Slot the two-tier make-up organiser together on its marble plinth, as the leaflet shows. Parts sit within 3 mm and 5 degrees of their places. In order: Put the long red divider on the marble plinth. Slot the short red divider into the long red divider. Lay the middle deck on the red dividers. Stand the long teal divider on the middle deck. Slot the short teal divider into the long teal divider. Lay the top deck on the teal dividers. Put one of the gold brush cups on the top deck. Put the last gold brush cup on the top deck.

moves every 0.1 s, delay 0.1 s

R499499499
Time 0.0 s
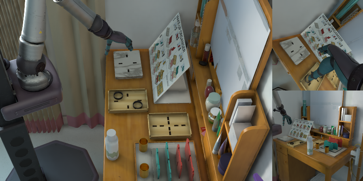C547 R479790590500600500590500544096t515488623i521606624m504606625r487607622l472604602e414666546

hold
Ri501500500r500489501l500498501
Ri502500500m501500500r500458494l502476507
Rm502500500r502436467l506446496
Rm502500500r503448447l507438468
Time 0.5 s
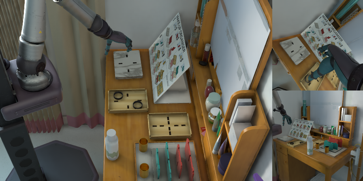C547 R479790591500600500590500544096t515488623i522605624m504606625r487578620l473590608e414666547

Ri501500500r502476456l504462454
Rl502488462
Rl500500484
Rt500501500i500499500m500499500r500501495l501500494
R502498495t500512501i500485501m500488500
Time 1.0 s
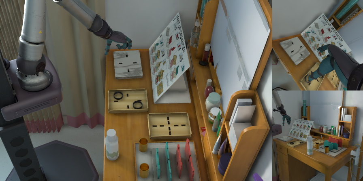C547 R479790591500600500590500544096t515488623i524605624m506606625r490540569l478538561e414666547

R506495489500501500500i500485501
R513494478500502500500t500514501i500487500m500488500r500500499
R520497466500503500500t500512500i500489500m500488500
R526500457501504500500t500513500i500488500m500488500e525498468
R530502451501505500500t500513500i500488500m500488500
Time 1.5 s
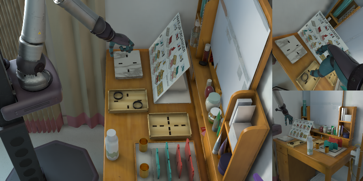C547 R485789580500600500591500541061t515508624i524583625m506586625r490540566l479539559e417665540

R531504450500505500500t500512500i500488500m500488500
R532506448500505500500t500510500i500488500m500488500
R534507445500505500500t500509500i500488500m500488500
R535507443500505499500t500509500i500495500m500489500
R535508443500505499500t500508500i500496500m500495500
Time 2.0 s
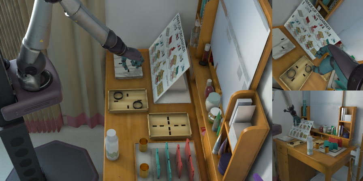C547 R498792560499600500594501535030t515522624i524566626m506570626r490540566l479539559e427667527

R534508443500505500500t500504500m500496500
R534509443500505500500t500500499
R534509443500506500500t500506499i500496499m500495499r500500499l500500499
R534509444500506499500t500502500i500499500m500499500l500500501
R534509444500505499500t500506499i500497499m500498499r500500498l500500499
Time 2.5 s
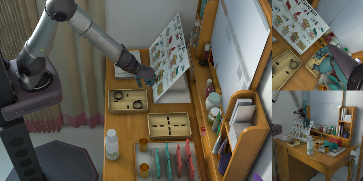C547 R513796535499600500596501528018t515530624i524563625m506563625r490540566l479539559e437672510

R534510444500505499500t500499500i500502500m500502500r500500501l500500501
R534510444500505500500r500500501
R534510445500505500500t500497501r500500501
R534510445500505500500
R534511445500506499500
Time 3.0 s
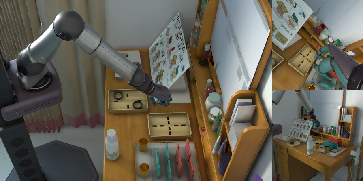C547 R529800510499600500598500521019t515530624i524564625m506564625r490540566l478539560e444681496

R534511445500506499500
R534512445500505499500
R533512445500505500500
R533512445500505500500
R533512446500505499500
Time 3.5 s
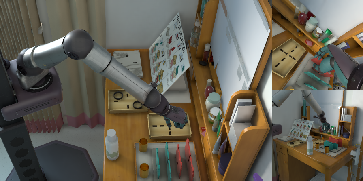C547 R545806483499600501599501512020t515529624i524564625m506564625r490540566l478539560e454695484

R533513448500505499500
R530514451500505499500
R526514458499505499500
R519514469
R512512481
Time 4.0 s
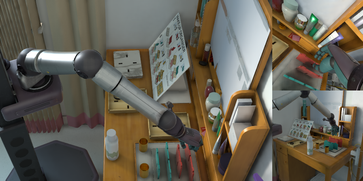C547 R557812464500600501600500505020t515529624i524564625m506564625r490540566l478539560e460708479

R505509490500501500500
R501505496
hold
hold
hold
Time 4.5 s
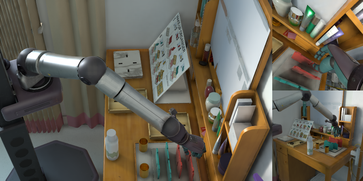C547 R560816460500600501600500504020t515529624i524564625m506564625r490540566l478539560e463714477

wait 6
R498498501
R497498501
hold
hold
hold
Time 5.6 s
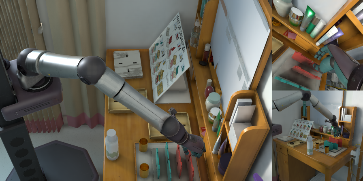C547 R559815460500600501600500504020t515529624i524564625m506564625r490540566l478539560e462714477

R499505501
R498512502499500499500
R498520503
R498523502
R499521501
R499516500500500500500
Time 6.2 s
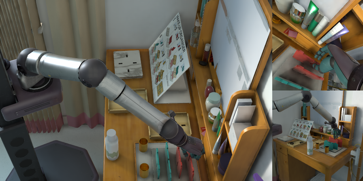C547 R559823461500600500600500504020t515529624i524564625m506564625r490540566l478539560e464719476

R499509500
hold
R499501501
hold
hold
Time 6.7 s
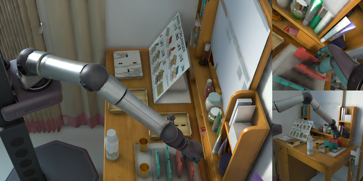C547 R559826461500600500600500504020t515529624i524564625m506564625r490540566l478539560e464721476

hold
Rt500506500i500496500m500495500
hold
Ri500496500
Rt500505500i500496500m500495500
Rt500505500i500496500m500495500
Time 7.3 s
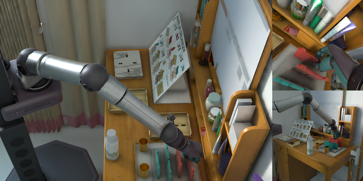C547 R559826461500600500600500504009t515535625i524560625m506559625r490540566l478539560e464721476

Ri500496500m500495500
Rt500505500i500495500m500495500
Rt500500499m501500500
R498499500t500500499m500501499
Rt502517494i498494497m499493496r500500498l501500499
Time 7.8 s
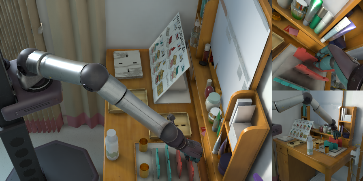C547 R559826461500600500600500504003t515537625i524555626m507556626r490540566l478539560e464721476

Rt504532487i497488495m499486493r500500497l501500497
Rt506540478i496483491m499481490
Rt505537479i496482491r500500497l501500497
Rt505536480i495481491m498481489r500500497l501501497
Ri494482491m499481489
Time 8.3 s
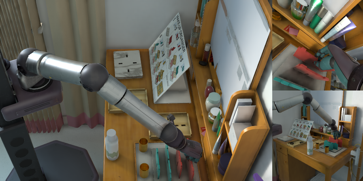C547 R559826461500600500600500504000t515541624i526554625m505554625r490540563l479539556e464721475

Rt505537479r500500497l500500498
Rl500500498
Rr500501497l500500498
Rl502498503
hold
Rr500500499
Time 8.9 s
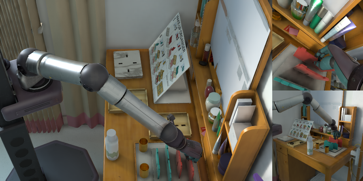C547 R559826461500600500600500504000t515541624i526554625m506554625r490541558l479539553e464721475

Rl502498503
hold
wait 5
R499490500
R499480500
R499464501
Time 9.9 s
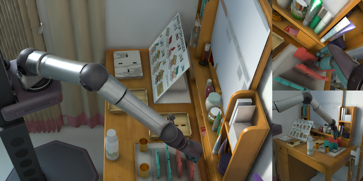C547 R559825461500600500600500504000t515541624i526554625m506554625r490541558l481536558e464720475

R498452502
R496443508
R492440515
R486445529
R482452540
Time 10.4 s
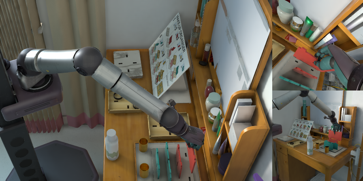C547 R558803464501600500600499504000t515541624i526554625m506554625r490541558l481536558e460706480

R477464550500499500500
R475473556
R473482559
R472488561
R472493562500499499500
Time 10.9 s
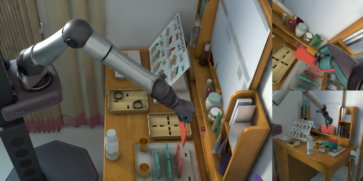C547 R549790487501600500600499505000t515541624i526554625m506554625r490541558l481536558e451687493

R472496562
R472499562
R472501562
R472504561
R472505561501499500500
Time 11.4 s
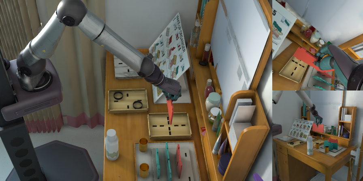C547 R536790517502600500600498506000t515541624i526554625m506554625r490541558l481536558e445676514

R472507561
R472508561500499499500
R472509561
R472510561
R473511560
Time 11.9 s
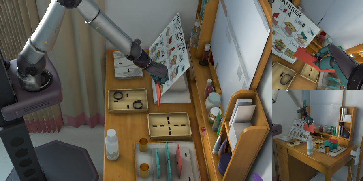C547 R526793542503600500600497507000t515541624i526554625m506554625r490541558l481536558e441674530

R473512560
R473513560500499499500
R473514560
R472515559
R473516559
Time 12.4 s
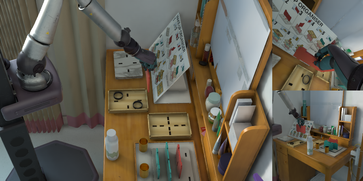C547 R514799569504600500600496507000t515541624i526554625m506554625r490541558l481536558e434677556

R473516559500499499500
R473517559
R473517559
R474518559500499499500
R474519559e446548550
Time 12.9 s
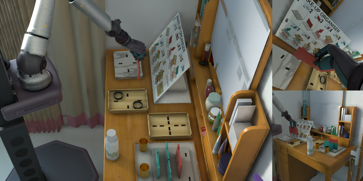C547 R503807596504600500600496508000t515541624i526554625m506554625r490541558l481536558e418688582

R474521557e445554545
R475522554501499499500e447556538
R477521549e454553529
R483521537e468545520
R489519524e481534513
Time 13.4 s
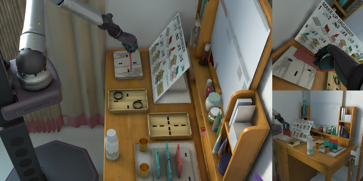C547 R493816620506600501599494509000t515541624i526554625m506554625r490541558l481536558e395711601

R495515511e492520507
R497509504e498511504
R499504500e500505502
Re500502501
hold
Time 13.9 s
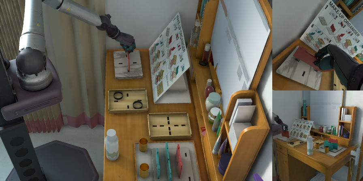C547 R491822625506600501599494509000t515541624i526554625m506554625r490541558l481536558e391720605

hold
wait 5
R500499497
hold
hold
hold
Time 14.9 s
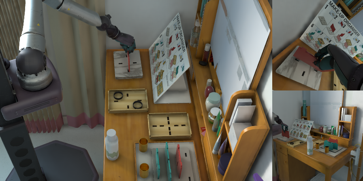C547 R491822625506600501599494509000t515541624i526554625m506554625r490541558l481536558e391720605

R500500499
R500501499499500501500
R500503498
R499504498499500502500
R499505498
R499505499
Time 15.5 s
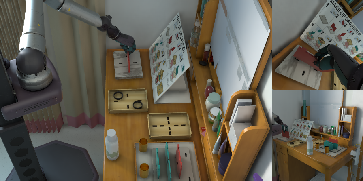C547 R491823624504600499600496509000t515541624i526554625m506554625r490541558l481536558e392720605

R500505499
R500505499
R500505498
R500505498
R500504498
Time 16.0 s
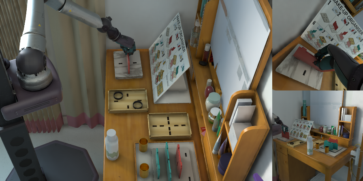C547 R491826624503600499600497509000t515541624i526554625m506554625r490541558l481536558e393722606

hold
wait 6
R499501498t502520492i497491496m499490495l500500501
Rt499500500i500499500m500499500l500501500
Rt500498500i500502500m500502500l501500500
Rt500496500i500504500m500504500l501500500
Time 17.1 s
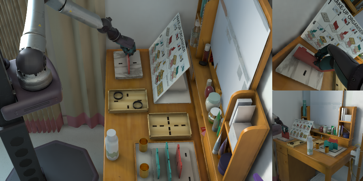C547 R491827625504600500600496509001t515539625i526555625m506555625r490541558l480536558e393722606

Rt500491500i500510500m500510500r500500502l500501500
Rt500490500i499510500m500510500r500499504l499502501
Rt500493500i498506500m500506500
Rt500498500i498501500m500501500r500498503l499502501
Rr500500502
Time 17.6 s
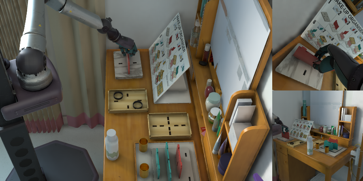C547 R491827624503600499600497509021t515529625i524565625m506565625r491540562l479538559e393722606

Rr500500502
Rr500500502
hold
Rr500500502
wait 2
Rr499501501
R500494499
R500486499
R501476494
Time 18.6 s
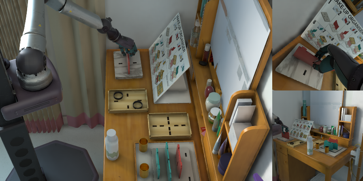C547 R491827624503600499600497509020t515529625i524565625m506565625r490540566l479539559e393722606

R504468484
R510465470
R516470455
R519477445
R520482440500501501500
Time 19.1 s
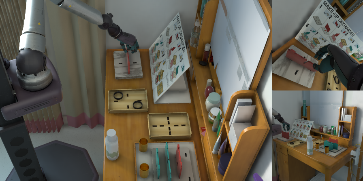C547 R494815616504600500600496509020t515529625i524565625m506565625r490540566l479539559e397708600

R521486438
R521488437
R521489437
R521490437
R521491437500500501500
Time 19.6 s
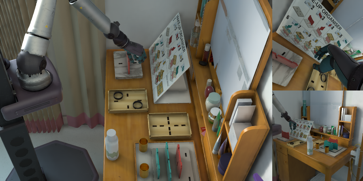C547 R503809589503600499600497508020t515529625i524565625m506565625r490540566l479539559e422687579

R521493436500501501500
R522493436
R521494436
R522495436
R522495436
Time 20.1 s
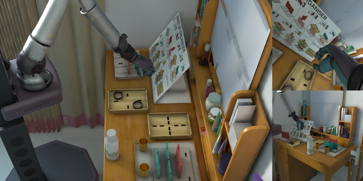C547 R512806561502600499600498507020t515529625i524565625m506565625r490540566l479539559e440678551

R522496436
R521496436500501500500
R521497436
R521498436501501501500
R521499436
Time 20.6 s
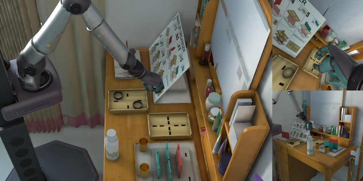C547 R522804534502600499600498507020t515529625i524565625m506565625r490540566l479539559e447678524

R521500436
R521500437500501500500
R521500437
R521501437
R521502437500501500500
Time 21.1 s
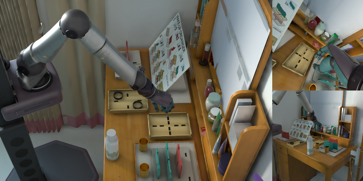C547 R531804506500600500600500506020t515529625i524565625m506565625r490540566l479539559e449683498

R521503437
R521504438
R521506438
R520507438500501500500
R519510441
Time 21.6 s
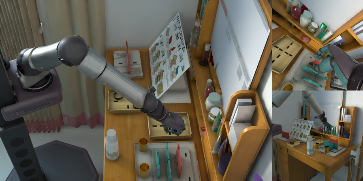C547 R541806478500600500600500505020t515529625i524565625m506565625r490540566l479539559e448695477

R518513445
R514517456
R509518470
R504516485
R501511493
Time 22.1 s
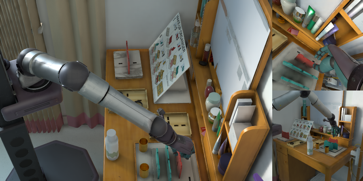C547 R548813455499600500600501505020t515529625i524565625m506565625r490540566l479539559e449710465

hold
R499501500
hold
hold
hold
hold
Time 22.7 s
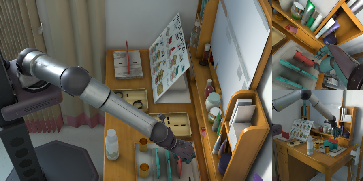C547 R548816454500600500600500504020t515529625i524565625m506565625r490540566l479539559e450713463

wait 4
R498499502
hold
hold
hold
R499506501
R499513502
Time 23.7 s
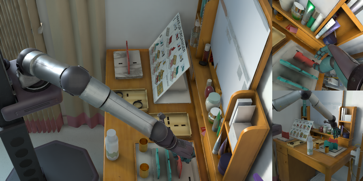C547 R548816454500600500600500504020t515529625i524565625m506565625r490540566l479539559e450713464

R499520502501501500500
R499522502
R499520501
R499515501
R499509501
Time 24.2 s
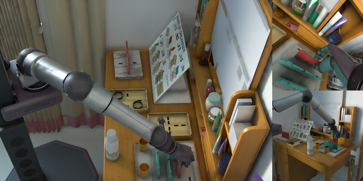C547 R548825455500600501600500503020t515529625i524565625m506565625r490540566l479539559e452719462

R499504500
hold
R499500500
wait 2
Rt500506500i500496500m500495500
hold
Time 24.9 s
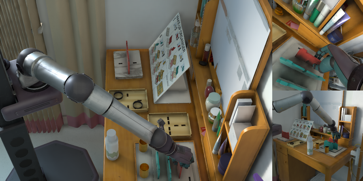C547 R548827455500600500600500503020t515529625i524564625m506565625r490540566l479539559e453720462

Rt500506500i500495500m500495500
Rt500506500i500495500m500495500
Rt500505500i500495500m500495500
Rt500505500i500495500m500495500
Rt500501500i500495500m500499500
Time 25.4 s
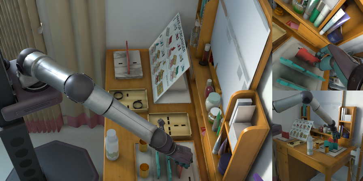C547 R548827455500600500600500503004t515538625i524558625m506557626r490540566l479539559e453720462

Rt500504499i500499500m500499499
Rt502519493i498493497m500492496r500500498l500501499
Rt504532485i497487494m499486493r500500497l501500498
Rt505540478i496481491m499481489l501501497
Rt505538478r500500497
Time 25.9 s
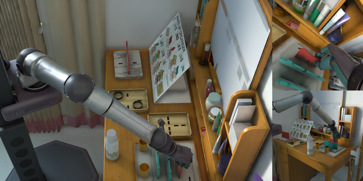C547 R548827455500600501600500503001t515540625i524556626m506556625r490540564l479539558e453720462

Rr500500497l501500497
Rl500500498
Ri493482491r500500497l500500498
Rl500500498
hold
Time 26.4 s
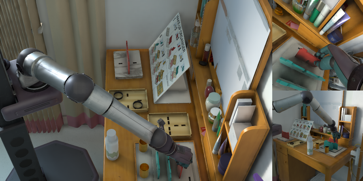C547 R548827455500600500600500503000t515540624i528554625m505555625r490540560l479540554e453720462

Rr500501497l500501498
Rr500501498l502498503
hold
hold
Rl502498503
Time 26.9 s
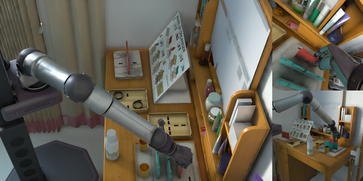C547 R548827455500600500600500503000t515540624i529554625m505555625r490541558l480538555e453720462

Rl502498503
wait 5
R498490501
R498480501
R498465500
R498455502500499500500
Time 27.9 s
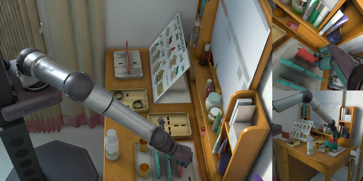C547 R548824455500600500600500503000t515540624i529554625m505555625r490541558l481535558e452718463

R495448511500496500500
R491448524500493500500
R487454539500489500500
R484463549501487500500
R481472556501485500500
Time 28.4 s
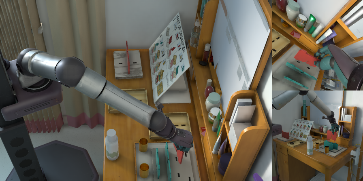C547 R546804462500600500599500510000t514540624i529553625m505555625r490541558l481535558e446703466

R480478559501484500500
R479482561501483500500
R479485561501483500500
R479488562501483500500
R479490562501483500500
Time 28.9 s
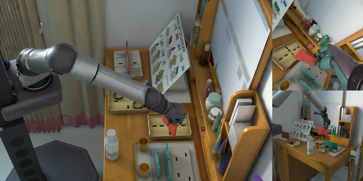C547 R538794487500600501594499534000t514540624i529553625m505555625r490541558l481535558e440693470

R479491563501483500500
R479492563501483500500
R479494563501482500500
R479495562501482500500
R479496562501483500500
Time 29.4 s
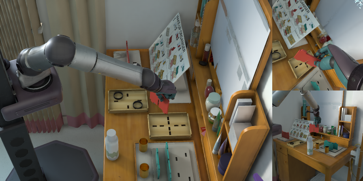C547 R529790518500600502580499560000t514540624i529553625m505555625r490541558l481535558e440689475

R479496562501483500500
R478497563501483500500
R478498563501483499500
R478499562501483499500
R479500563501483499500
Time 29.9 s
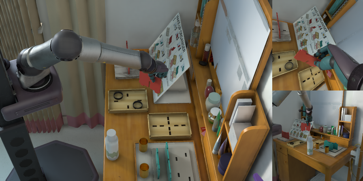C547 R522789543500600503564498577000t514540624i529553625m505555625r490541558l481535558e444689480

R479500562501483500500
R479501562501483500500
R479501562501483499500
R479502562501483499500
R478503562501483499500
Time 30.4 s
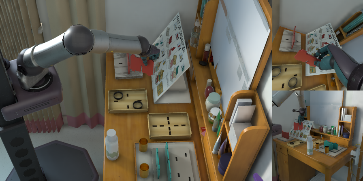C547 R512790574500600504539497592000t514540624i529553625m505555625r490541558l481535558e455691492

R479504562501483499500
R479505562501483499500
R479506562501483500500
R479507561501483499500
R479509561501483499500
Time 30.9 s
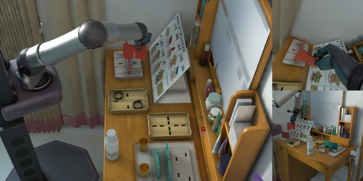C547 R505792599500600504517496599000t514540624i529553625m505556625r490541558l481535558e464696504

R480511557501484499500
R482513552501486499500
R487516538501489499500
R491517523501493500500
R496514510
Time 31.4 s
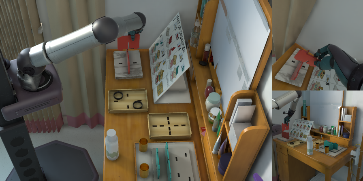C547 R497798623500600505493495600000t514540624i529553625m505556625r490541558l481535558e472706521

R498509503501499500500
hold
R499501499
hold
hold
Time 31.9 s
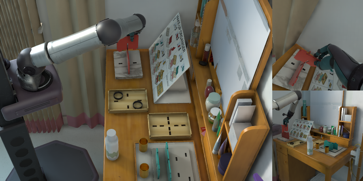C547 R496802626500600506490494599000t514540624i529553625m505556625r490541558l481535558e474710523

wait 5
R500499498
hold
hold
hold
R499500499499502500500
R499501498498505499500
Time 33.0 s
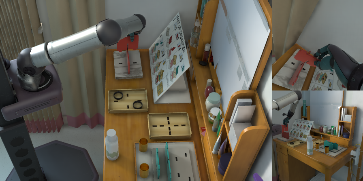C547 R497802626500600506491494599000t514540624i529553625m505556625r490541558l481535558e474710523

R499502498497506499500
R499503498497506499500
R500502498497506499500
R500503498497506499500
R499504498
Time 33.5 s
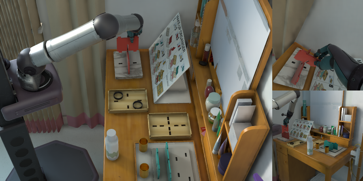C547 R497803625501600502499498600000t514540624i529553625m505556625r490541558l481535558e472706527

R499506498
R499510499
R499513499
R499516499
R499516499
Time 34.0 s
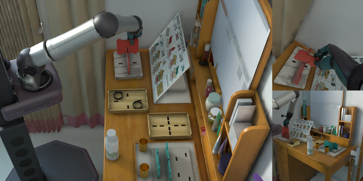C547 R497808625501600500502500600000t514540624i529553625m505556625r490541558l481535558e472706529

R499515499
R500514499
R500510499
R500506499
R499503499
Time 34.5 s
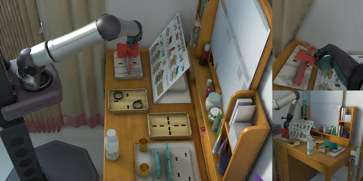C547 R497814625501600500502500600000t514540624i529553625m505556625r490541558l481535558e474710530

hold
hold
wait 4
R500500500
R500502500
R499504500
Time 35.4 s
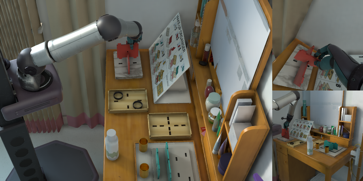C547 R497815625501600500502500600000t514540624i529553625m505556625r490541558l481535558e474711530

R499505500
R499505500
R499506500
R499506499
R499506499
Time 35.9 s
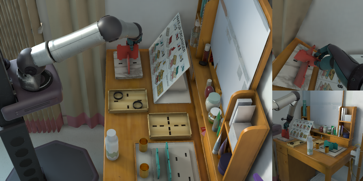C547 R497818625502600500502500600000t514540624i529553625m505556625r490541558l481535558e475712531

R500506499
R500506499
R500506499
R499505499
R499506500
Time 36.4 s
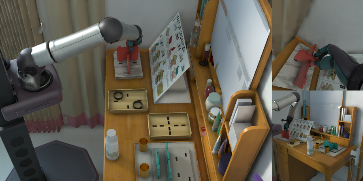C547 R497821625502600500502500600000t514540624i529553625m505556625r490541558l481535558e475714532

R499506500
R499506499
R499505499
R499506499
R499506499
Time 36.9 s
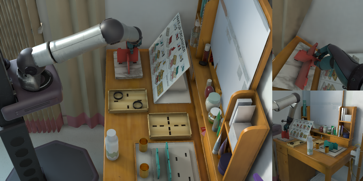C547 R496823625501600500502500600000t514540624i528553624m505556625r490541558l481535558e476716532

R499506499
R499506499
R499507499
R499507499
R499498500
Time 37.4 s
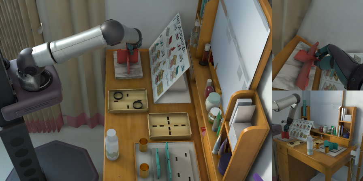C547 R497826625501600501502499600000t514540624i528553624m505555625r490541558l481535558e477718533

hold
R500495500
hold
R500498499
hold
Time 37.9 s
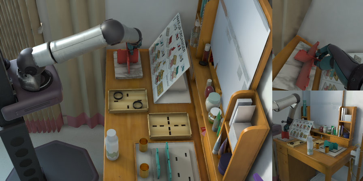C547 R497825625501600500502500600000t514540624i528553624m505556625r490541558l481535558e477718533

hold
R500500499501500500500
R500502499501501500500
R500503498
R499504498
R499503498501500499500
hold
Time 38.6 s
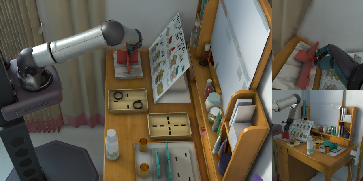C547 R497826625501600501503499600000t514540624i528553624m505556625r490541558l481535558e477718532

hold
R499502499
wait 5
R498503498
R498504498501500499500
R497504497501500498500
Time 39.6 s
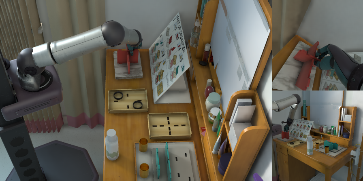C547 R497826625502600502503498600000t514540624i528553624m505556625r490541558l481535558e477719532

R497504498
R498504498
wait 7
Rt503524489i495490496m500488494l500500501
Rt500504498i499498499m500498499l500500501
Rt500498500i500502500m500502500l501500500
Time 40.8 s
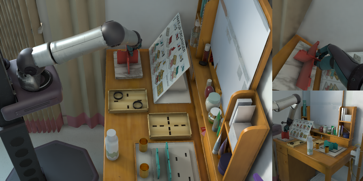C547 R497827625503600503504497600000t514539624i528553624m505556625r490541558l480535559e477719532

Rt500497500i501504500m500504500l501500500
Rt500492500i502508500m500508500r500500501l500501500
Rt501490499i499510500m501509499r500499504
Rt501494500i496511501m501505500l499502499
Ri494509501m501500500l500502499
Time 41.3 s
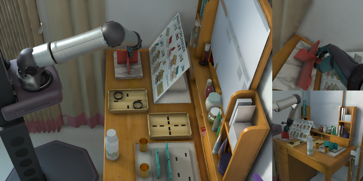C547 R496828625503600503503497600018t515530624i529562624m505565625r490540560l480536559e477719532

Ri495502501r500500502l500501500
Rt500501500i498497500r500500502l500501500
Rr500500502l500501501
Rr500500502
Rr500500502l500501501
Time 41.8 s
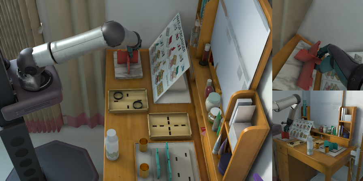C547 R496828625503600503503497600018t515530624i523564625m506564625r490540564l479538559e477719532

Rr500500502
R499496499r500500502
R499489499r499501502
R501479497
R503466493499500500500
R507459484
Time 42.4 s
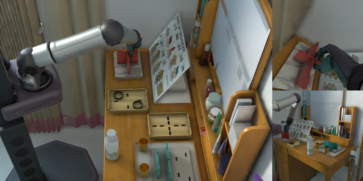C547 R497822624504600502503498600018t515530624i523564625m506564625r490540566l479539559e476714530

R514457472497500500500
R520460460496500500500
R524465453496499501500
R526470449495498501500
R527474447495498501500
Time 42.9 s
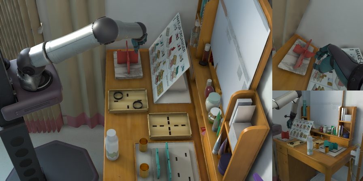C547 R504806610503600498503502600018t515530624i523564625m506564625r490541566l479539559e472705520

R527478447495499500500
R528481446495499500500
R529485445494499501500
R529489444494499501500
R529493444494499501500
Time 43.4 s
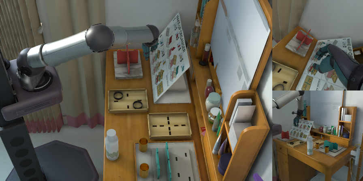C547 R516798586503599490500510600018t515530624i523564625m506564625r490541566l479539559e468702505

R528497444495498501500
R529502444495498501500
R528508444494499501500
R528514445494499500500
R526522448494499500500
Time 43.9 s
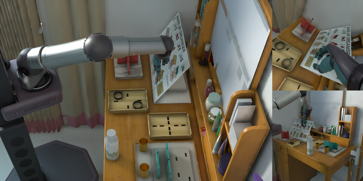C547 R529798560502598482498518598018t515530624i523564625m506564625r490541566l479539559e467705496

R525530452495499500500
R522539457496499500500e513534490
R518547463496499500500
R514553471497499500500
R510555479
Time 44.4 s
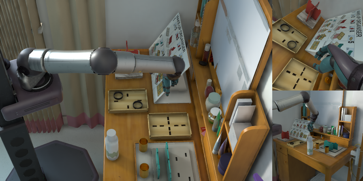C547 R539814540501597476497524597018t515530624i523564625m506564625r490541566l479539559e471717491

R506553487
R503548491499500499500
R501538496
R500527498
R499516500
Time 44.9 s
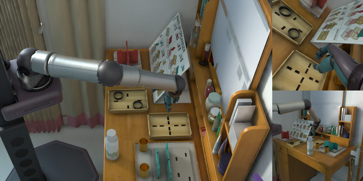C547 R542837535501597474496526597018t515530624i523564625m506564625r490541566l479539559e476734492

R499508500
hold
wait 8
R498499501
hold
hold
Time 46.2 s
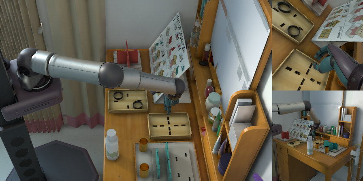C547 R542839535502597474496526597018t515530624i523564625m506564625r490541566l479539559e476735492

hold
R499506502499500501500
R499511503
R499514503
R499512501
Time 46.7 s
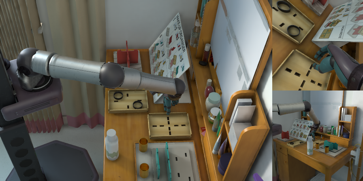C547 R541841536501596474496526596018t515530624i523564625m506564625r490541566l479539559e477736493

R499508500
R499505500
hold
hold
hold
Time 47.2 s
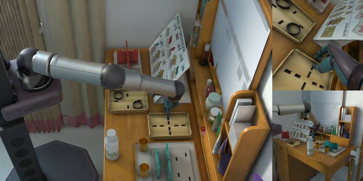C547 R542845536501596474496526596018t515530624i523564625m506564625r490541566l479539559e478739494

Rt500504500i500496500m500495500
hold
Rt500504500i500496500m500495500
Rt500504500i500496500m500495500
Rt500504500i500496500m500495500
Rt500504500i500495500m500495500
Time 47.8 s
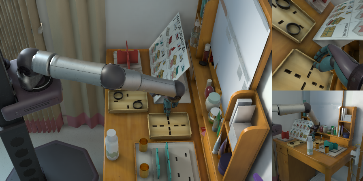C547 R542845536501596474496526596006t515535625i524558625m506556625r490541566l479539559e478739494

Rt500499500i500495500m500495500
Ri500495500m500496500
Rt500502499i500498500m500499499
Rt501517494i499495497m500494496r500500498l500500499
Rt503531487i497489494m499488492r500500497l501500497
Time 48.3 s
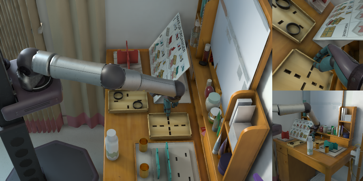C547 R542845536501596474496526596002t515535624i524553625m506552625r490541566l479539559e478739494

Rt505538480i496484491m498483489
Rt505536481r500500497l501501497
Rr500500497l501501497
hold
Rr500500497l500500498
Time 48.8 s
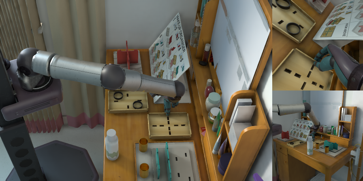C547 R542845536501597474496526596000t515538624i521552624m507552625r490540561l479540555e478739494

hold
Rr500501497l500500498
Ri498485493l502498503
Rl502498503
Rr500500499
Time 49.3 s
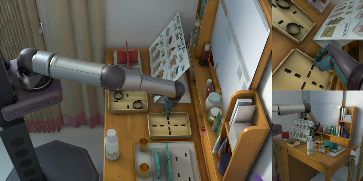C547 R542845536501597474496526596000t515538624i523551624m507552625r490541558l479538554e478739494

Rl502498503
R499499500500499500500i495485492
hold
hold
hold
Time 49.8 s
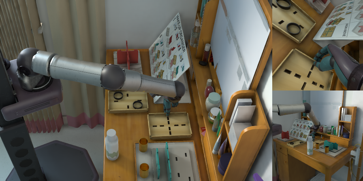C547 R541845536501597474495526597000t516538624i524551624m507552625r490541558l481536558e478740494

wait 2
R499492500
R499483500
R499470500
R499459500
R499447501499501500500e492468495
R498439502e490464495
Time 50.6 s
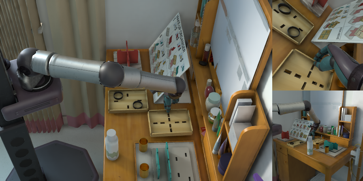C547 R542836536501597474495526597000t515538624i523551624m507552625r490541558l481536558e476734493

R497435505500503500500e488461497
R495433509500504500500
R494433514501507500500
R492434520501509499500
R489438527502513499500
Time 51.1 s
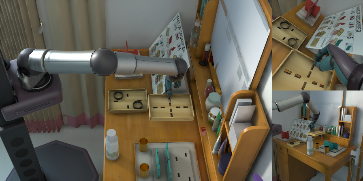C547 R541809539500597475500525597000t515538624i523551624m507552625r490541558l481536558e471716491

R486443533502516499500
R484450538502519500500
R483458542502521500500
R482468544502522500500
R482476545502523500500
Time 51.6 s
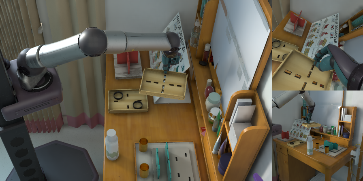C547 R535785553495598479524522595000t515538624i523551624m507552625r490541558l481536558e462697497

R482483545501523500500
R482488545501523500500
R482493545501522500500
R482497545501522500500
R483501545500522500500
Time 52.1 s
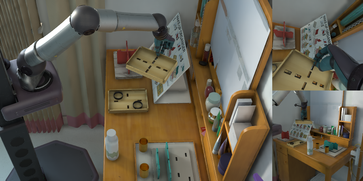C547 R528778574489598484555520581000t515538624i523551624m507552625r490541558l481536558e455685511

R483504545500523501500
R482508544500523501500
R482511544500523501500e491498547
R482515544499522502500
R483518545499522502500
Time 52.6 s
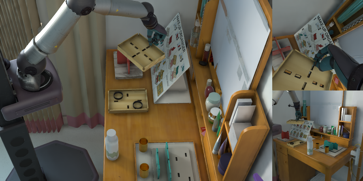C547 R521781594483598489579520558000t515538624i523551624m507552625r490541558l481536558e450680532

R483522545498523502500
R483525544498523502500
R482531544498523502500
R483536542498522503500
R485540536499518503500
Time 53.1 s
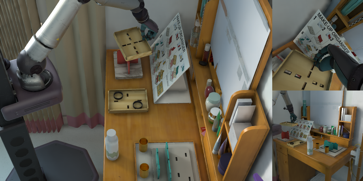C547 R513793616476597495594524524000t515538624i523551624m507552625r490541558l481536558e447688560

R489541527499514502500
R493536516499509501500
R496529508
R498518502
R499510499
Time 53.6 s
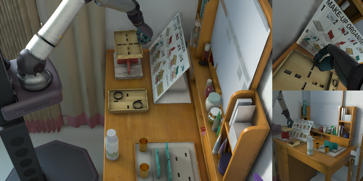C547 R509809626473596497596527507000t515538624i523551624m507552624r490541558l481536558e447697571

R499504498
hold
R500499499
hold
hold
R499498499501501501500
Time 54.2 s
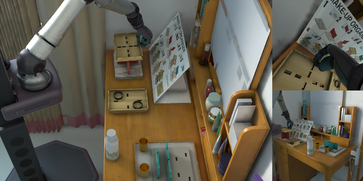C547 R509812627474596498596527507000t515538624i523551624m507552624r490541558l481536558e448699572

hold
hold
R500499498
hold
hold
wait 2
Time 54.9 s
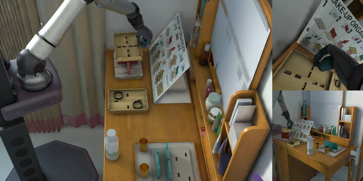C547 R509812627473596499596527507000t515538624i523551624m507552624r490541558l481536558e448699572

R500498498
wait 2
R500501498499500501500
R500503498498501501500
R500505498
R500504498498501500500
R499503498
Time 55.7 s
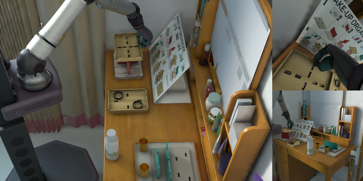C547 R509813626473596497596528505000t515538624i523551624m507552624r490541558l481536558e448700573

R499502499
hold
hold
hold
hold
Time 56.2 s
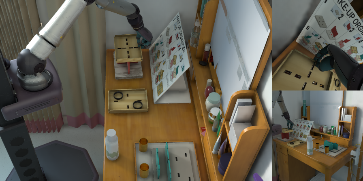C547 R509814626473596496596527505000t515538624i523551624m507552624r490541558l481536558e448701574

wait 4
R500500499
R500502500
R499504500
R499505499
R499505499
R500505498
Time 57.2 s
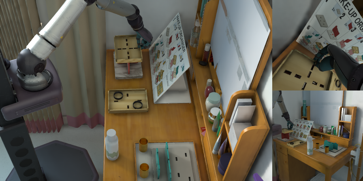C547 R509816626473596496596527505000t515538624i523551624m507552624r490541558l481536558e448702575

R500504498
hold
R499500498
hold
R499499499
hold
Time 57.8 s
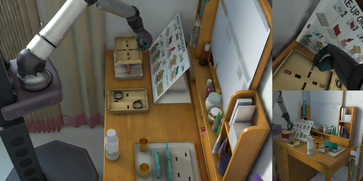C547 R509818626473596496596527505000t515538624i523551624m507552624r490541558l481536558e449703575

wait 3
Rt502519492i498493496m499491495l500500501
Rt500501500i500499500m500499500l500500501
Rt500498500i500502500m500502500l501500500
Rt500496500i500504500m500504500l501500500
Rt500492500i501510501m500512500r500500502l500501500
Rt500492499i500513501m499512500r500498503
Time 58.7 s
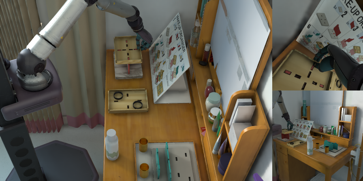C547 R509818626473596496596527505005t515534624i523554624m508555624r490541558l480536558e449703575

Rt500496500i500508501m499508501r500499506
Rl500501500
Ri500500501l500501500
Rr500500502l500501500
Rr500500502l500501500
hold
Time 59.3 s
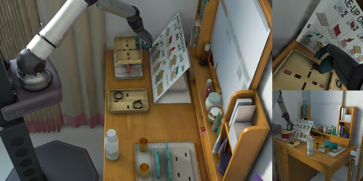C547 R509818626473596496596528505020t515529624i524564626m507565625r490540564l479537558e449703575

Rl500501501
Ri500501500
R500495498l500501501
R500486498
R501480488500500499500
R504479471
R508483453501500498500
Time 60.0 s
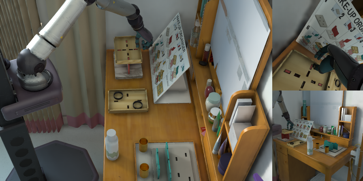C547 R509814625473596496596527505021t515529624i524565626m507565625r490540566l479539560e448701574

R510488440501501497500
R511492434501501497500e502476468
R511495432500500497500e504479468
R512497432500500497500e505483468
R512499431500500497500
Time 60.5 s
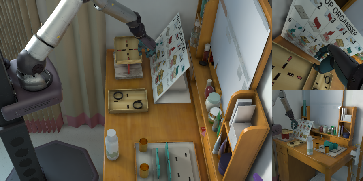C547 R513809601477597497597523504021t515529624i524565626m507565625r490540566l479539560e448690561

R511500431500500497500
R511500431501500497500
R511500432501500497500
R511501432501500497500
R511501432500500497500
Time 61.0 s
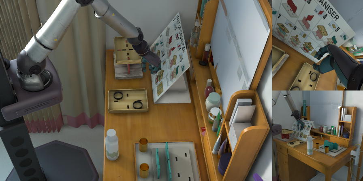C547 R519809568482598498598518505021t515529624i524565626m507565625r490540566l479539560e450684544

R511502431500501496500
R511503432
R511503432501500497500
R512503432501500497500
R511504432501500496500
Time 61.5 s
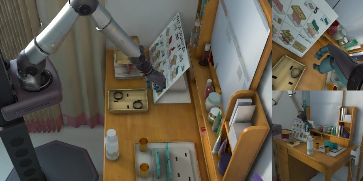C547 R524811538486599498599514504021t515529624i524565626m507565625r490540566l479539560e454683524

R511504433500500496500
R511504433500500496500
R511504432
R511505432501501497500
R511505432501500496500
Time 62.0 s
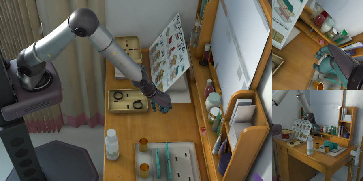C547 R529813508491600499600509504021t515529624i524565626m507565625r490540566l479539560e454688497

R511506433501500496500
R511506433501500496500
R511507433e477538430
R510508435500501497500e475542436
R510509438500501496500e475544444
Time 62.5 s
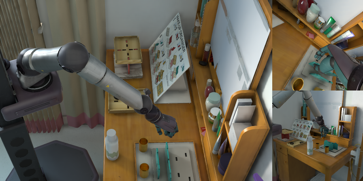C547 R534816482496600500600504505021t515529624i524565626m507565625r490540566l479539560e448699472

R508509448e479540457
R505510461e486533470
R503509476500500498500e493523483
R501508489e498513492
R500505497e500506497
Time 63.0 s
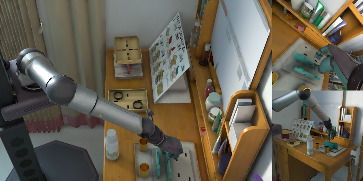C547 R537820460499600500600501504020t515529624i524565626m507565625r490540566l479539560e439715454

Re501502500
R499500500500500500500
hold
hold
hold
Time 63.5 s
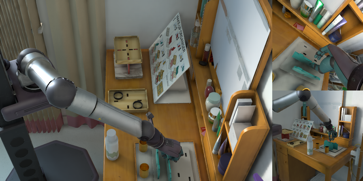C547 R537822459500600500600500504020t515529624i524565626m507565625r490540566l479539560e439717453

hold
hold
hold
R499499501
R498499502
R498499503
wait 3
R499506500
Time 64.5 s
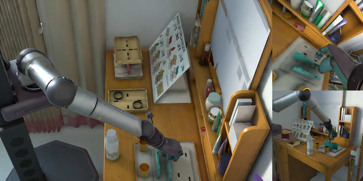C547 R537822460500600500600500504020t515529624i524565626m507565625r490540566l479539560e439716454

R499513501
R499521501
R500523501
R499521501
R499516501
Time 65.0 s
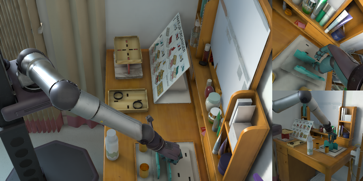C547 R537829460500600500600500504020t515529624i524565626m507565625r490540566l479539560e442720454

R499509500
R499504500
hold
R499500501
hold
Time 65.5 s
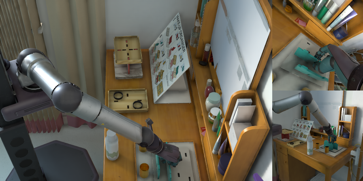C547 R537833460500600500600500504020t515529624i524565626m507565625r490540566l479539560e443723454

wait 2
Rt500505500i500494500m500495500
hold
Ri500493500m500494500
Rt500504500i500493500m499494500
Rt500504500i500493500m499494500
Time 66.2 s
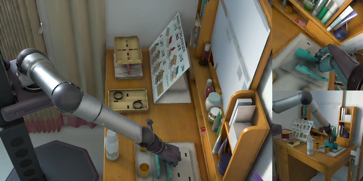C547 R537833460500600500600500504010t515533624i524558626m507559626r490540566l479539560e443723454

Rt500504500i500493499m500494500
Rt500504500m500494500
Rt501513496i498492497m500494497r500501499l500500499
Rt503528488i496486494m499489493r500500497l501500497
Rt505538479i494481491m498485489
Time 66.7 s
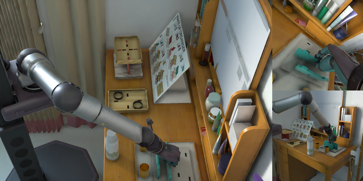C547 R537833460500600500600500504000t515537624i524552626m507553625r490540565l479539559e443723454

Rr500500497
Rt506536480i493479490m498483490r500500497l501500497
hold
Rm497482490r500500497
Rr500500497l500500498
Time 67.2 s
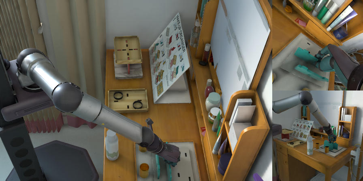C547 R537833460500600500600500504000t515539624i525552626m505553625r490540561l480539555e443723454

hold
Rr500501498l502498503
Rt506536480
hold
Rl501498503
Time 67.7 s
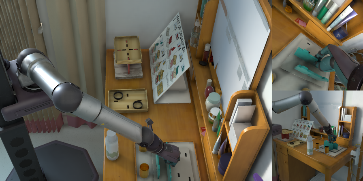C547 R537833460500600500600500504000t515539624i525552626m506552625r491541558l481537556e443723454

hold
Rl501499502
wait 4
R499491500
R498481501
R497467506
R495458513
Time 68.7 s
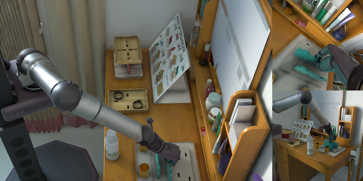C547 R537829460500600500600500504000t515539624i525552626m506552625r491541558l481535559e443721454

R492453526500499500500
R488454538
R485459548
R483465553500499500500
R482471556
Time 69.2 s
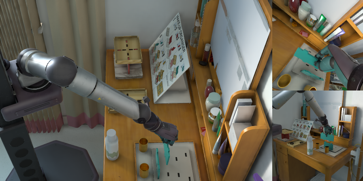C547 R533809477500600500600500505000t515539624i525552626m506552625r491541558l481535559e440697467

R482476558500499499500
R481479560
R481482561
R481484561
R481486562
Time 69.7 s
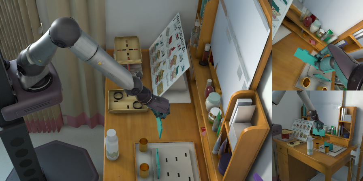C547 R526801500501600500600499506000t515539624i525552626m506552625r491541558l481535559e442682489

R480487562500499499500
R480488562
R480490562
R481491562
R481493562
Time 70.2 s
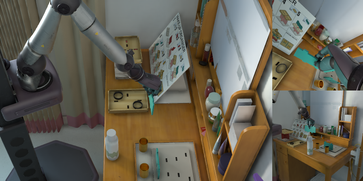C547 R518796528502600500600498506000t515539624i525552626m506552625r491541558l481535559e440673519

R480494563500499499500
R480495563
R480496563
R481497563
R481498563500499500500
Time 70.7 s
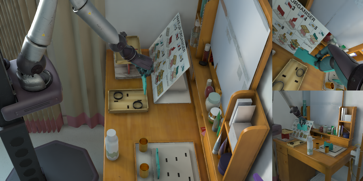C547 R510794555503600500600497507000t515539624i525552626m506552625r491541558l481535559e430672546

R481498563500499499500
R480499563500499499500
R480500563500499499500
R480501563
R481502562500499499500
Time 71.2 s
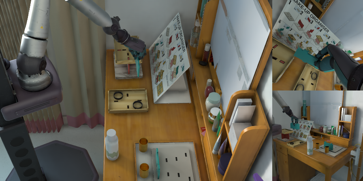C547 R503793584504600500600496508000t515539624i525552626m506552625r491541558l481535559e416677568

R481504561
R481505561
R481507560500499499500e475524529
R482509557e479525526
R484512551e483525524
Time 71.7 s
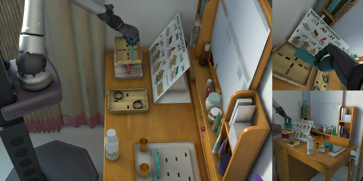C547 R495796612505600500599495509000t515539624i525552626m506552625r491541558l481535559e402687584

R488515537e488524521
R492517523
R496514510
R498509503
hold
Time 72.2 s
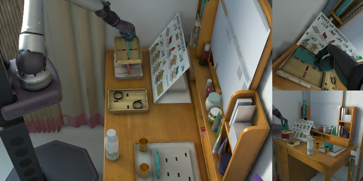C547 R491803625506600499599494509000t515539624i525552626m506552625r491541558l481535559e398697593

hold
R500500498
hold
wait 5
R500498497
hold
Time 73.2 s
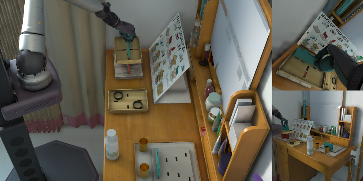C547 R491803625506600500599494509000t515539624i525552626m506552625r491541558l481535559e398697593

hold
hold
hold
R500500499501500499500
R500502498502501499500
R499504498503501498500
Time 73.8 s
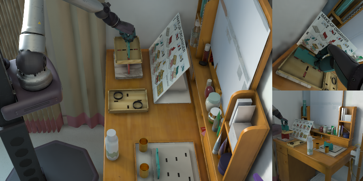C547 R491804625506600501599494509000t515539624i525552626m506552625r491541558l481535559e397697594

R499505498503501498500
R499505499503501498500
R499505499
R499506499
R500506499
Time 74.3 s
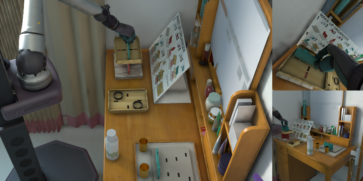C547 R491806625509600504599491507000t515539624i525552626m506552625r491541558l481535559e396699595

R500506499
R500504499
hold
hold
R500501499
hold
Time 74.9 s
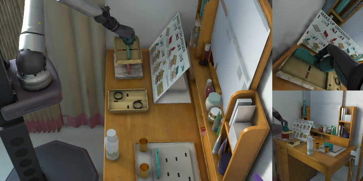C547 R491808625509600504599491507000t515539624i525552626m506552625r491541558l481535559e397701596

hold
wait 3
Rt503519492i497489495m499491495l500500501
Rt500499500i500499500m500499500l500501500
Rt500498500i500502500m500502500l501500500
Rt500497500i500505500m500504500l501500500
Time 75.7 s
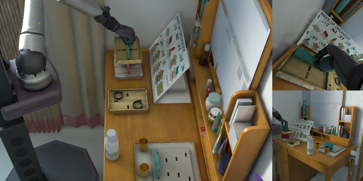C547 R492808625509600504599491507000t515537624i525552626m506553625r491541558l480535559e397701596

Rt500492500i500512499m500511500r500500502l500501500
R499499498t501490500i500514500m500511500r500498503
Rt500495500i499509499m500507500r500499506l499503501
Ri499502500
Rt500502500
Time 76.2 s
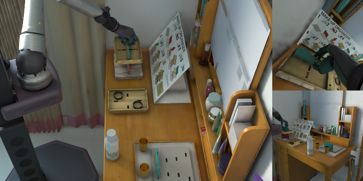C547 R491808625509600504599491507022t515527624i525566626m506564625r491539561l480537559e397701596

Rr499500502l500501500
hold
Rr499500502
Rr500501501
hold
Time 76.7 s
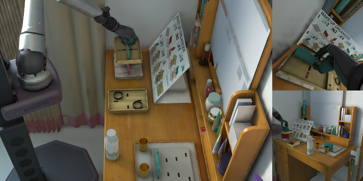C547 R491808625509600504599491507020t515529624i524565626m506564625r490539565l479539559e397701596

R500494499
R500487499
R500476495
R502466487
R505464473
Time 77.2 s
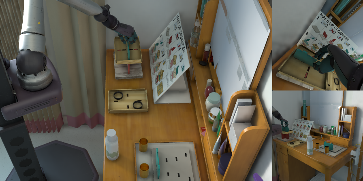C547 R491805624509600504599491507020t515529624i524565626m506564625r490540566l479539559e396699595

R509470456
R512480443499501501500
R513488438
R513494436
R513498435500500501500
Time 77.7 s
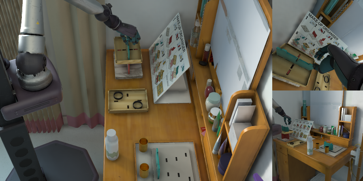C547 R495793606508600503599492507020t515529624i524565626m506564625r490540566l479539559e400685583

R513500435500500501500
R514501435
R513502435499501501500
R513504435
R513505435499500502500
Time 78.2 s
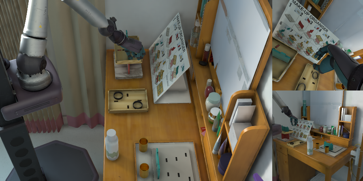C547 R501793578507600503600493507020t515529624i524565626m506564625r490540566l479539559e414676568

R513506435
R514506435500500501500
R513507436500501501500
R513507436
R513508436e528502453
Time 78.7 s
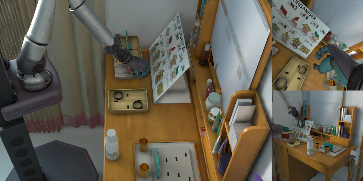C547 R507796550505600502600495506020t515529624i524565626m506564625r490540566l479539559e430672547

R514509435e526504453
R513510435500501501500e524506452
R513510435
R513510436
R513511436499500501500
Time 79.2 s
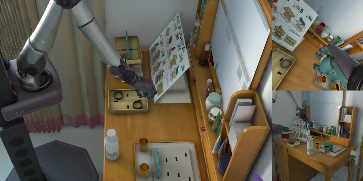C547 R512800522503600502600496506020t515529624i524565626m506564625r490540566l479539559e441673526

R513512436
R513513436499501501500
R512513436e510518452
R512514437e510520458
R512514438500500501500e511522465
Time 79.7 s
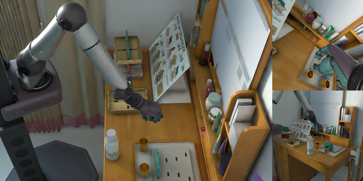C547 R519807491502600501600498505020t515529624i524565626m506564625r490540566l479539559e447681499

R512516438
R512516438
R511518441499501500500
R510519446499501500500
R508519457
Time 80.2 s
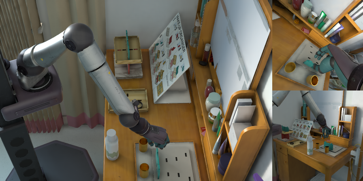C547 R524814466501600501600499505020t515529624i524565626m506564625r490540566l479539559e453691490

R506518469
R503515482499500500500
R501510492
hold
R499501501
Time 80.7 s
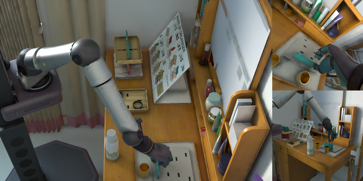C547 R526821453500600500600500504020t515529624i524565626m506564625r490540566l479539559e458700484

hold
hold
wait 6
R498499502
hold
hold
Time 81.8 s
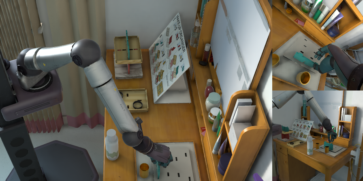C547 R526822453500600500600500504020t515529624i524565626m506564625r490540566l479539559e458700484

hold
R499506501e500504494
R499513501501500500500e501509491
R499520501e503514489
R499522501e504516489
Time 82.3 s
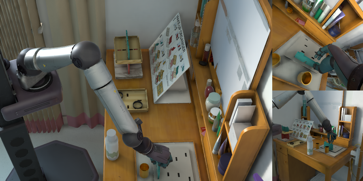C547 R526825453500600500600500504020t515529624i524565626m506564625r490540566l479539559e458702482

R498520501e504514491
R498515501e502510493
R499509501e501507495
R499505500
hold
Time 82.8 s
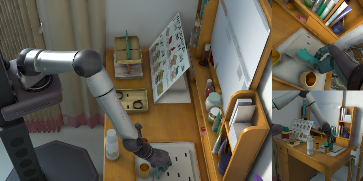C547 R526832454500600501600500504020t515529624i524565626m506564625r490540566l479539559e459708478

hold
hold
Rt500504500i500494500m500495500
hold
Rt500504500i500494500m500495500
Rt500504500i499494500m500495500
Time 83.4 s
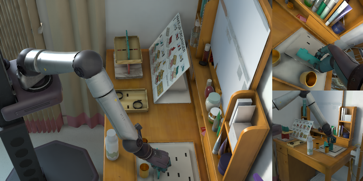C547 R526833453500600501600500504012t515533624i524560626m506560625r490540566l479539559e459708478

Ri500494500m500495500
Rt500504500i500493499m500495500
Rt500504500m500495500
Rt501506498i499496498m500497498
Rt502521492i497490496m499492495r500500498l500500498
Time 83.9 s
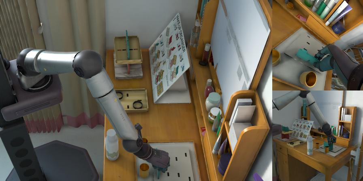C547 R526833453500600501600500504003t515535625i525553626m507554626r490540566l479539559e459708478

Rt504533483i495484492m498486491r500500497l500500497
Rt505536480i495481491m498484490l501500497
Rt505535481i496480490m497483490r500500497l501501497
Rr500500497
Rl500500498
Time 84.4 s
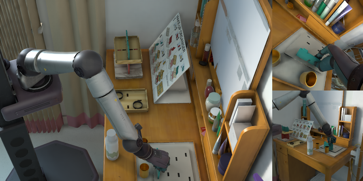C547 R526833453500600501600500504000t515539623i522553625m508553624r490540562l479540556e459708478

Rr500500497l500500498
hold
Rm497483490r500501498l502498502
hold
Rl502498503
Rl502498503
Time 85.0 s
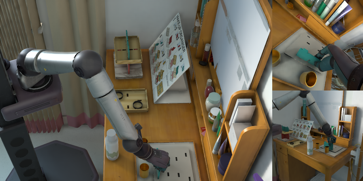C547 R526833454500600501600500504000t515539623i522553625m506553624r491541559l480537556e459708478

Rl502498503
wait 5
R499490501
R498480502
R497465507500498500500
R496456515500496500500
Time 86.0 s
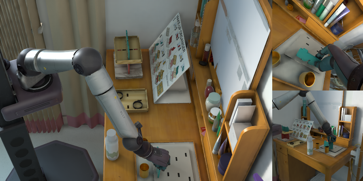C547 R526829454500600500600500504000t515539623i522553625m506553624r491541559l481535558e459706479

R495450528500493500500
R492451538500490500500e483461529
R490455548501487500500e481463529
R488461553501486501500e480467528
R488466558501485501500
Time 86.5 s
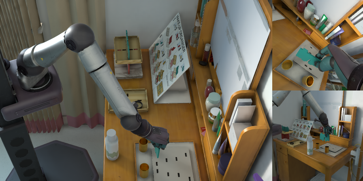C547 R523807471500600501598500520000t515539623i522553625m506553624r491541558l481535558e451687493

R488469560501484500500
R487472561501483500500
R487475562501483500500
R487477563501483500500
R487479564501483500500e483484521
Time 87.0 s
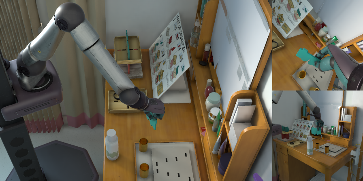C547 R519796495500600501591499541000t515539623i522553625m506553624r491541558l481535558e445678503

R487481564501482500500e484486519
R487482564501482500500e486488518
R487484564501482500500e487490519
R487485565501482500500e489492518
R486486565501482500500
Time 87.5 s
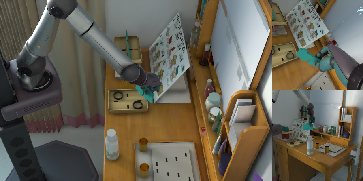C547 R514788524500600502577499564000t515539623i522553625m506553624r491541558l481535558e438672513

R486487565501482499500
R487488565501483499500
R487489565501483499500
R487490565501482500500
R487491565501482500500e503501514
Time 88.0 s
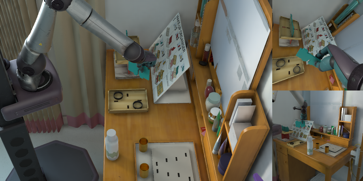C547 R509783553500600503557497582000t515539623i522553625m506553624r491541558l481535558e434670521

R487492565501482500500
R487493565501482499500
R486494565501482499500
R486496566501482499500
R487497566501482499500
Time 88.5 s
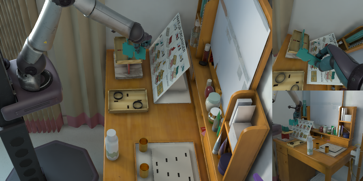C547 R504780585500600504529497596000t515539623i522553625m506553624r491541558l481535558e438672530

R487499566501482499500e516513522
R487501565501482499500
R487503564502483499500
R488508561502483499500
R488512555501485499500
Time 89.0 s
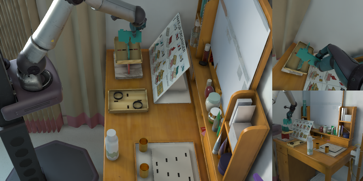C547 R499781612500600505505495600000t515539623i522553625m506553624r491541558l481535558e443677539

R491517540501489499500
R494519524501493500500
R497516510e513513505
R499511503
hold
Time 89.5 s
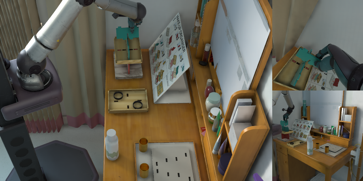C547 R497788626499600505491495599000t515539623i522553625m506553624r491541558l481535558e450685549

hold
hold
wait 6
R500500497
hold
R500499497
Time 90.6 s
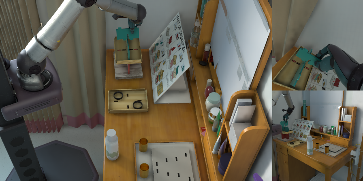C547 R497789626500600506491494599000t515539623i522553625m506553624r491541558l481535558e451686548

hold
hold
R499502498499499501500
R499505498498499503500
R499507498
R500508498
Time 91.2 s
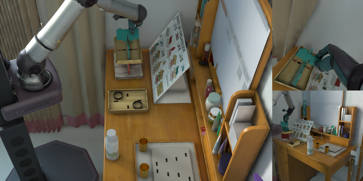C547 R497790625498600504490495599000t515539623i522553625m506553624r491541558l481535558e451686549

R499510498
R499513498
R499515499
R500515499
R500512499
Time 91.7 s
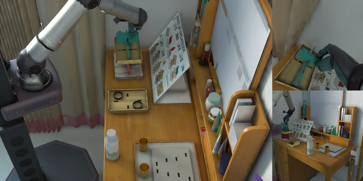C547 R497797625497600504490496599000t515539623i522553625m506553624r491541558l481535558e454690550

R500507499
hold
hold
R499500498
hold
hold
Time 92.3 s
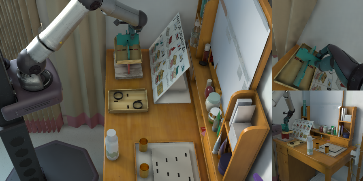C547 R497799625497600504490496599000t515539623i522553625m506553624r491541558l481535558e455691550

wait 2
R499500499
R499502500
R499504500
R499505500
R499505499
R499505499
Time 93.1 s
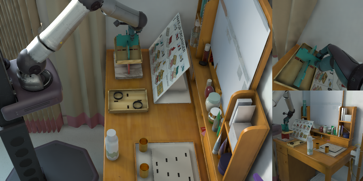C547 R497800625497600504490496599000t515539623i522553625m506553624r491541558l481535558e456692551

R500505499
R500505499
R500506499
R499506499e506506498
R499506499
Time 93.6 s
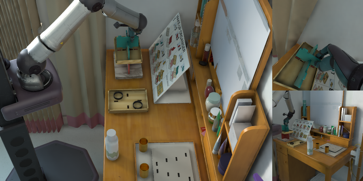C547 R497803625497600504490496599000t515539623i522553625m506553624r491541558l481535558e457693551

R499505499
R499505499
R499505499
R500506499
R500506499
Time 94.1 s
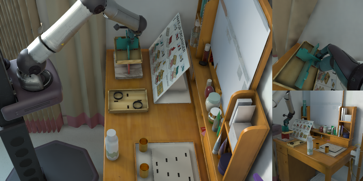C547 R496806626497600504490496599000t515539623i522553625m506553624r491541558l481535558e459695551

R500505499
R499504499
R499502499
R499501499
hold
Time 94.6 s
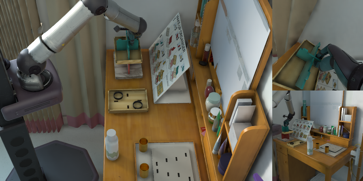C547 R497808626497600504491496599000t515539623i522553625m506553624r491541558l481535558e460696551

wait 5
Rt502518493i498490496m499491496l499500500
Rt499500500i500499500m500499500l500501500
Rt500498500i500502500m500502500l501500500
Rt500496500i500504500m500504500l501500500
Rt501491500i500513501m500511500r500500502l500501501
Rt501476500i500522499m500522500r500499504l499502501
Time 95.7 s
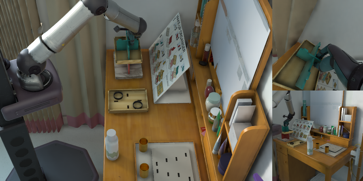C547 R496809626497600504490496599010t514533624i522559626m506558625r491541559l480536558e460697551

Rt501469500i501526500m501532500r500499504
Rt500468500i501531499m500533500r500499504
Ri501523500m500522500r499501503l500501500
Ri501514499r500500502l500501500
Rr500500502l500501500
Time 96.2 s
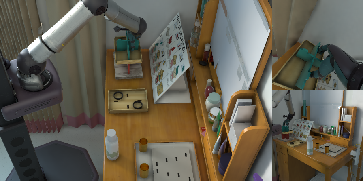C547 R496808626497600504490496599084t515497624i523596626m506597625r490540564l479538559e460697551

Rl500501500
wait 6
R500494499
R500486499
R499473497500501500500
R499461493500505500500
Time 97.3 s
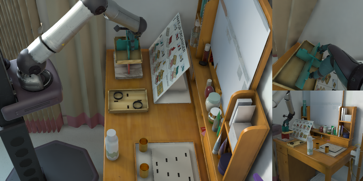C547 R497806626497600504490496599088t515495624i523598625m506598625r490540566l479539559e458694551

R499458487500510500500
R498466481499516501500e476471485
R498479477499520501500
R499490474499523501500
R499497474499523500500
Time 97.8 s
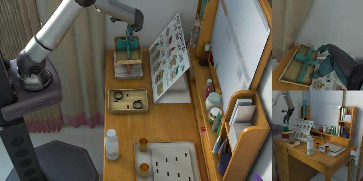C547 R496792620497600504507496600088t515495624i523598625m506598625r490540566l479539559e449684546

R498501474499523500500
R498504474499523500500
R498506474499523500500
R498508474499523500500
R498510474499523500500
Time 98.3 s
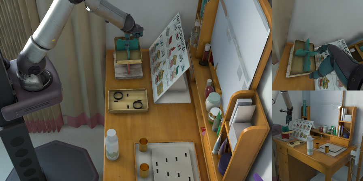C547 R496793609498600504542498591088t515495624i523598625m506598625r490540566l479539559e443677542

R498511473499523500500e504498482
R498513474499523501500e513503473
R497514473498523501500e520508465
R497514474499523500500e522511466
R498514474499523500500e519511473
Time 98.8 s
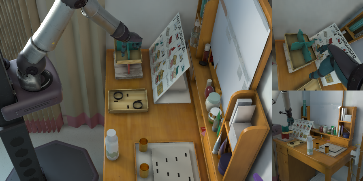C547 R495798598498600503571500570088t515495624i523598625m506598625r490540566l479539559e446677532

R498514475499523499500e516511483
R498516475499523500500e513510490
R498517475499523500500
R498518474499523500500
R498518475499523500500
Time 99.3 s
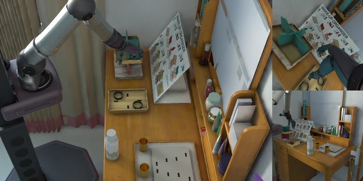C547 R494806586499600502593501538088t515495624i523598625m506598625r490540566l479539559e454683523

R497519475499523500500
R498519475499523500500
R498520474499523499500
R498521474499523499500
R497522474499523500500
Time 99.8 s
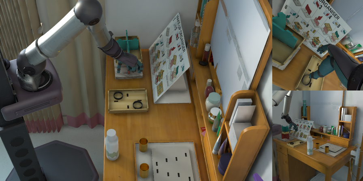C547 R493815575500600501600500503088t515495624i523598625m506598625r490540566l479539559e460689524

R498523475499523500500
R498524475499523500500
R498525475499523499500
R498526475499523499500
R498528476499522500500
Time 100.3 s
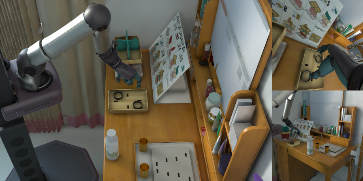C547 R492825564500600500595500468088t515495624i523598625m506598625r490540566l479539559e467698527

R498527480500518500500
R498525485500513500500
R499520491500508499500
R500513495
R499507498
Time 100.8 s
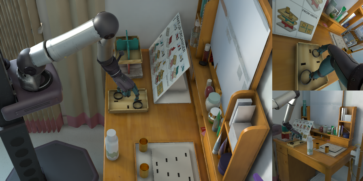C547 R492836557500600500585500448088t515495624i523598625m506598625r490540566l479539559e472706528

hold
hold
hold
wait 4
R500506499500501501500
R501513499
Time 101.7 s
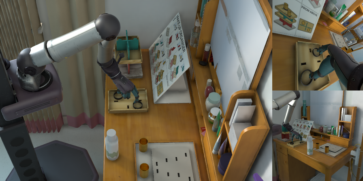C547 R492838557501600500585499447088t515495624i523598625m506598625r490540566l479539559e473708529

R501517499
R500515499
R499510499
R499505500
R499502500
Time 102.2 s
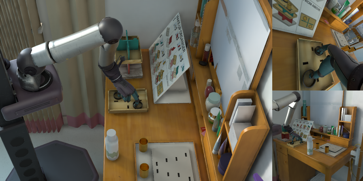C547 R492844556500600500584500446088t515495624i523598625m506598625r490540566l479539559e475713530

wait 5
R499500500m501501500
hold
hold
Rt500506500i500494500m500495500
hold
Rt500506500i500494500
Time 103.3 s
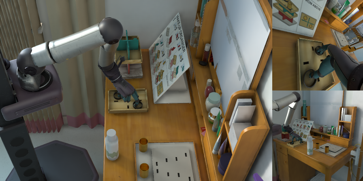C547 R492844557500600500584500446083t515498624i523595625m507597625r490540566l479539559e476714531

Rt500506500i500494500m500495500
Rt500506500i500499500m500495500
Rt500502500m500495500
Rt500504500i500496500m500498500
Rt500512501i500491501m500494500r500500498l500501499
Rt501520500i500488501m500491500r500500497l500500497
Rt501523499i500488500m499489499l501500497
R499497499i500488500r500500497l501500497
R500490499r500500497l501501498
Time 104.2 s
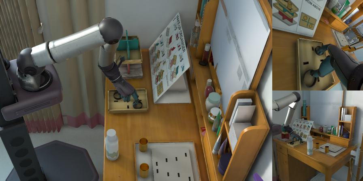C547 R492844557500600500584500446071t515504624i523591625m507592625r491540563l479539557e476714531

R500479500l500500498e493483492
R500467501500499500500r500500497l500500498
R499456502500498500500
R499447504500496500500r499501497l500501498
R499441509500494500500
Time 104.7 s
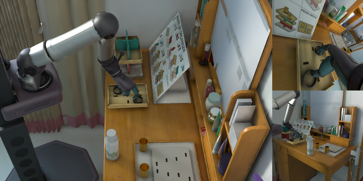C547 R492832557500600500585500448071t515504624i523591625m507592625r491540559l479539553e471705528

R499438514500491500500e463451486
R499438519500487500500r500501499l500501499e461454486
R499440524500483500500e460459487
R499446528500480500500
R498453531500478500500r500501499l500501499
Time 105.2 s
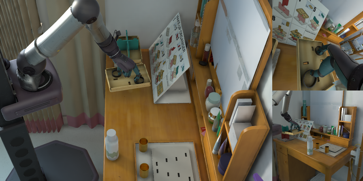C547 R492803567500600500594500467071t515504624i523591625m507592625r490541557l478541552e452681522

R498461532500478501500
R498467532500478500500
R499473532501478500500
R499477532501478500500
R499480532501478500500e497498494
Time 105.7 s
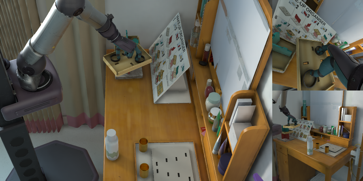C547 R492790581500600499600500500071t515504624i523591625m507592625r490542556l478542551e443674520

R498483532500477500500
R498486531500477500500
R499488531500478500500
R498490532501478500500
R498492532501478500500
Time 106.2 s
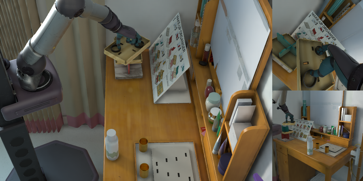C547 R492784594500600499595501531071t515504624i523591625m507592625r490542556l478542551e443675519

R498494532501478500500
R499496531501478500500e520515499
R499499531501478500500e523519499
R499501531501478500500e526522500
R498503531500478500500e527524502
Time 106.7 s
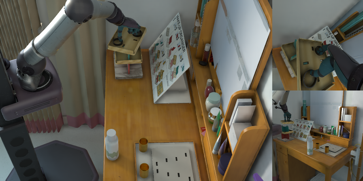C547 R491783609500600499579501561071t515504624i523591625m507592625r490542556l478542551e451680519

R498505532500478500500e528527504
R498508530501479500500e527529505
R498511527501481500500e526530506
R498514520501485499500e522527506
R499516513500490499500e516521507
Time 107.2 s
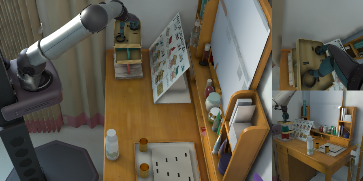C547 R491787622500600499556501583071t515504624i523591625m507592625r490542556l478542551e463692520

R499515506
R499512502500498500500
R499506500
hold
hold
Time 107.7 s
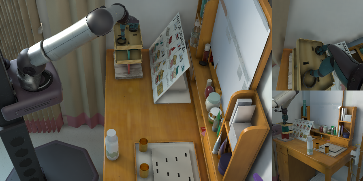C547 R491792625500600499550501587071t515504624i523591625m507592625r490542556l478542551e467698523

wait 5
R499502499501500500500
R499504498
R499505498
R499503499
hold
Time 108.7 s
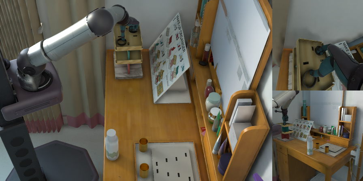C547 R491794625500600500550500586071t515504624i523591625m507592625r490542556l478542551e467698523

R499500499
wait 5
R500499499
R500501500
R500503500
R499504499
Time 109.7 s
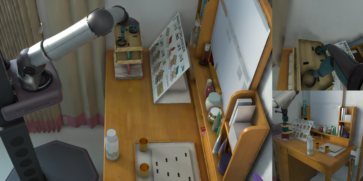C547 R491795625500600500550500586071t515504624i523591625m507592625r490542556l478542551e468699524

R499504499
R499505499
R499504499
R500504499
hold
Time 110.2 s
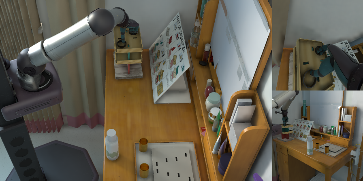C547 R491797625500600500550500586071t515504624i523591625m507592625r490542556l478542551e468699525

hold
R499500498
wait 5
Rt500511500i500494500m500495500
Rt500499500i500499500m500499500
Rt500498500i500502500m500502500
Rt500496500i500504500m500504500
Rt500494500i500505500m500506500r500499502l500499501
Ri500504500m499506500r500497503l501498505
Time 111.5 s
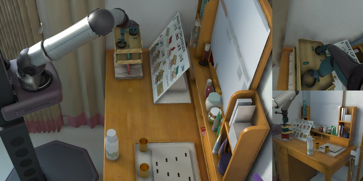C547 R491798625500600500550500586078t515501624i523594625m507594625r490542556l478542551e468699525

Rt500497500i500502500r500499506l500499503
Rm499503501r500499504l501498506
Ri500499500r500500503
Rt500501500r500500502
Rr500500502l500500502
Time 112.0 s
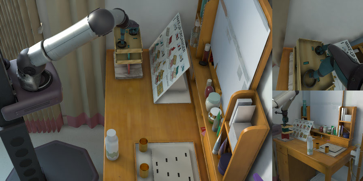C547 R491798625500600500550500586086t515497624i523597625m506599625r490540562l479539557e468699525

Rr500500502
Rm501500500r500500502
Rr500500502
R499496500
R499488500
R500480492500501500500m500499500
R503475477500503500500m500497500e491487474
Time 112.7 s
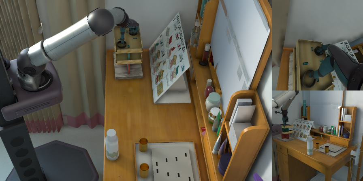C547 R491795624500600500551500586084t515498624i523596625m507599625r490540566l479539559e467698524

R505477460500504500500
R507483446500506500500
R507490439500506500500e480482454
R507496436500507501500e479486454
R508499435500506501500e478490454
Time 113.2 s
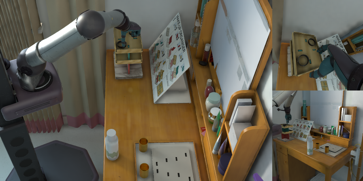C547 R493788605500600500557499582083t515498624i523596625m507596625r490540566l479539559e460691510

R508501435500506500500e476492456
R508503435500507500500e476494457
R507504435500507500500e476498457
R507505435500507500500
R507506436500506500500
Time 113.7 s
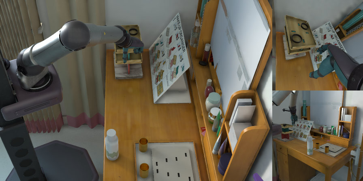C547 R497789574500600501566499575083t515498624i523596625m507596625r490540566l479539559e447687487

R508507436500507500500
R508508436500507501500e475515454
R508508436499507501500e474520453
R507508436499506500500e472523453
R507509436500506500500e470524456
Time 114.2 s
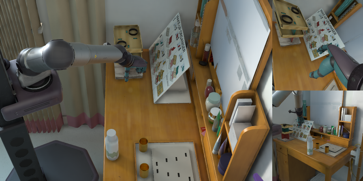C547 R500793548500600501572500569083t515498624i523596625m507596625r490540566l479539559e438691471

R507510436500506500500e470525459
R508511436500507500500e469527462
R508511437499507500500e469529465
R507512437499507500500
R507513437500506500500
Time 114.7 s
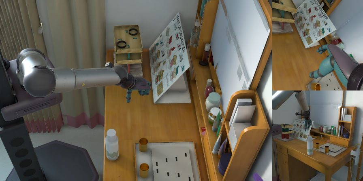C547 R504797520500600501579500561083t515498624i523596625m507596625r490540566l479539559e424703453

R507514437500506500500
R508515438500506500500
R508516438499507500500e477530482
R507517439499507500500
R507518439499507500500
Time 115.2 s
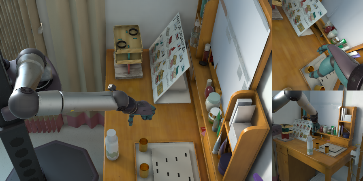C547 R507804492500600501585500553083t515498624i523596625m507596625r490540566l479539559e412717442

R507519439500506500500
R507522440500506500500e486533489
R507525442500506500500e491534491
R507528446499506500500e494533493
R506531453499505500500
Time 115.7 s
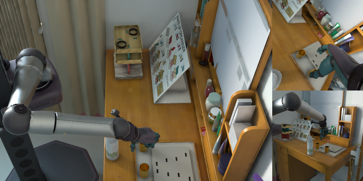C547 R510815462500600501590500544083t515498624i523596625m507596625r490540566l479539559e404734436

R504530465499504499500
R502527478
R501521489
R500513496
R500506500
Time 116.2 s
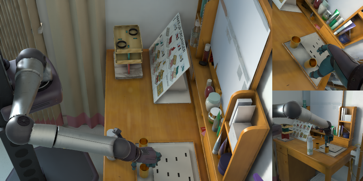C547 R511826452500600501591500541083t515498624i523596625m507596625r490540566l479539559e405743435

R500502501
hold
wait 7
R500499502
hold
hold
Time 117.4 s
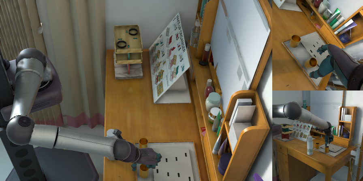C547 R511827452500600500591499541083t515498624i523596625m507596625r490540566l479539559e405744435

hold
R499509502t500506500i500493500m500494500
R499517502500500501500t500512500i500486500m500488500
R499523502t500512500i500487500m500488500e504515500
R500522501t500509500i500494500m500495500e505514500
R500516500t500504500i500497500m500495500
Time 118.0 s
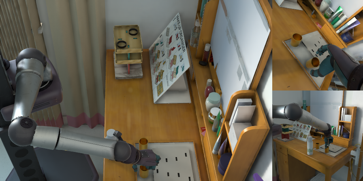C547 R511832453500600501591500541062t515507624i523584625m507586626r490540566l479539559e406746435

R500510501t500501500m500499500
Rt500506500i500495500m500495499r500501499l500500499
Rt500503500i500498501m500498500r500501500l501500500
R499500500t500509499i500495500m500495499r500501498l500500499
Rt500498500i500502500m500501500r500500501l500500501
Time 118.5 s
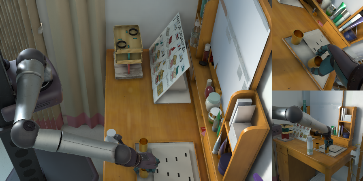C547 R511836453499600500591500541050t515515624i523579626m507581625r490541565l479539559e407749436

hold
Rt500503500i500495500m500496500
Rt500505500i500495500m500495500
Rt500505500
Rt500504500i500495500m500496500
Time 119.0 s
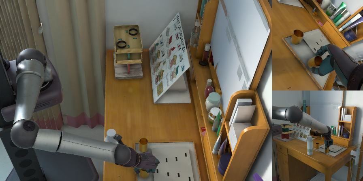C547 R511836453499600500591500541042t515518624i523575625m507576625r490540566l478539560e407749436

Rt500504500m500496500
Rt500504500i500495500m500496500
Rt500499500i501500500m500496500
Rt500502500i500498500m500499500
Rt500508498i500496499m500498499r500500498l501500499
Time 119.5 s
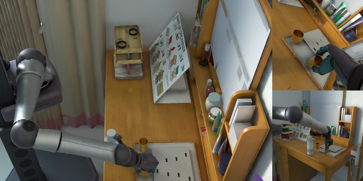C547 R511836453499600500591500541037t515520625i524572626m507572625r490540566l478539560e407749436

Rt501515497i499493499m500496499r500500497l501500497
R500498501
R500491501i499493499m499494499r500500497l501500497
R499481503i499492498r500500497l501500497e496490499
R499468510m500493498e496478500
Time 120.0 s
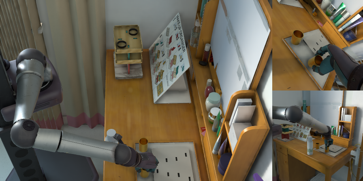C547 R511835453499600501591500541034t515522624i524571626m506572625r491540562l479539556e407749436

R498459519499499500500t501513497r500500497l500500498e497470501
R497456533499498500500l500500498
R496456544500497500500t501514497r499500497l500500498
R495461553500496500500r499501498l500501498
R495465557500496500500
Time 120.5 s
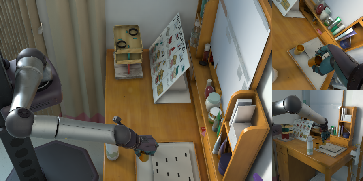C547 R511818465500600500590500543034t515522624i524570625m507571625r490540558l479539553e406735436

R494469559500496500500e512463512
R494471561501496500500r500501499l500501499
R494473562501495500500
R494475563500495500500
R494477563500495500500t502514497r500501499l500501499e523462523
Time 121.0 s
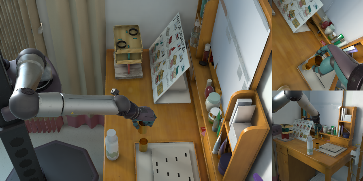C547 R509804491500600500587500549034t515522624i524570625m507571625r490541557l478541551e412717442

R493478564500496500500e524464526
R493479564501496500500
R494480564500496500500
R494481564500495500500
R494482565500495500500e526469538
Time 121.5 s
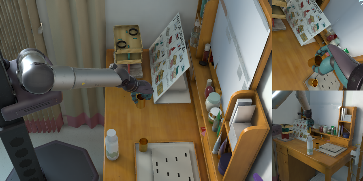C547 R507794522500600499583501555034t515522624i524571625m507571625r490542556l478542551e426697458

R493483565501495500500e525473539
R493483565501496500500e524475541
R493484564500496500500e523477542
R494484565500495499500e522481543
R494485565500495499500e522485542
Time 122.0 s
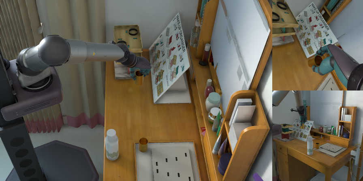C547 R505787550500600499579501561034t515522624i524571625m507571625r490542556l478542551e437686476

R493486565501495500500e521489541
R493487565501496500500e522493541
R493487565500496500500e522496540
R493488565500495499500e522499540
R493489565500495499500e523502540
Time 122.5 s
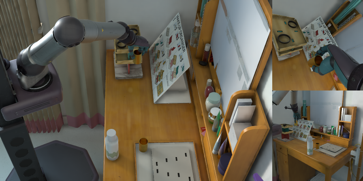C547 R503782577500600499575501566034t515522624i524571625m507571625r490542556l478542551e445683490

R493490565501495500500e523506540
R493490566501496500500e523509541
R494492565500496500500e522511543
R493493565500496499500e522513544
R493496565500495499500
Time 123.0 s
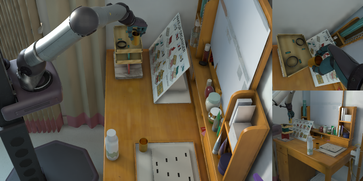C547 R501779606500600499570501571034t515522624i524571625m507571625r490542556l478542551e455686508

R493497565500495499500
R494502562500495500500
R494507556501496500500e515523545
R495513541e512521534
R497517524501498499500
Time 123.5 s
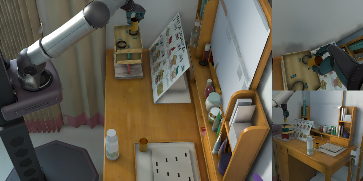C547 R499780635500600499565501576034t515522624i524571625m507571625r490542556l478542551e465696532

R499515510
R499509502
R499504499
hold
hold
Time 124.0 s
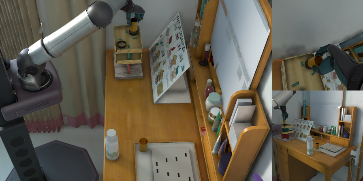C547 R499785638500600500564500577034t515522624i524571625m507571625r490542556l478542551e466698535

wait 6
R500499497
hold
hold
hold
hold
R499500499
R498501498
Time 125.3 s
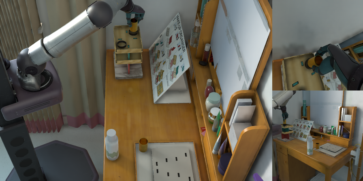C547 R499785638501600500564500577034t515522624i524571625m507571625r490542556l478542551e466698534

R498503498
R498504498
R499504498
R499505498
R499505498
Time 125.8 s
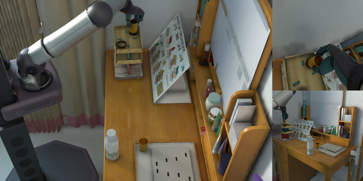C547 R498787637501600500564500577034t515522624i524571625m507571625r490542556l478542551e466698535

R499505499
R500505499
R500505498
R499504498m499493497r500501500
R499503497
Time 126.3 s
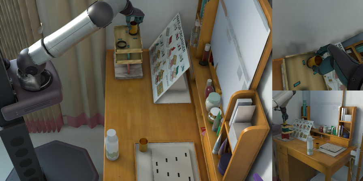C547 R498789637501600500564500577034t515522624i524571625m507571625r490542556l478542551e466699536

hold
hold
hold
hold
hold
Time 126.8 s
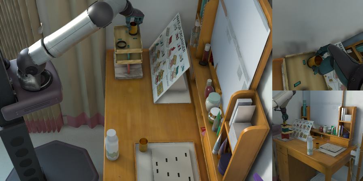C547 R498790637501600500564500577033t516522624i524571625m506571624r490543556l478542550e467699536

hold
R499500499t500514497
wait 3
Rt500507499i500496499m500497499
Rt501500500i500499500m500499500
Rt500498500i500502500m500502500
Rt500496500i500504500m500504500
Rt500491500i500510500m500509500r500499502l500499501
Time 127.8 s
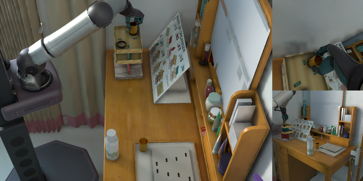C547 R498790637501600500564500577038t516520624i524573625m506573624r490543556l478542550e467699536

Rm500509501r500500504l501498505
Rt500495500m501505501r500499503l500498504
Rr500498506l501498506
hold
Rr499500503l501500504
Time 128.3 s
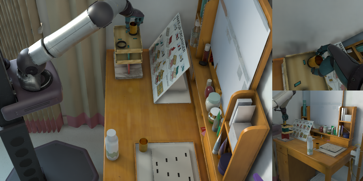C547 R498790637501600500564500577053t515512624i524581625m506581625r490541562l479539556e467699536

Rr500500502l500500502
Rr500500502
Rl500500501
Rr500500502
R500494498
R500486498
R500476494500501500500
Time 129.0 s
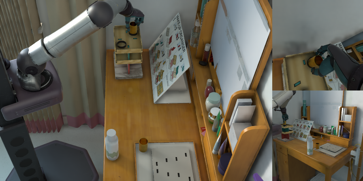C547 R498789637501600500564500577053t515512624i524581625m507581625r490541566l479539560e466699536

R500467485e494487481
R502468470500502500500e491483469
R504478452500503500500e489481458
R506491439500503500500e486482454
R506501434500503501500e485484453
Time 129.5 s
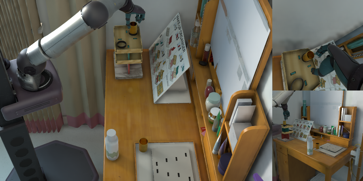C547 R499778625501600500566500575053t515512624i524581625m507581625r490541566l479539560e463692526

R506507433500504501500e484487455
R506512434500504501500e483489457
R506514434500504500500e483492460
R505516434500504500500e483494461
R505516435
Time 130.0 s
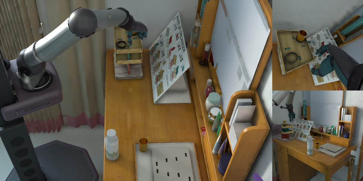C547 R502782596501600500570499571053t515512624i524581625m507581625r490541566l479539560e455686506

R505518435500503500500
R506519436499504500500
R506520436499504500500e485504465
R505520436500504501500
R505521436500504501500
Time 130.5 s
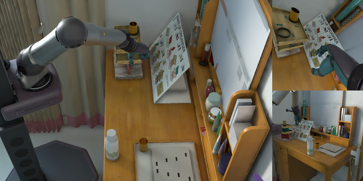C547 R504791568501600500574500567053t515512624i524581625m507581625r490541566l479539560e447684491

R505521436500504500500
R505522437500503500500e486519458
R505522438500503500500e485526453
R505523437500503500500e483531451
R505523437500504500500e480534453
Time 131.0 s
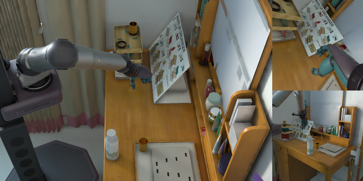C547 R506801540500600500578500563053t515512624i524581625m507581625r490541566l479539560e440692472

R505524438500504500500e477538453
R505524438499504500500e475541455
R505524439499503500500
R505525439500503500500
R505526439500503500500
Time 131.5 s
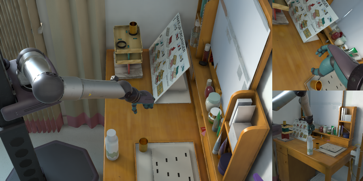C547 R509811512500600500581500559053t515512624i524581625m507581625r490541566l479539560e430709452

R505527442500504500500
R505527446e477541479
R504524455499503500500e481537484
R502521467e487530489
R501515480e493519494
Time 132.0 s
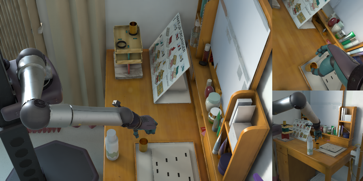C547 R511824487500600500584500555053t515512624i524581625m507581625r490541566l479539560e417731439

R500510491e499510498
R500506497
hold
hold
hold
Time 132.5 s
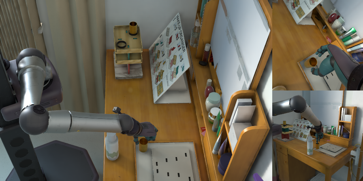C547 R511827484500600500584500554053t515512624i524581625m507581625r490541566l479539560e417734439

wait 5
R499499502
R499499503
R499500503
hold
hold
hold
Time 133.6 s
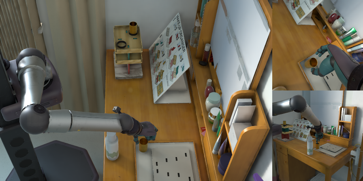C547 R511827485500600500584500554053t515512624i524581625m507581625r490541566l479539560e417733439

R499508501
R499517502501500499500
R499523502
R500522501
R499516501
R500509501
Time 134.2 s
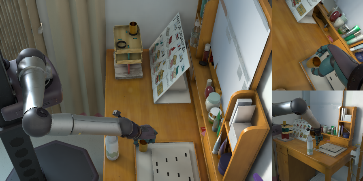C547 R511835485500600501584499554053t515512624i524581625m507581625r490541566l479539560e419739439

hold
hold
R499500500
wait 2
Rt500505500i500495500m500495500
hold
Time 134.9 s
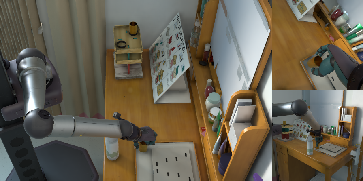C547 R511836485500600501584499554053t515512624i524581625m507581625r490541566l479539560e420739439

Rt500505500i500495500m500495500
Rt500504500i500495500m500495500
Rt500504500i500495500m500495500
Ri500495500m500495500
Rt499504500i500495500m500495500
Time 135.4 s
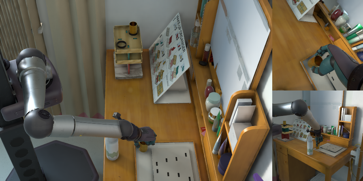C547 R511836485500600501584499554039t516519624i524574625m507573625r490541566l479539560e420739439

Rt499499500i500495500m500499500
Ri499495500
Rt500506499i499498499m500497499r500500499
Rt501513498i499497499m500494498r500500497l500500497
Rt501511498i500499499m500496498l501500497
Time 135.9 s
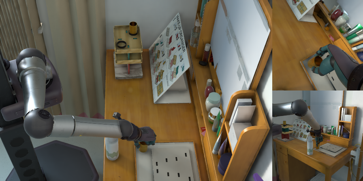C547 R511836485500600501584499554036t515518624i524569626m507570626r490541566l479539560e420739439

R499495501t501510498i500497499m500495498r500500497
R499487501t501510498i499496499r500500497l501501497
R497476509i499495499e498481502
R495468522m499494498r500500497e503469506
R491464537500499500500t501510498r500500497l500500498e511456513
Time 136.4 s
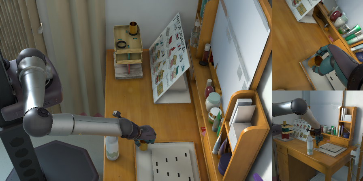C547 R511833486501600501584499554034t515521624i524570625m507571625r490541561l479540555e419736439

R489464548500498500500e517447520
R487465554m500494499r500501497l500500498e522442528
R486466557500498500500e524440536
R485467559500498500500t501511498l500501498e525438544
R485469560500498500500t501513498i499494499m500493498r499501499
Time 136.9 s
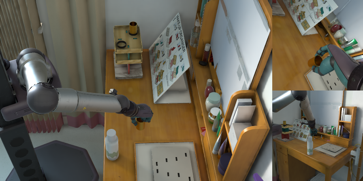C547 R507817506501600500583499556034t515521624i524570625m506570625r490541558l479540552e426713448

R486473554500498501500r499501499l500501499
R489478544t500514498i499493499
R491483535500499501500r500501499l500501500
R491487531e511460560
R491484534500498500500e507456574
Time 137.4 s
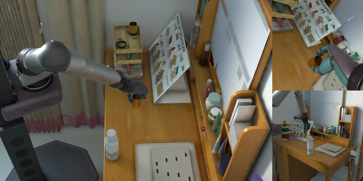C547 R502806528500600500581500558034t515521624i523570625m506570625r490542556l478541551e435690471

R489478545e500458577
R487474554500498499500e493467566
R485474559e489475554
R485474560500498500500e487481546
R484475560e486485539
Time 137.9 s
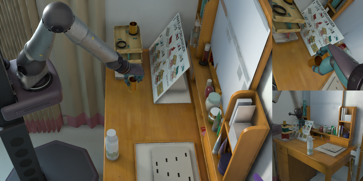C547 R498797548500600500580500560034t515521624i523570625m506570625r490543556l478542551e436673500

R484475561500498500500e487488534
R485476561500498500500e488491530
R485477561500497500500e491493528
R485478561e494496527
R484480562501497500500e497498525
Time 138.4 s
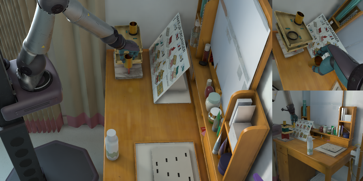C547 R492787575500600499578500562034t515521624i523570625m506570625r490543556l478542551e430668516

R484481563e501500525
R484485562501498500500e505503527
R485491559500498500500e508505529
R488500550e509507530
R491510534e509508528
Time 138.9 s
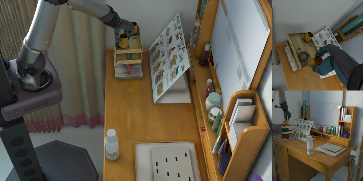C547 R486780603500600500576500565034t515521624i523570625m506570625r490543556l478542551e431668528

R495514518e506506523
R497512506
R499507501
hold
hold
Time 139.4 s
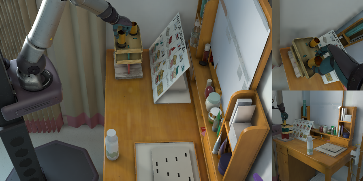C547 R484784612500600499576500566034t515521624i523570625m506570625r490543556l478542551e434671537

hold
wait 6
R500499497
hold
hold
hold
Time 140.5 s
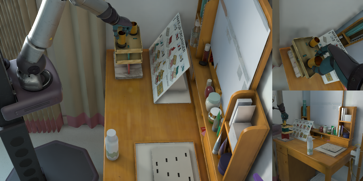C547 R484785612500600500576500566034t515521624i523570625m506570625r490543556l478542551e434671537

R499500498
R499501498
R499502499
R499504499
R499505500
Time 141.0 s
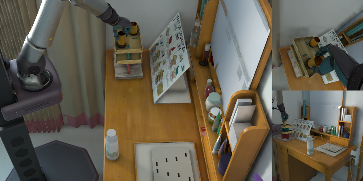C547 R484785612500600500575500566034t515521624i523570625m506570625r490543556l478542551e434671537

R499505499
R499504499
R499504499
R499505499
R500505499
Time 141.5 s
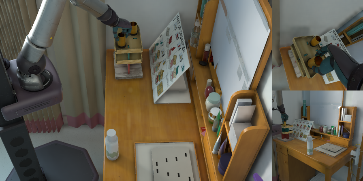C547 R484788612500600500575500566034t515521624i523570625m506570625r490543556l478542551e434671540

R499505499
R500504499
R499503499
hold
R500501499
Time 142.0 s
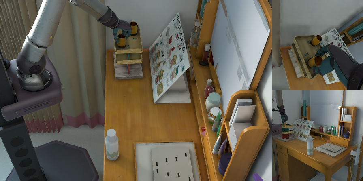C547 R483790612500600500575500566034t515521624i523569625m506570625r490543556l478542551e434672542

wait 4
R499500499
hold
hold
hold
R499500499500499500500t500509498i500497499m500496499
Rt500501500i500499500m500499500
Rt500498500i500502500m500502500
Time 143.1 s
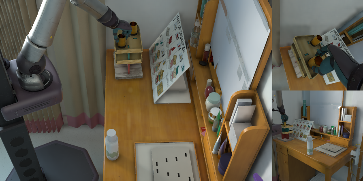C547 R484790612500600500575500566034t515520624i524569625m506570625r490543556l478542551e434672542

Rt500496500i500504500m500504500
Rt500493500i500510500m500509500r500499501l500499501
Rt500482500i500520500m500520500r500498504l500500503
R500499498t500485500i500518500r500499504l500499504
Rr500499507l501497504
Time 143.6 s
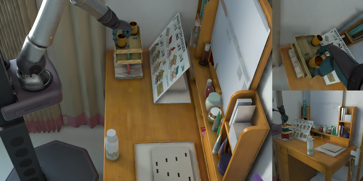C547 R483790612500600500575500566062t514507625i524585626m506585626r490541558l478542553e434672542

Rl501498505
Rr500499505
Rr500500502
Rr500500502l500500502
Rr500500501
hold
R499496499
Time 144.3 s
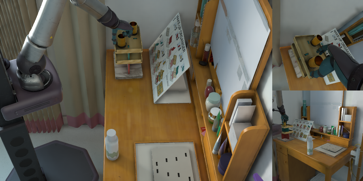C547 R484790612500600500575500566075t514501624i524592625m506592625r490540566l478539559e434672542

R499489499
R500478498
R500466496
R499460489
R498463476
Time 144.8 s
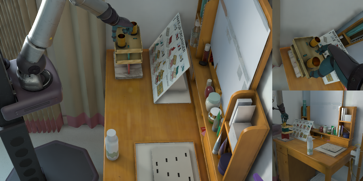C547 R484782612500600500575500566075t514501624i524592625m506592625r490540566l478539560e432669533

R498471463
R499481453
R499489449
R498493449
R498494454
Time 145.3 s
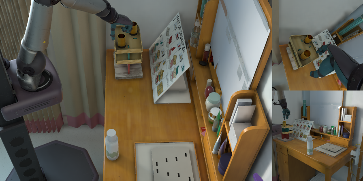C547 R483772597500600500575500566075t514501624i524592625m506592625r490540566l478539560e424665520

R498495463
R499497473
R500498483e496501486
R500499490e499501491
Re500501495
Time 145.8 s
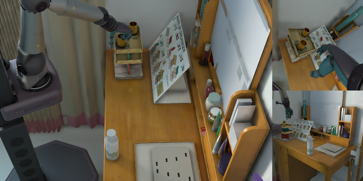C547 R482770582500600500575500566075t514501624i524592625m506592625r490540566l478539560e417664510

hold
hold
hold
hold
hold
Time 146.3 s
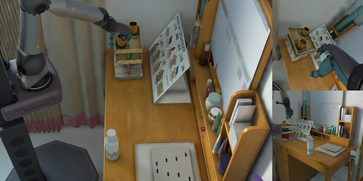C547 R482770581500600500575500566075t514501624i524592625m506592625r490540566l478539560e417664509

hold
hold
hold
hold
hold
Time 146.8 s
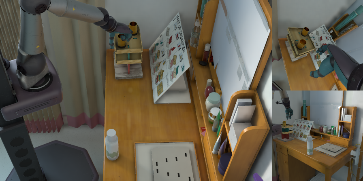C547 R482770581500600500575500566075t514501624i524592625m506592625r490540566l478539560e417664509

done
